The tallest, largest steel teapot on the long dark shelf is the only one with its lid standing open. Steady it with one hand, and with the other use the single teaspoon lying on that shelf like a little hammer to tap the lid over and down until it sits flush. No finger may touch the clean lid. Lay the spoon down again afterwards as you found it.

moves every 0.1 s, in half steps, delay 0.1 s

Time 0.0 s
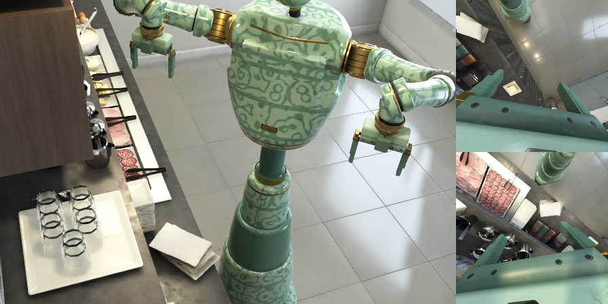C542 R454738601500600499594500466110e428711663 L607737505501600500594500466110e655705553

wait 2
R497500503
R493500505499498502500
R489500507500498503500
R485500508500496503500 L500498503
R483502511499496504500e503496518
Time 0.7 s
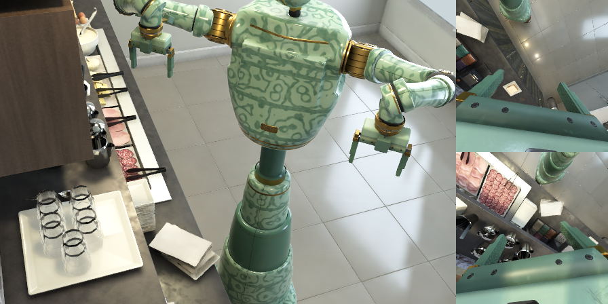C542 R453738602499600499594501467110e428712664 L607737505501600500594500466110e655705553

R478504513499494504500e503496524
R476504516499494504500e503498524
R473506516499492504500e502504525
R472508518499490504500e502506528
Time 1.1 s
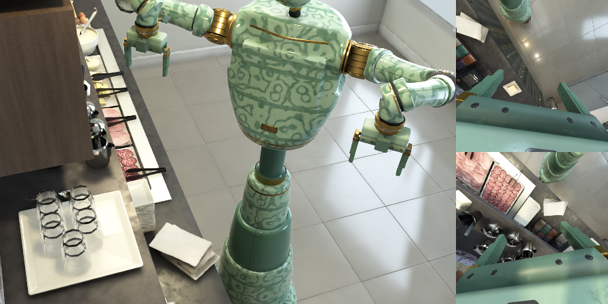C542 R449739604496600498595503470110e429711668 L607737505500600500594500466110e655705553

R470510520500490503500e502510528
R472512521500488503500e502514528
R472518521499486502500e504516529
R475522518499484502500e502522528
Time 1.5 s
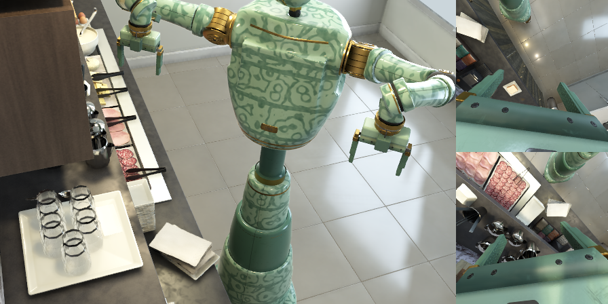C542 R442741608494600498597505478110e429714674 L607737505500600500594500466110e655705553

R477524515499480502500e500530521
R481528513500476500500e500534518
R486530507498474499500e500536513
R492532501497472497500
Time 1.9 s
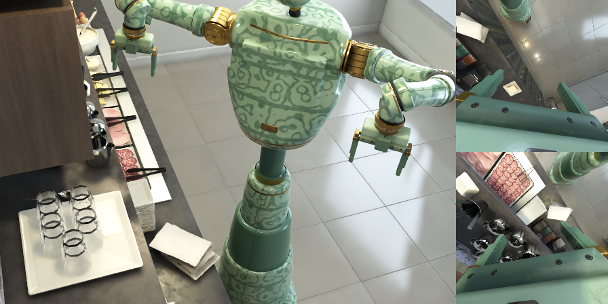C542 R437746612494600496600505492110e429720679 L607737505500600500594500466110e655705553

R497534495498468499500e497538500 Le499500502
R502534488498464499500e496536492
R507532480498460499500e496536483 Le499498502
R513532472497458500500e495536472
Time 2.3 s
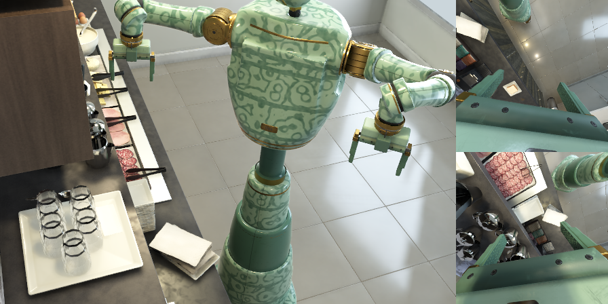C542 R436753611497600493599504515110e429728680 L607737505501600500594500466110e655705554

R517528467496456502500
R520522464497454503500
R524520463498452506500
R526514459498452509500e495514456
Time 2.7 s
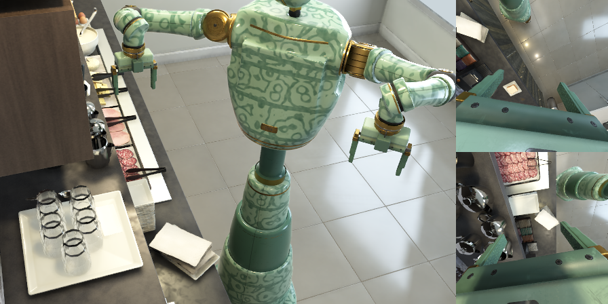C542 R440760604499600491589506546110e428735674 L607737505501600500594500466110e655705554

R526510459499454510500e495502456
R526504459498454512500e496498455
R525502461500456513500e497496453
R523498464501458514500e498490456
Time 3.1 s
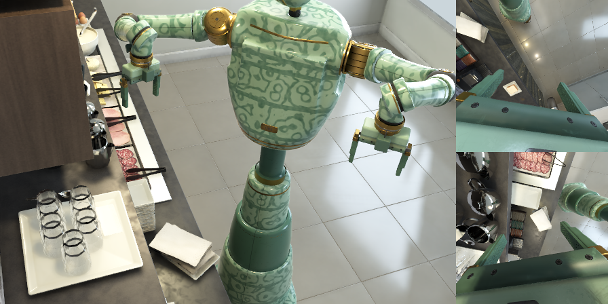C542 R445762595495599489567512574110e427736664 L607737505501600500594500466110e655705554

R520496467501460517500e499484457
R518494473501462517500e499480467
R515492476501466517500e500480469
R512490479501470514500e502482470
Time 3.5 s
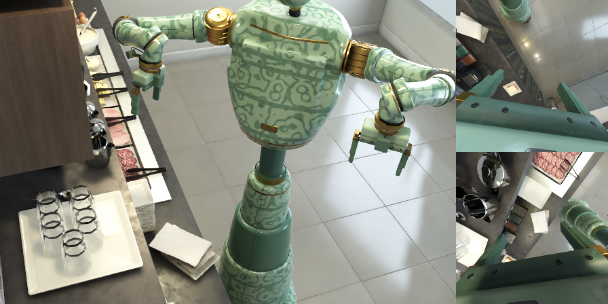C542 R450762588486598488540517590110e427733655 L607737505501600500594500466110e655704554

R508490481501474514500e501478477
R506490484502478513500e501478480
R506492487502480513500e501480480
R505494491502484510500
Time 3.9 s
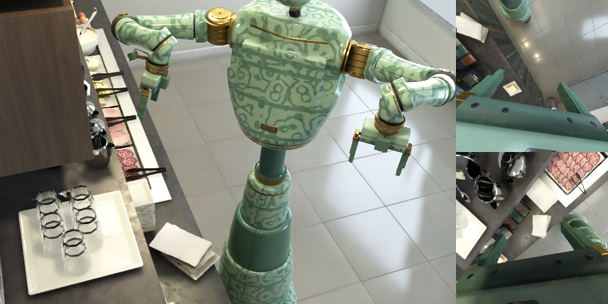C542 R452760584478597486519519596110e427729650 L607737505501600500594500466110e655704554

R502494494502490507500
R501494496500494506500
R500498500500496503500
hold
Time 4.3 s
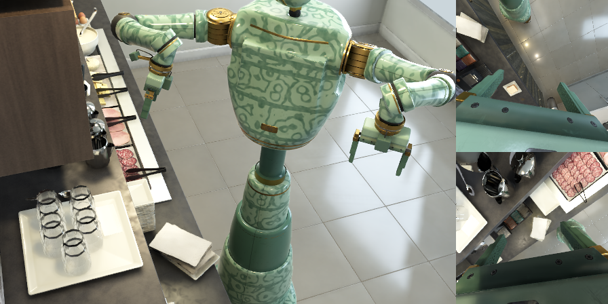C542 R452759582474595485510518598110e427727647 L607737505500600500594500466110e655705554

hold
R500498500
hold
R497504485500498506488e503492487 L490504502498516499488
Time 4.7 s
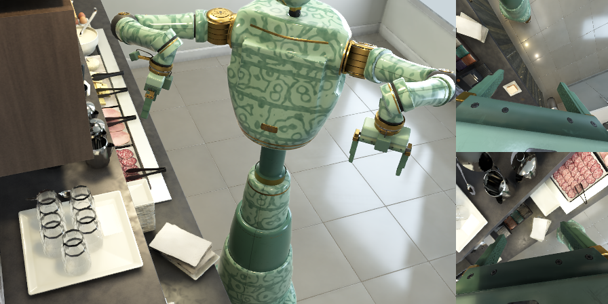C542 R452758582474595485509518598110e427727647 L607737505501600500594500466110e655705554

R487518447502494520500e509480458 L465512507493556499500
R476530414503490531476e518468429 L443520512490590497484
R471534397503488537500e527466415 L434524513488602492500
R468532395503488539487e534462413 L430522512486604491488
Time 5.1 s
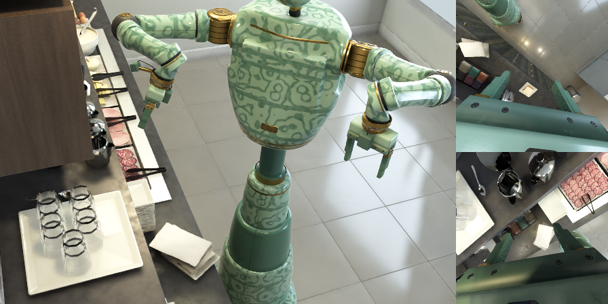C542 R449763569460590485501517599085e429723639 L599740507501600494569495428086e654705553

R466534401503488539500e541466414 L433522514488604490500
R461534407506488539487e548468415 L433520517488606487488
R450536413506490539500e551476420 L433520517489604485500
R435536422506490539487e551482430 L435522515490602481488
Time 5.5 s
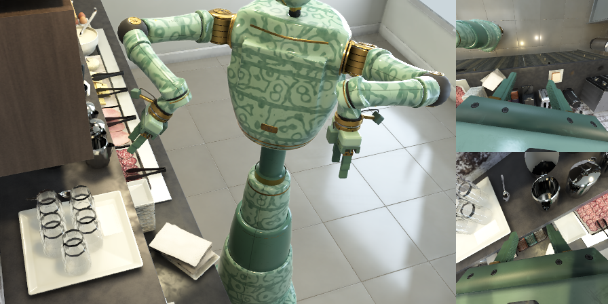C542 R441770549438577485489511599059e438716621 L584745509502599484499484401062e648704550

R422538431506490539500e546500439 L433522514490602478500
R414540441507492535497 L430520514488602477488
R412542449506494524500 L432520516488602474500
R411546454502496513500 L433520517489600473488
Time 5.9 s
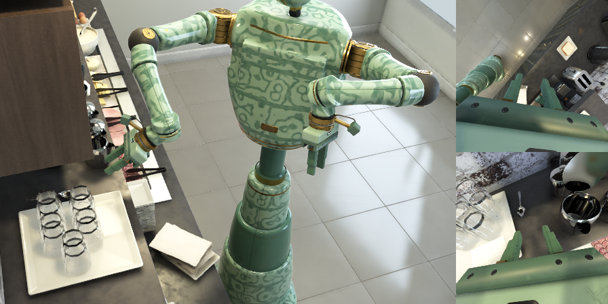C542 R425779534421559485482501598043e448716607 L570750512503597475430484431038e639702547

R411548456500498506500 L433520517490600468500
R426542467 L444518513492584472500
R460524482 L471510507494548485500
hold
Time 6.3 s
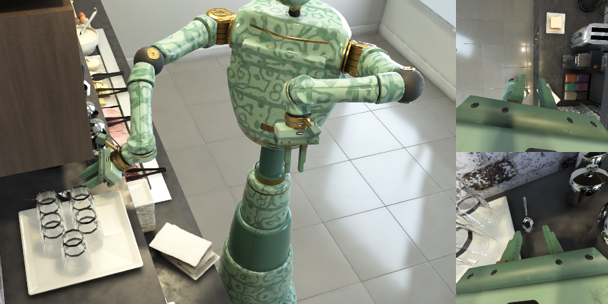C542 R408788526419556485482499598043e452729602 L557754515503594467401500489026e628700546

hold
R503498503
hold
L497500500
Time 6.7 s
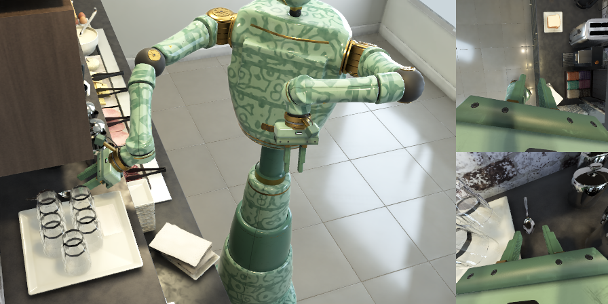C542 R408788526419556485481500598043e453730602 L558754515503594466400500491026e627700546

hold
R500500500500500500496
R490502497500494497500
R473506488502488491495
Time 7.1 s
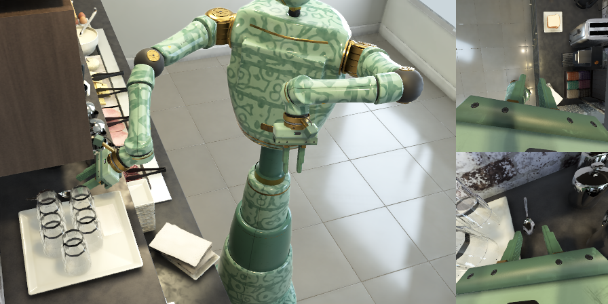C542 R407788525419556484481500598039e452730602 L557754514503594466400500491026e627700546

R463512485502486488500
R463514485502486488500
R471516488501490493500
R477516493500494497500
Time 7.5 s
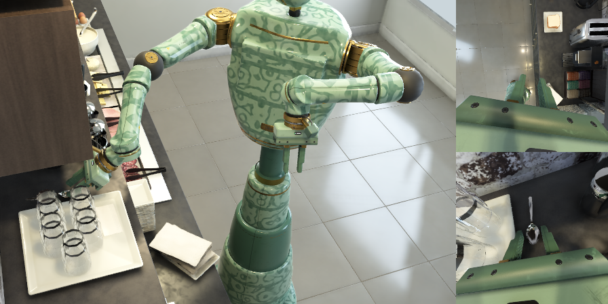C542 R400791522425563478472500596036e452733603 L557754515503594466400500491026e627700546

R490510497
hold
hold
hold
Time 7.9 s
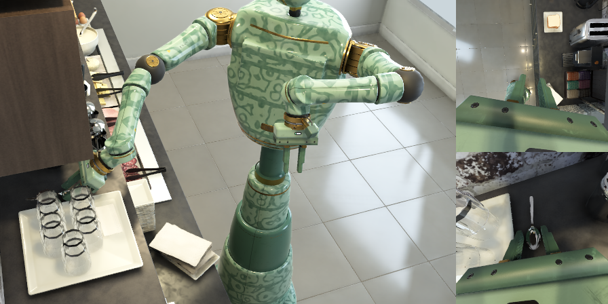C542 R398793522426563477470500595036e453736602 L558754515503594466400500491026e627700546

hold
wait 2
R502496501
hold
R500498503
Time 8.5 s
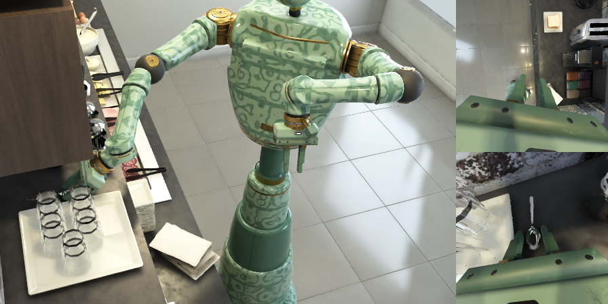C542 R398793522426563477470500595036e452736602 L557754515503594466400500491026e627700546

hold
hold
R500500500
R500504500
R502510501
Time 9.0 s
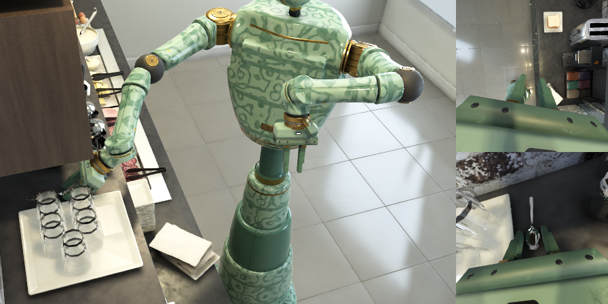C542 R398793522426563477470500595036e452736602 L557754515503594466400500491026e627700546

R502512501
R502510501500500500464
R502498501
R500500500
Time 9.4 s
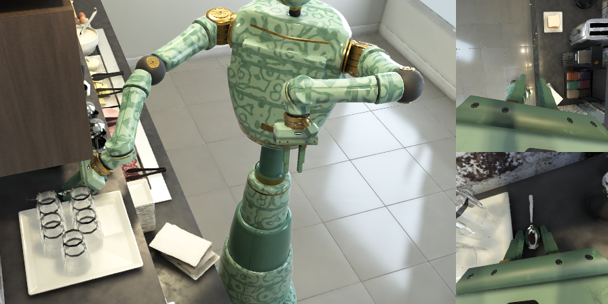C542 R398794522426563477470500595028e453737602 L558754515503594466400500491026e627700546

hold
R500500500
hold
hold
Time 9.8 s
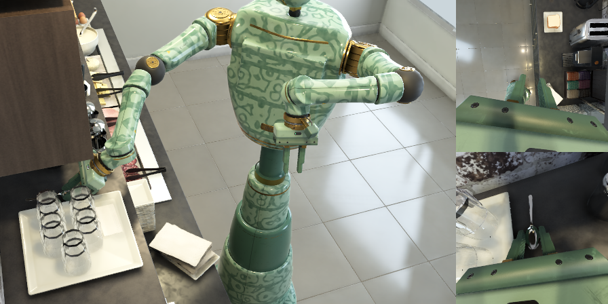C542 R398794522426563477470500595028e453737602 L557754514503594466400500491026e627700546

R510488503
R523476507e487464510 L496500502499504502500
R544474516 L475506505494522510500
R562478529 L453512510489540519500
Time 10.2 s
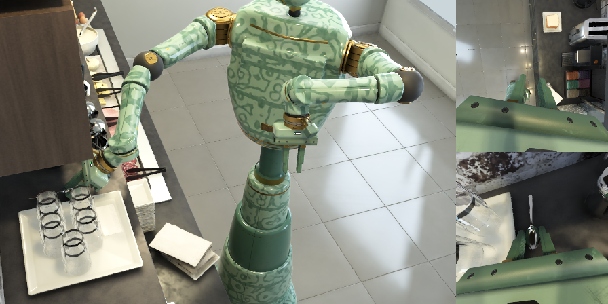C542 R401791522426563476470500595028e451733603 L556754515501594465400498494026e627700546

R576470538 L440514515487550525500
R577460539501498498500 L437512515485552527500
R573458535503490500500 L437512515485552527500
R563462527506478500500 L437512515485552527500
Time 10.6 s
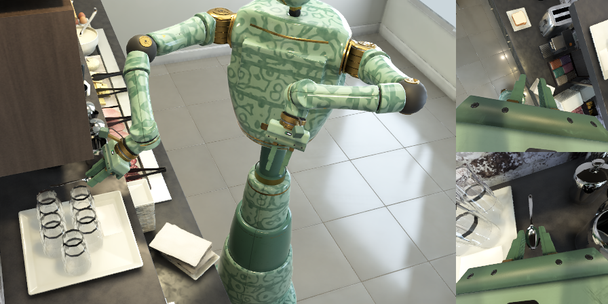C542 R417785530426563475468501595028e446723608 L544757517472588461406483530026e631707544

R553470521507462498500 L436512517487554528500
R543478518507450498500 L435512518487554528500
R538482517507444498500 L435512521485552527500
R538482517507440498500 L438512521484552528500
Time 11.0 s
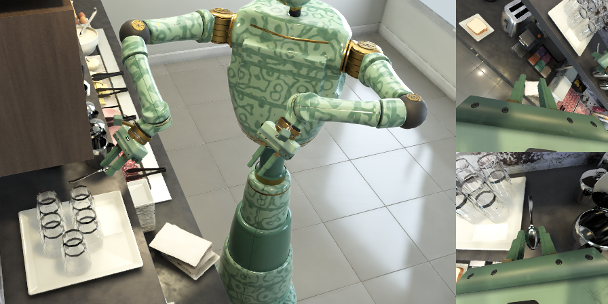C542 R427779534436565458442496582028e440716618 L530760521442576470429471564026e634718543

R540482515508440496500 L439510522485554530500
R541482516508440496500 L442510522487552528500
R541482516507440498500 L442512522485552527500
R543482518507440498500 L442512522485552527500
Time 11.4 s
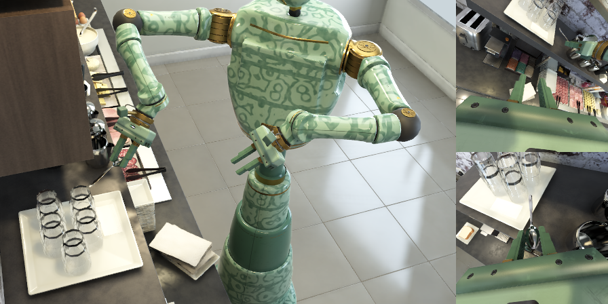C542 R436776538460569439414494550028e432715633 L518762525421560489464469588026e633730542

R541482519507440498500 L444510523487552528500
R540482521508438496500e489494553 L445510524487552528500
R542482522508438496500e494492542 L447510526484552528500
R543482523505440497500e496492536 L447512526484554528500
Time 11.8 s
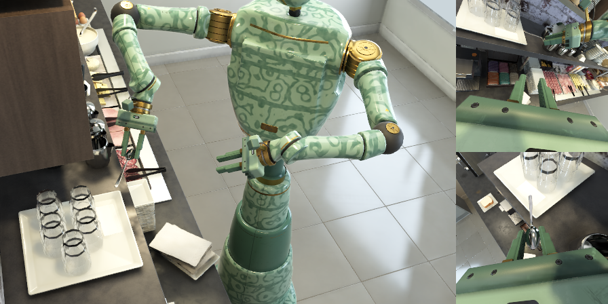C542 R444772542489573433401493508028e429715645 L506765530412544516505475597026e625742542

R543482523505440497500e498496524 L450512526485554527500
R542482525508440496500 L451512524485552527500
R539480525508442496500 L454512524484548526500
R536482525505444497500 L458512522485546524500
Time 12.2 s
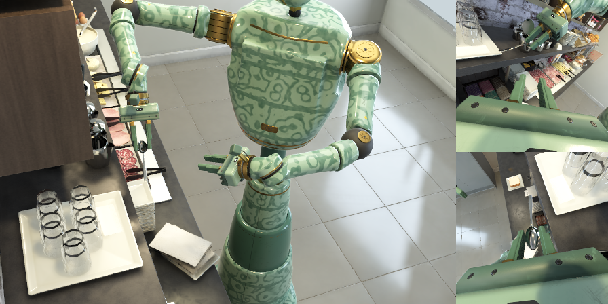C542 R453769547518577438406495466028e428714651 L495767535417531546545489589026e606752545

R538482527505444497500 L471506515490532518500
R539482528507442498500 L488502508495514509500
R542480530507440498500
R542480530507442498500
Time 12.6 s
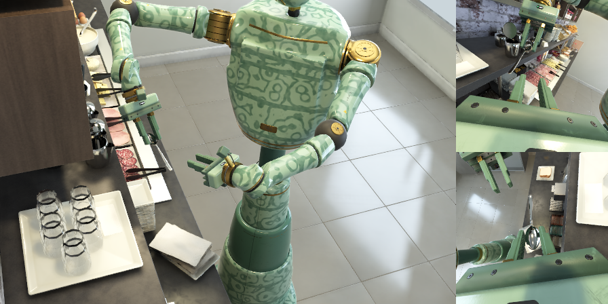C542 R460766553542579455427499432028e428715650 L489769538424525560562500579026e588749550

R529484522505458497500 L505500497
R512494510503480500500
hold
R499500502500500500500
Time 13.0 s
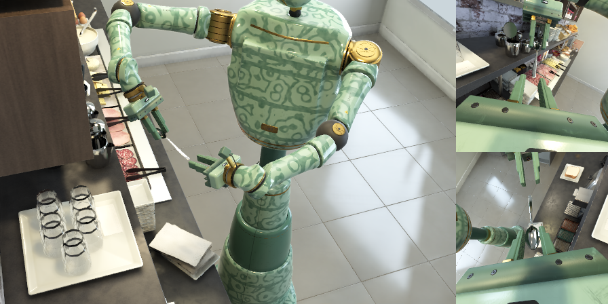C542 R465764557552580469446502416028e429714646 L490769537424525560562500579026e588749550

hold
hold
hold
hold
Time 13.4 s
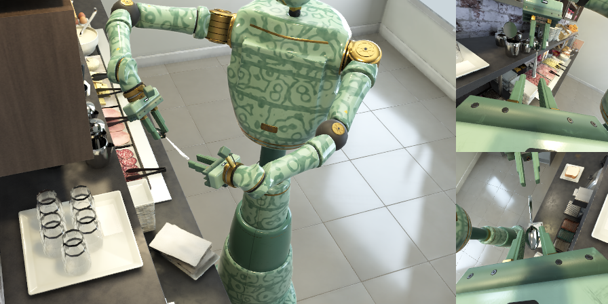C542 R465764557552580469446502416028e429714646 L490769537424526560562500579026e588749550

R502502501 L502498501
hold
hold
hold
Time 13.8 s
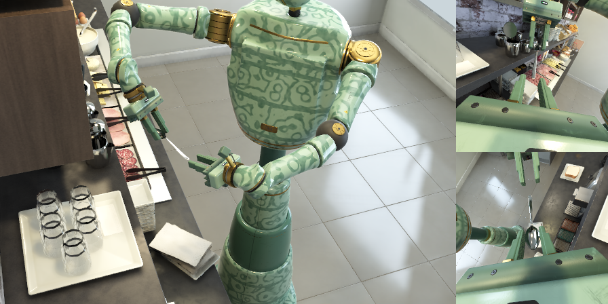C542 R465764557552580469446502416028e429714646 L490768537424526559562500579026e588749550

L493502515
L481504529500498500497
L474506531
L474506525500498500495
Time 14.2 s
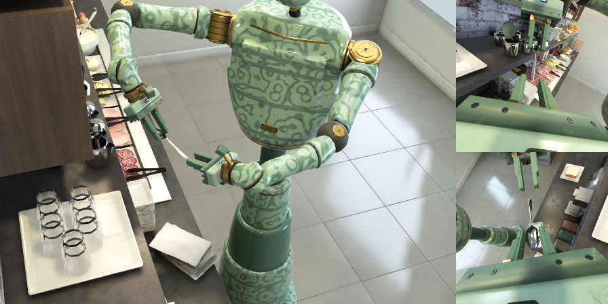C542 R465764556552580469446502416028e429714646 L488769541423526559561500579023e589750550

L476508522
L479506519
L487504512
hold
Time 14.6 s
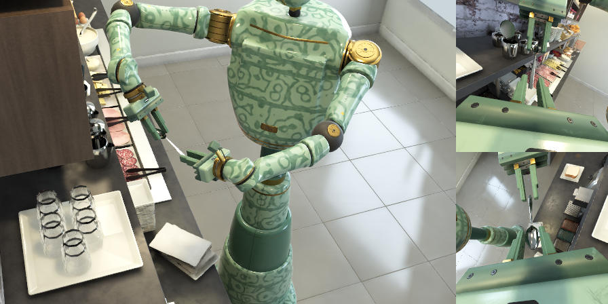C542 R465764557552580469446502416028e429714646 L482771545423526559561500580020e586752552

hold
L502498501500500500480
hold
L500498500
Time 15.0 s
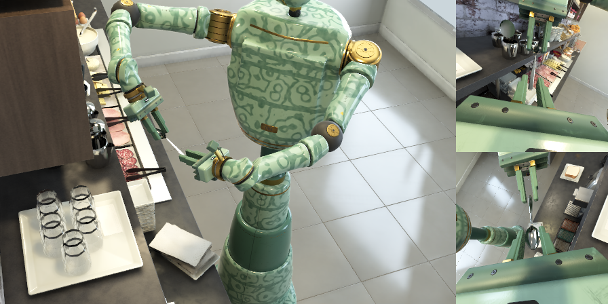C542 R465764557552580469446502416028e429714646 L482771545423526558560500580009e585752552

hold
hold
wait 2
R502498501500500500512
hold
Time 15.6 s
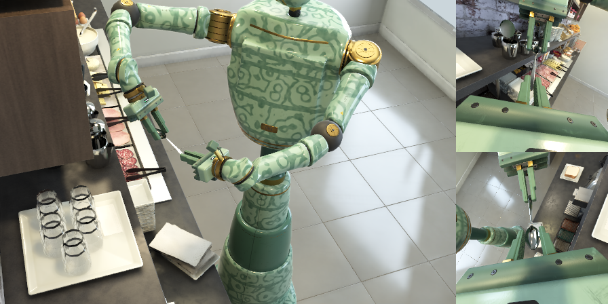C542 R465764557552580469446502416028e429714646 L482771545423526559561500580009e585752552

hold
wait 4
R497496503
R493490505
R483472511
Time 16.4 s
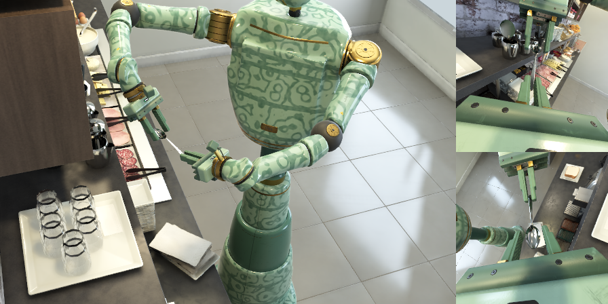C542 R465763557552580469446502416040e429714646 L482771545423526558560500580009e585752552

R473460516500504500500
R467466514500516500500
R465484507502532501500
R463504500502546501500e496502539
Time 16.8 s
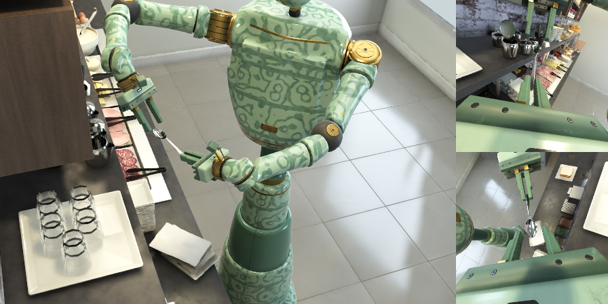C542 R459757559549580464439502421040e428713650 L482771545423526558560500580009e585752552

R464518496499556502500
R464522493499560502500
R464524493502562501500
R463524495502562501500
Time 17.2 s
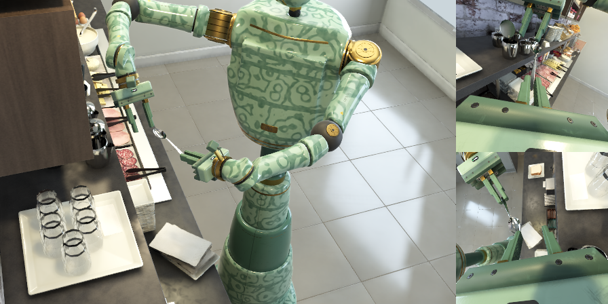C542 R451761558531580448413502451040e427715658 L482771545423526558560500580009e585752552

R464524496499562502500
R463522497499562502500
R466520497499562502500
R467520499502564501500
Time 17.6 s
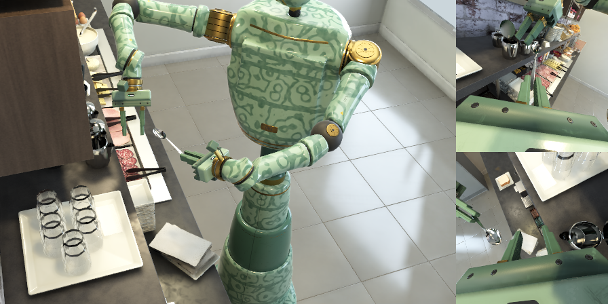C542 R443766557505580440400501494040e427716661 L482771545423526558560500580009e585752552

R472516500502562501500
R474512499500562503500
R479512500499562502500
R483510501499564502500
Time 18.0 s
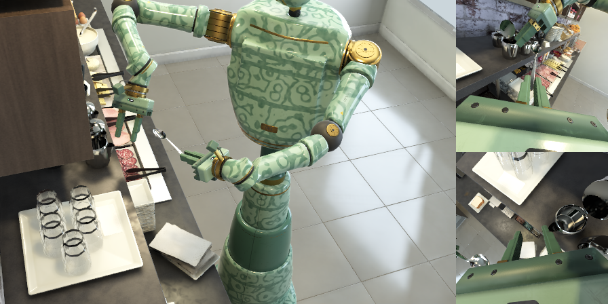C542 R437769557477580444407500538040e427715657 L482771545423526558560500580009e585752552

R487506502499562502500
R489504504502562501500
R492504504502562501500
R493504505500562503500
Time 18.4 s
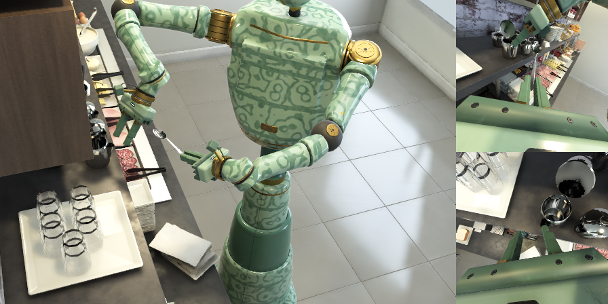C542 R434771557455580460433500575040e429712646 L482771545423526558560500580009e585752552

R495504506500562503500
R495502506502562501500
R498502506500562500500
R498504506499560502500e532490438
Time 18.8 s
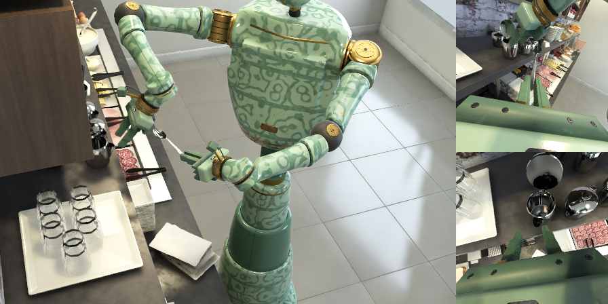C542 R433772558441579484473500596040e434708631 L482771545423526558560500580009e585752552

R499504507500556503500
R500502506502536501500
hold
hold
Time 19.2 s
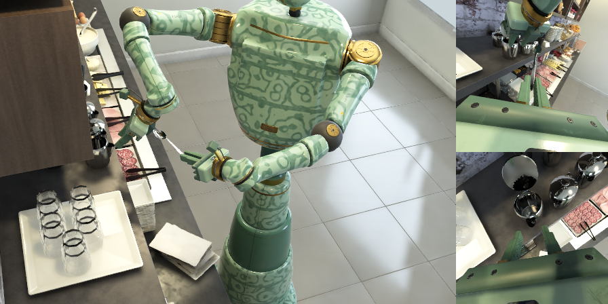C542 R433773559439579504506500600040e440707621 L482771545423526558560500580009e585752552

hold
hold
hold
R500498500
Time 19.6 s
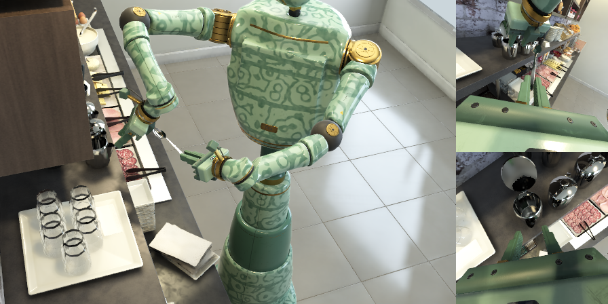C542 R433773559439579504505500600040e440707621 L482771545423526558560500580009e585752552

hold
hold
hold
R487514502
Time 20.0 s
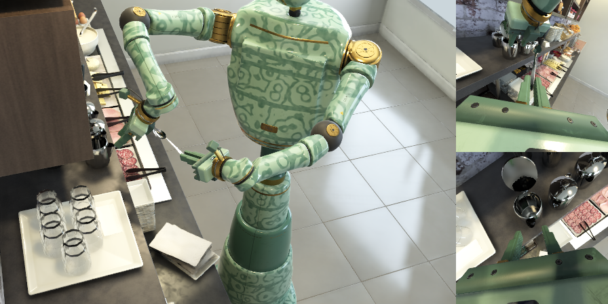C542 R432773559439579504505500600040e440707621 L482771545423526558560500580009e585752552

R475530502500502500497
R472534502
R477528502
R480524502
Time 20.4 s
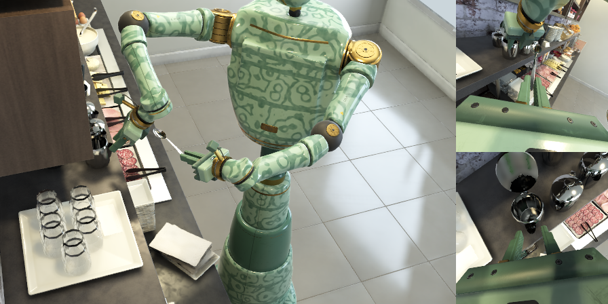C542 R428778559439579504506499600037e439710621 L482771545423526558560500580009e585752552

R485522503
R490512502
R497504500500500500497
hold
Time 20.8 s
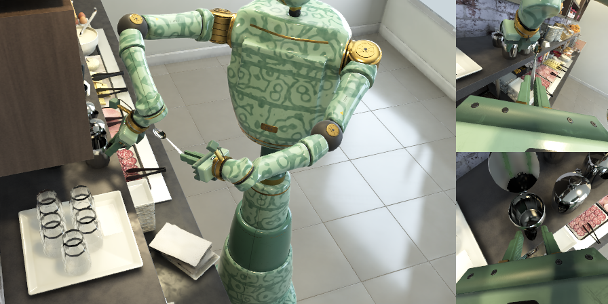C542 R425782559439579504506500600037e438713622 L482771545423526558560500580009e585752552

R502498501500500500479
hold
hold
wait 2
R502498501500500500490
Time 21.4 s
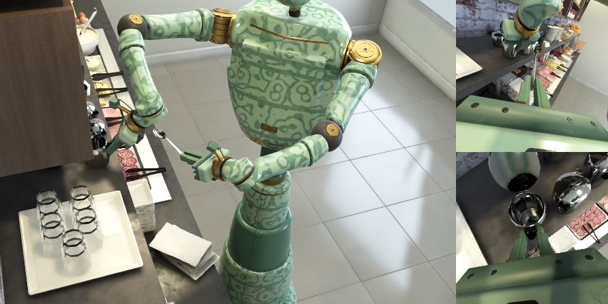C542 R425782559439579504506499600021e438713622 L482771545423526558560500580009e585752552

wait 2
R503498503499492502500
R505498504499482502500
R505498507500474500500
R505498510500468500500
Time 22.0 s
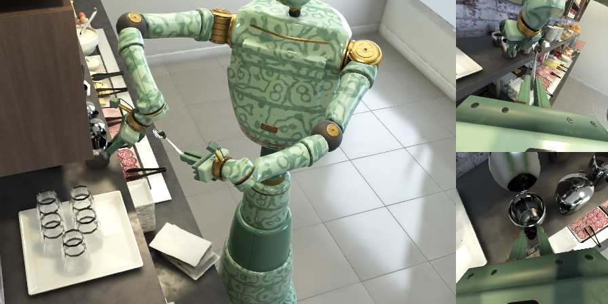C542 R425782560438579499498500600021e437713624 L482771545423526559560500580009e585752552

R505498510500464500500
R505498510500462500500
R505498510500464500500
R505498510500464500500
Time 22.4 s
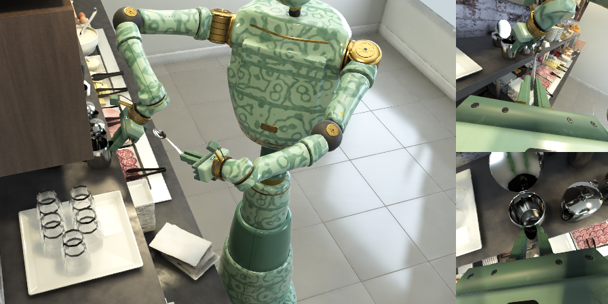C542 R426782562441579483471500596021e433713633 L482771545423526558560500580009e585752552

R504498508498464499500
R502498507498462499500
R500498506500462500500
R500500506500464500500
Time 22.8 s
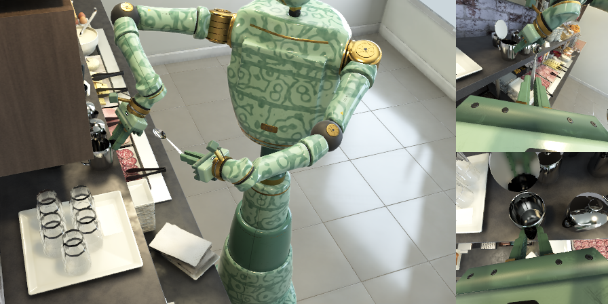C542 R427782563448579467447500585021e429715643 L482771545423526558560500580009e585752552

R500500506500464500500e491508550
R500498506500464500500 L500498500500498500500
R499498504498464499500 L487496497501486498500
R496498505498464499500e496524551 L472494492500474497500
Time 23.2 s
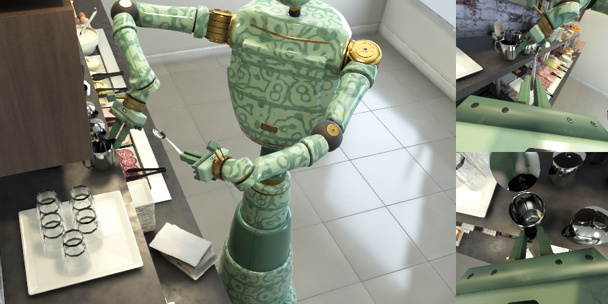C542 R426782564459579455426500567021e427718654 L482771545422526557559500581009e585752552

R496498505500462500500 L464490490498466499500
R496500505500464500500 L462490489498466499500
R496500502500464500500 L463490487498466499500
R496500502500464500500 L466490487498464499500
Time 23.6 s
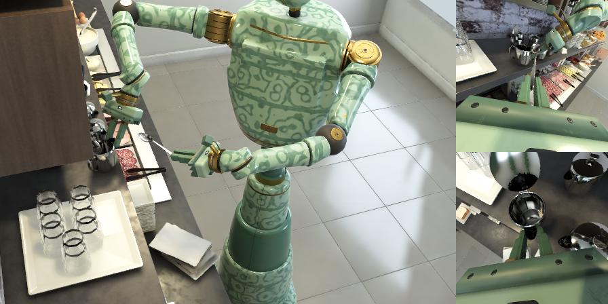C542 R425782565473579445411500545021e427722663 L474769543412528538539499592009e589754551

R496500499500462500500 L465490489498464499500
R496498499498464499500 L465490489498464499500
R496500499498472499500 L465490489498464499500
R497500500500480500500 L466490487498466499500
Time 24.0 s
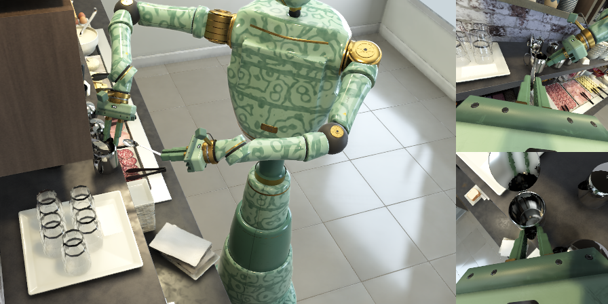C542 R424782564488579440402501520021e427724668 L466767540405529513514500599009e589752550

R500500500500488500500 L467492490500470500500e473442498
L462494492500474500500e464470512
L455496494500480500500e454494524
L448504493501486498500
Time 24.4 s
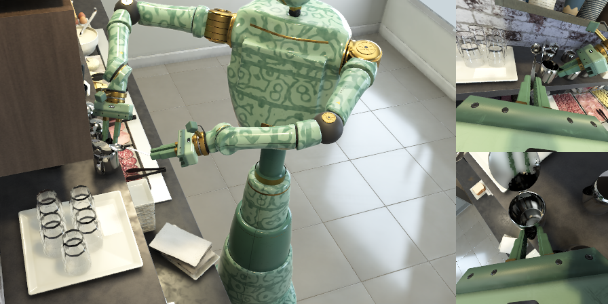C542 R424782564492579439401500513021e427724669 L458766538405529494494501600009e584743550

R499500502500500500500 L443508496
L443510496
L464504496
hold
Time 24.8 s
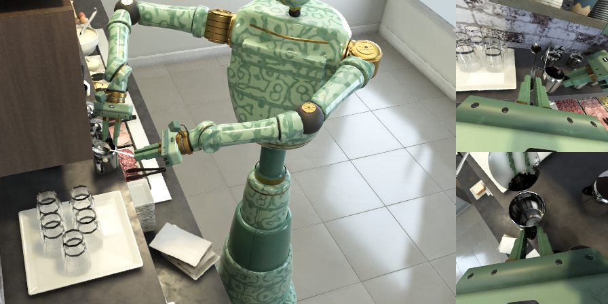C542 R424782564492579439401500513021e427724669 L447767538405530490490501600009e571741558

R503498500
hold
L503500503
L503500521
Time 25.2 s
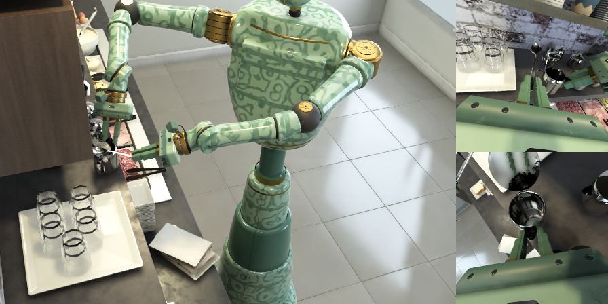C542 R424782564492579439401500513021e427724669 L447768537405530490490500599009e568742560

L504500542
L506500552
L507498550
L507498550
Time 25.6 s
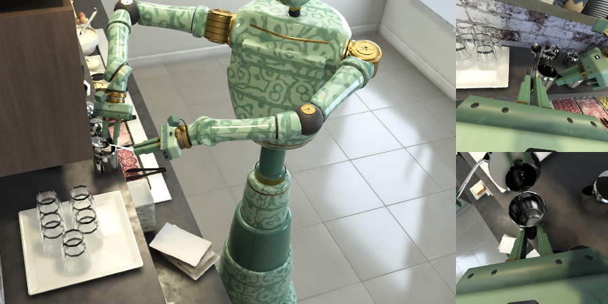C542 R424782564492579439401500513021e427724669 L447768546405530490489500599009e571743559

L504498551
L498492548500500497500
L494496545501500493500
L494534529502500491500
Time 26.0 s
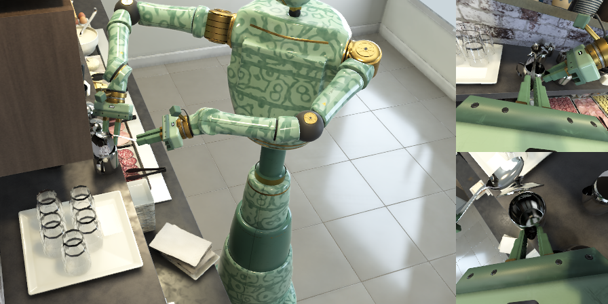C542 R424782564492579439401500513021e427724669 L447767556406532490489500599009e572749560

L498564512501500493500
L502512501500500494500e496488499
L503442500e496448483
L503438500e499446483
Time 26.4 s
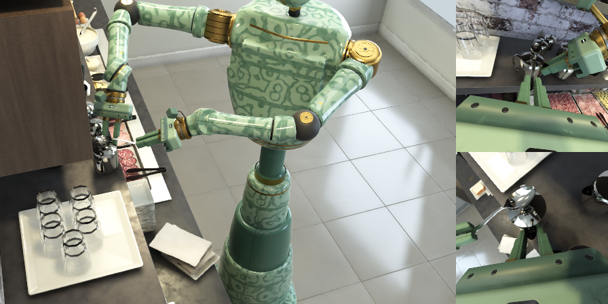C542 R424782564492579439401500513021e427724669 L446771558407536490489500599009e570750562

L502474501e500480494
Le503500500
hold
hold
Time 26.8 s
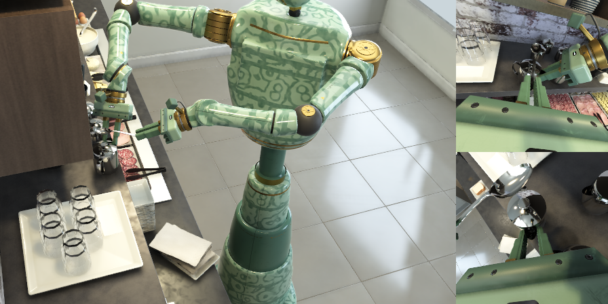C542 R424782564492579439401500513021e427724669 L447765558407537490489500599009e570744560

hold
R503498503500508500500 L522502492500514503500
R506498502500514500500 L543506486502528504500
R507498501500520500500 L551506480503530505500e549478460
R508498499500524500500 L546504479502528504500e543502474
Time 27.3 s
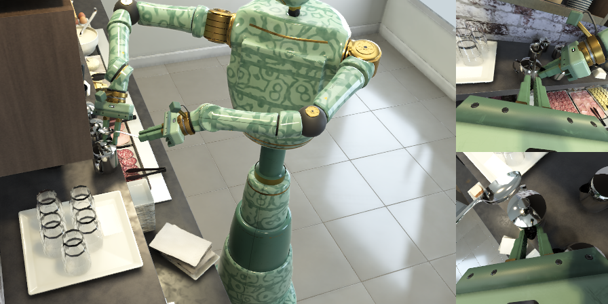C542 R424782565489579440402500518021e427724669 L450766557407535499499500600009e574742556

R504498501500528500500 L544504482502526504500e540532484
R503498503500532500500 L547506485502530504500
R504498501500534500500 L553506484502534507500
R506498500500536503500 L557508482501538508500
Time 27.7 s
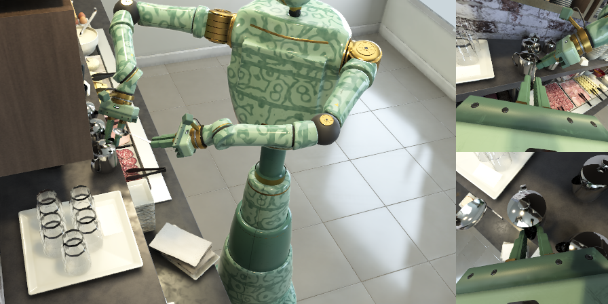C542 R425782565478579443407501537021e427723666 L460768553407533518519499598009e583747552

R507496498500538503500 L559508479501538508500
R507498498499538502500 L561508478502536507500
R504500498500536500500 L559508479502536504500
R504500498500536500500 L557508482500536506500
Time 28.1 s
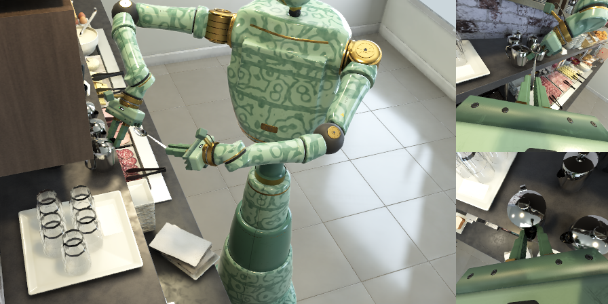C542 R426782564462579451421500561022e427721659 L472769548414528542543499590009e587754552

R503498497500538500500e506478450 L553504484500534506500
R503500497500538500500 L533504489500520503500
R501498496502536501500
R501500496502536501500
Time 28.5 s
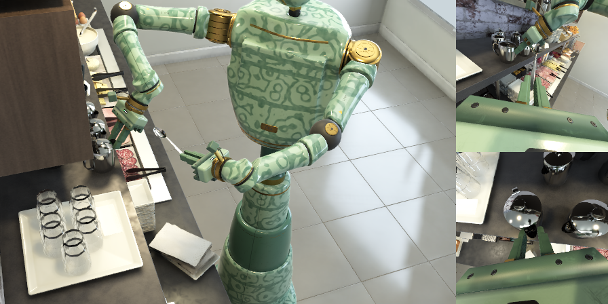C542 R426782563451579463440500580023e428717648 L482770545423524560562500579009e584751552

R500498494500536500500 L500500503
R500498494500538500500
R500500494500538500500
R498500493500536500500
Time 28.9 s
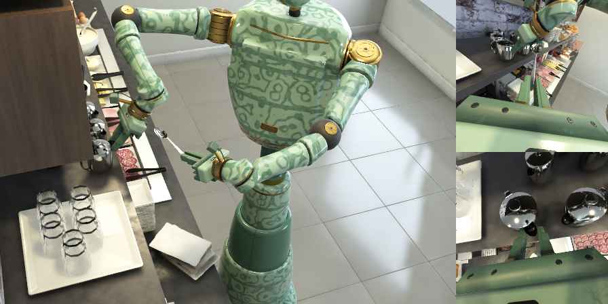C542 R426782562443579478464500593024e431715638 L482771545424525560562500579009e584751552

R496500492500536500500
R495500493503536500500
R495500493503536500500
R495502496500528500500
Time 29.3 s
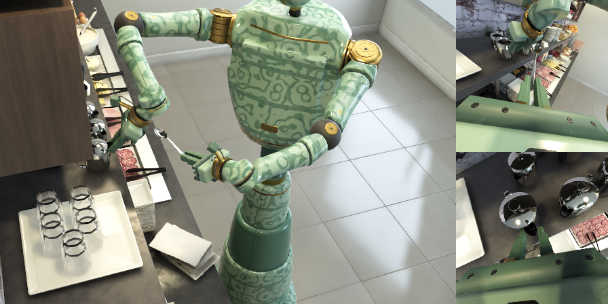C542 R426782560439579494490500600023e434715628 L483771545424525560562500579009e584751552

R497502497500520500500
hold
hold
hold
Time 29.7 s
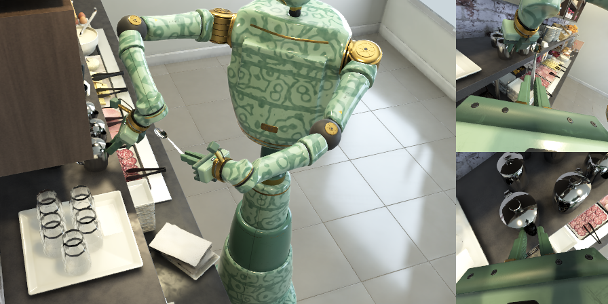C542 R425782559439579503506500600023e437715623 L483771545424525560562500579009e584751552

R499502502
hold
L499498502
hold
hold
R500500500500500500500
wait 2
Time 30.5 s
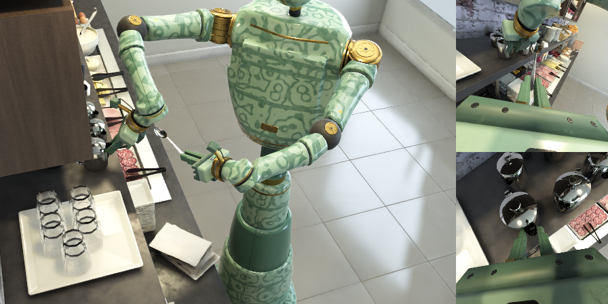C542 R425782559438579503506501600023e437715622 L482771545424525560562500579009e584751552

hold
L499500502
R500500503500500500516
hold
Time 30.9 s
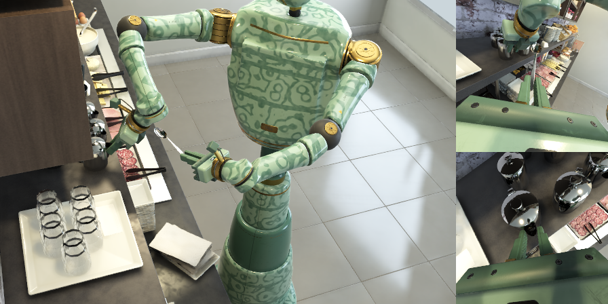C542 R425782559438579503506501600022e437715623 L482771545424525560562500579009e584751553

hold
hold
hold
R499498502501500498500
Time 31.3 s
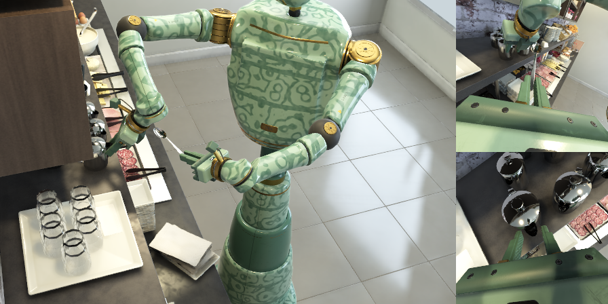C542 R425782559438579503506501600038e437715623 L482771545424525560562500579009e584751553

R500498503
R504494501
R513484500 L502498501
R524468499
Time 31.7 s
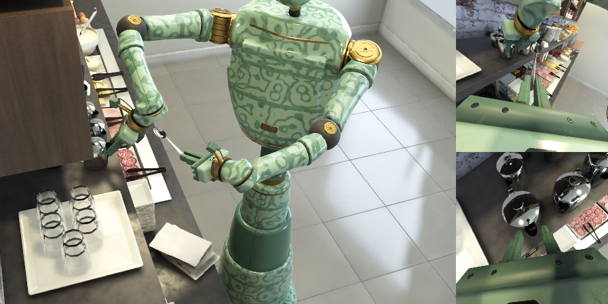C542 R425781559439579504506500600038e437715623 L482771545424525560562500579009e584751553

R528456500502494501500
R521446502502482501500
R504442508500468500500
R484442513500452497500
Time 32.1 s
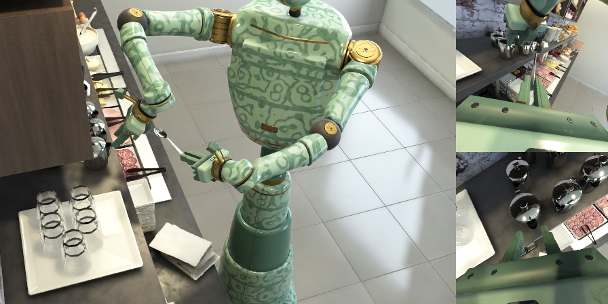C542 R430771559438579498497500600038e438710624 L482771545424525560562500579009e584751553

R476446513500442497500
R483452511500438500500
R498462506500438500500
R513474498500438500500
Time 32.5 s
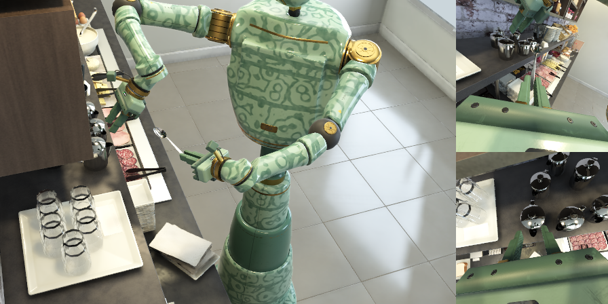C542 R426761562445579474456500590038e431708641 L482771545424525560562500579009e584751553

R525484492500438497500
R531494492500438497500
R535496493498438499500
R536498494498438499500
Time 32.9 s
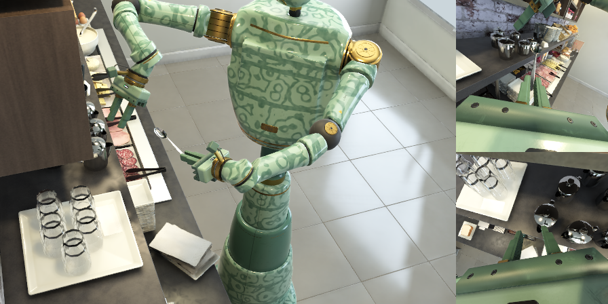C542 R431758560463580452421500561038e428712654 L482771545424525560562500579009e584751553

R538496495501438498500
R538496495501438498500e499506526
R539496494500438497500
R539496497498438499500
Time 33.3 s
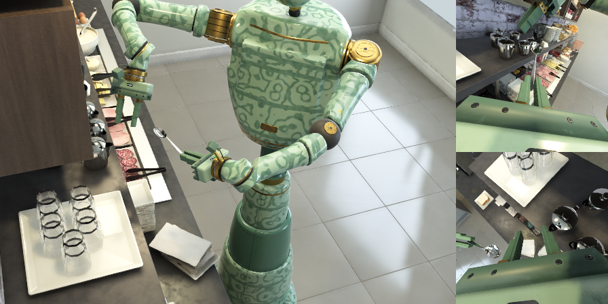C542 R439757559488580441402500521038e427715661 L482771545424525560562500579009e584751553

R540496499498438499500
R538496501500436497500
R538496501500436497500
R538496501500438500500
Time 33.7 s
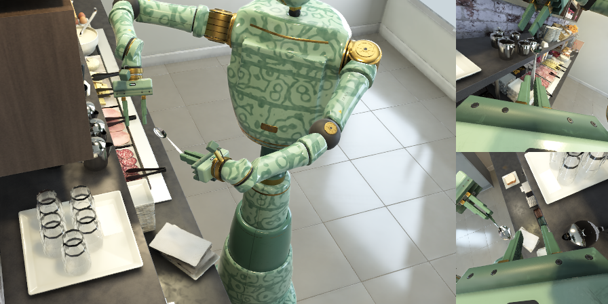C542 R447757559516580442403502475038e427717662 L482771545424525560562500579009e584751553

R540494502500438500503
R539494504500436497500
R537496505500436497500
R536496507498436499500
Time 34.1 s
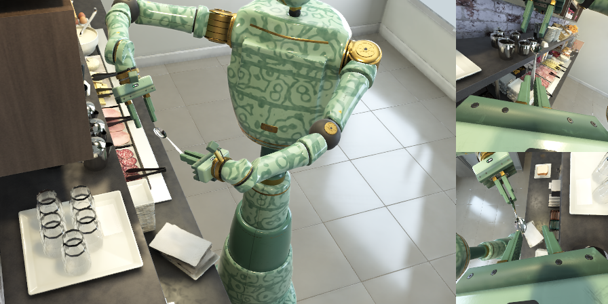C542 R455756559540580455424502435041e427716657 L482771545424525560562500579009e584751553

R529496506500448500500e506484458
R516496503500472500500
hold
hold
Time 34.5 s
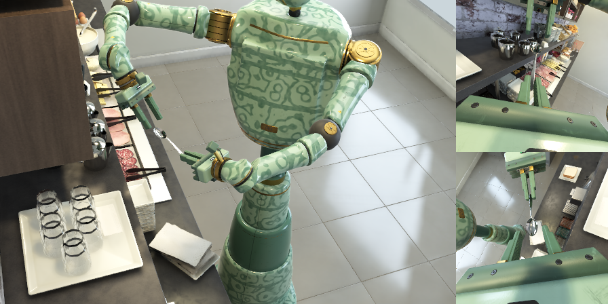C542 R460755560552580469446502416041e428714650 L482771545424525560562500579009e584751553

hold
hold
R511514496
R521526491500500500497
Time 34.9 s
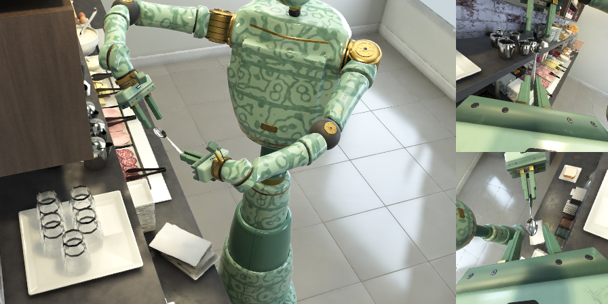C542 R460755560552580469446502416041e428714650 L482771545424525560562500579009e584751553

R522528490
R518524491
R516522493
R515520494
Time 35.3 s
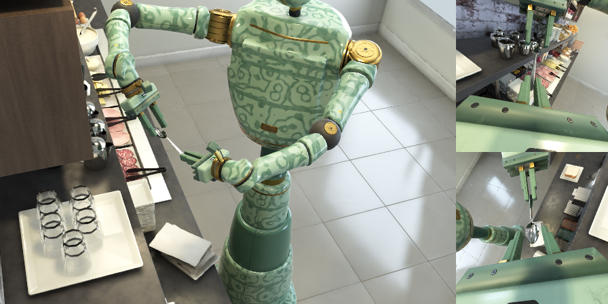C542 R464761558552580469446502416038e428715647 L482771545424525560562500579009e584751553

R510512498
hold
R500500500
R500500500500500500462
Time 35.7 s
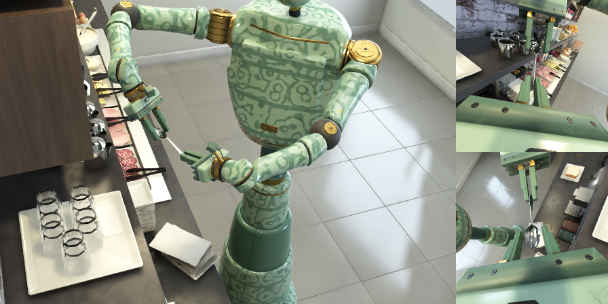C542 R465764557552580469446502416038e428716646 L482771545424525560562500579009e584751553

hold
hold
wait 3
L502500501500500500517
hold
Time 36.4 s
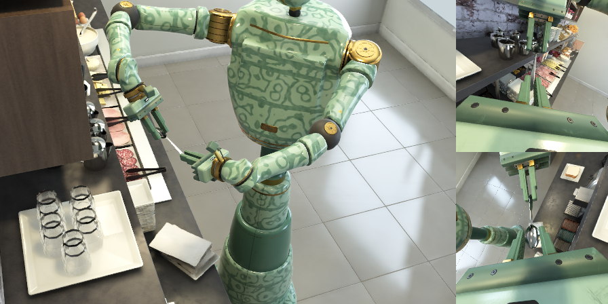C542 R465764557552580469446502416028e428716646 L482771545424525560562500579009e584751553

hold
R502498501 L500498500
hold
hold
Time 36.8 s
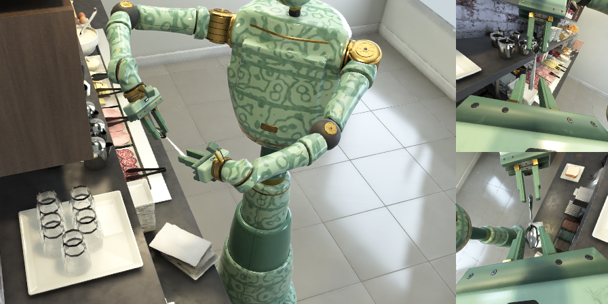C542 R465764557552580469446502416028e428716646 L482771545424525560562500579026e584751553

L503498500
L507498498
L516494490
L527490481
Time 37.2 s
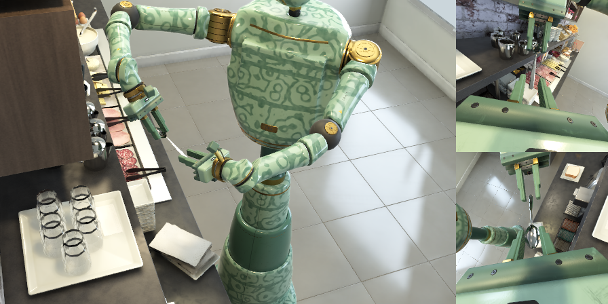C542 R465764557552580469446502416028e428716646 L483771544424525560562500579026e584751552

R492502494499514502500 L539486470
R477510481496536502500 L551484462
R466516472493554502500 L559480455
R462516471492560504500 L563478454
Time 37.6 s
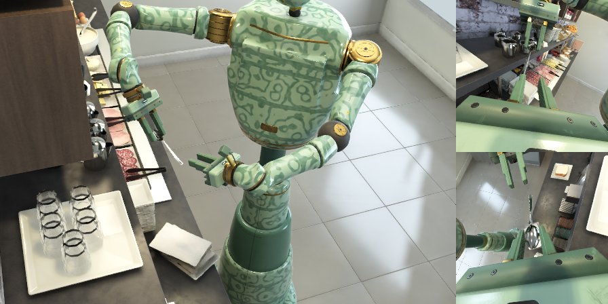C542 R462765554545579460433501426028e428717648 L492768537424525560562500579026e590749549

R462514471492560504500 L565476450
R462514471490560502500 L567476449
R459516471490560502500e500494503 L552482460
R458516472492560504500 L525492482
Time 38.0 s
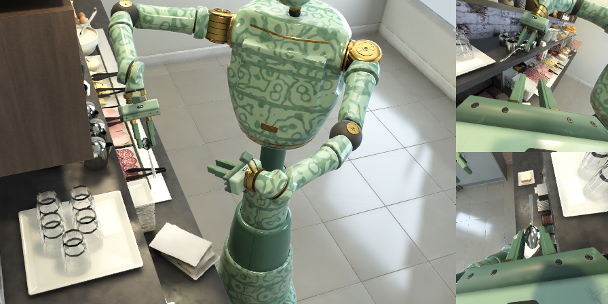C542 R454769548522577440408496462028e427718651 L505763527424525560562500579026e597746546

R457514474492560504500 L505498497
R456516478492562504500 L499500502
R456516478492562504500
R458514478492560504500
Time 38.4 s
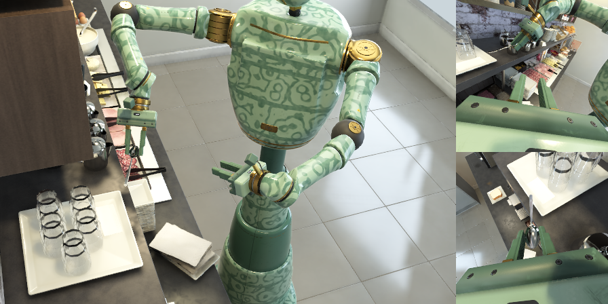C542 R445772542492573432400494505028e428717648 L507763525424525560562500579026e598745545

R458514478492562504500
R457514480492562504500e515498442
R459514481492562504500e521496432
R459514484493560502500e525498430
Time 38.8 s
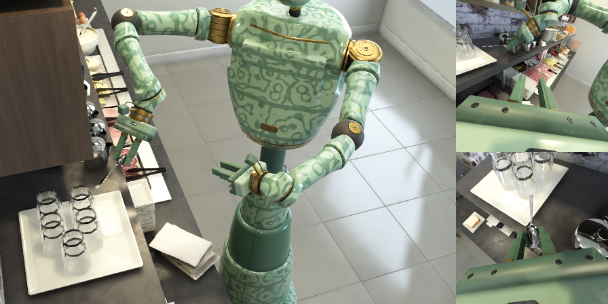C542 R436776538463569438412494547028e430718638 L507763525424525560562500579026e598745545

R460514485493560502500
R460516485492560504500
R460514485493560505500
R462516486495558503500
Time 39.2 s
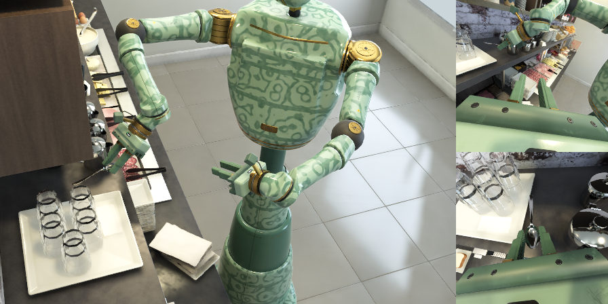C542 R427779534438565456440497580028e436718624 L507763525424525560562500579026e598745545

R459520484495550503500
R453528481496536502500
R444532479497522500500e529520462
R438536477e524524468
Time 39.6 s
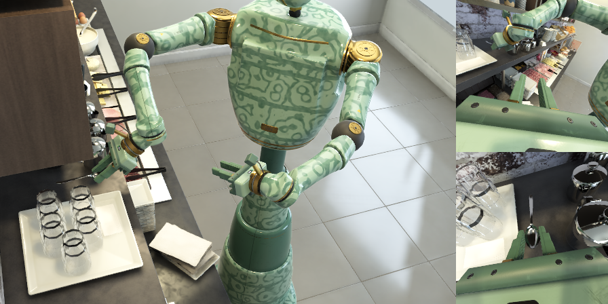C542 R418784530427563475468499595028e444723611 L507763525424525560562500579026e598745545

R434530473
R435526474500500500500
R444516476
R457514482
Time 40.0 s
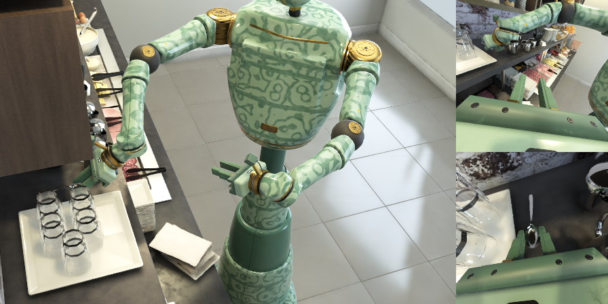C542 R404790524426563477471500596028e449729605 L507763525424525560562500579026e598745545

R469514490
R481514495
R490512499
hold
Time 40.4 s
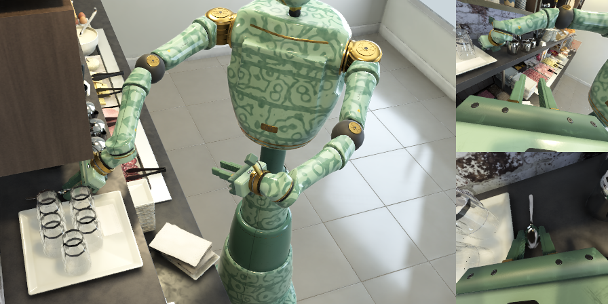C542 R398794522426563477470500595028e453735602 L507763525424525560562500579026e598745545

R499500502
hold
hold
R502498501500500500510
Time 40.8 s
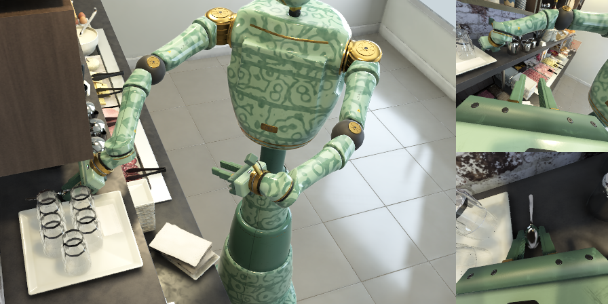C542 R398794522426563477470500595028e453736602 L507763525424525560562500579026e598745545

R502498501500500500507
hold
hold
R505492504
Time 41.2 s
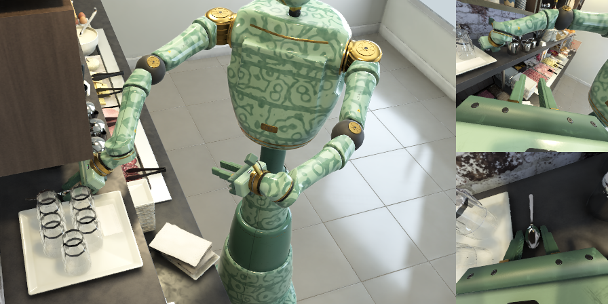C542 R398794522426563477470500595035e453736602 L507763525424525560562500579026e598745545

R512480505
R529474509
R547482519
R561482528
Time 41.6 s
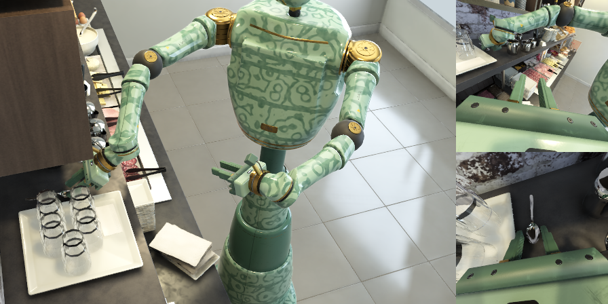C542 R402790523426563477470500595035e451732603 L507763525424525560562500579026e598745545

R567476533
R571466534
R571460534
R556464526
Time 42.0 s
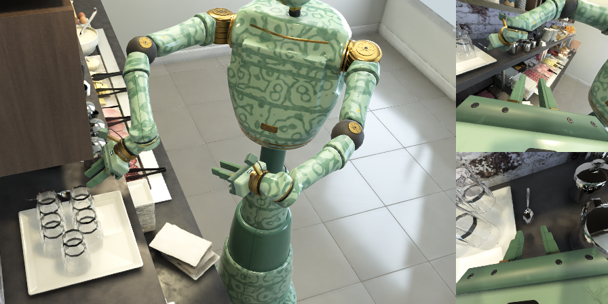C542 R416785529426563476470500595035e446724608 L507763525424525560562500579026e598745545

R530482515
hold
hold
hold
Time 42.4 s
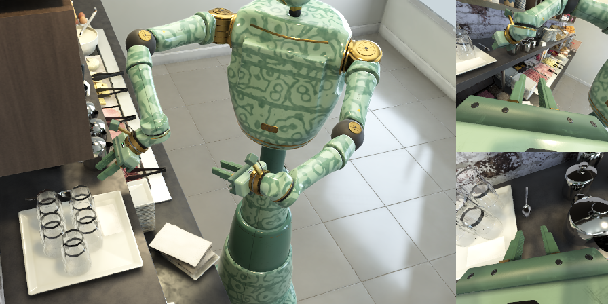C542 R422782532426563477470500595035e445719610 L507763525424525560562500579026e598745545

hold
hold
R503498500
R503498500
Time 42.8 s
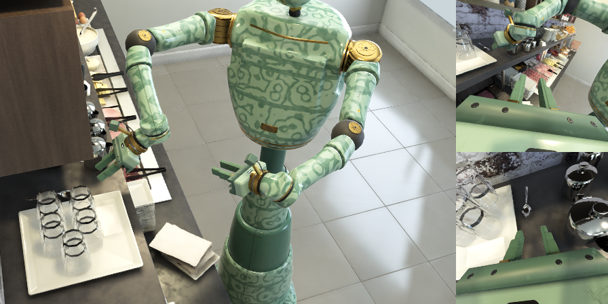C542 R421782532426563477470500595035e445719610 L507763525424525560562500579026e598745545

hold
hold
hold
hold
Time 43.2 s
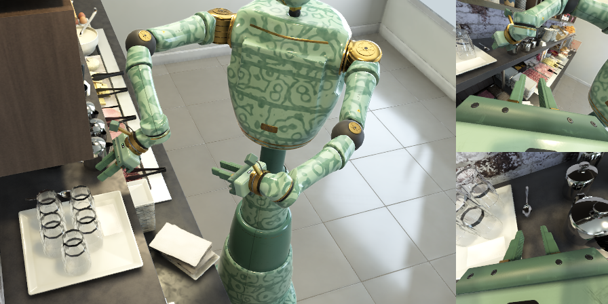C542 R422782532426563477470500595035e445719609 L507763525424525560562500579026e598745545

hold
hold
hold
hold
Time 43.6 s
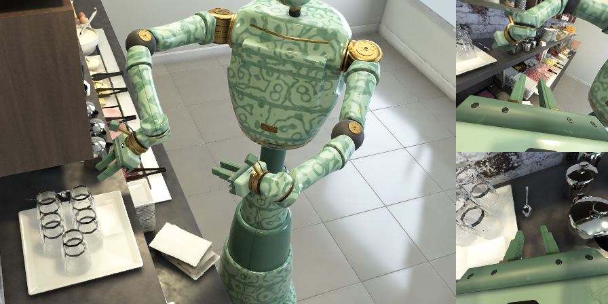C542 R422782532426563477470500595035e445719609 L507763525424525560562500579026e598745545

done
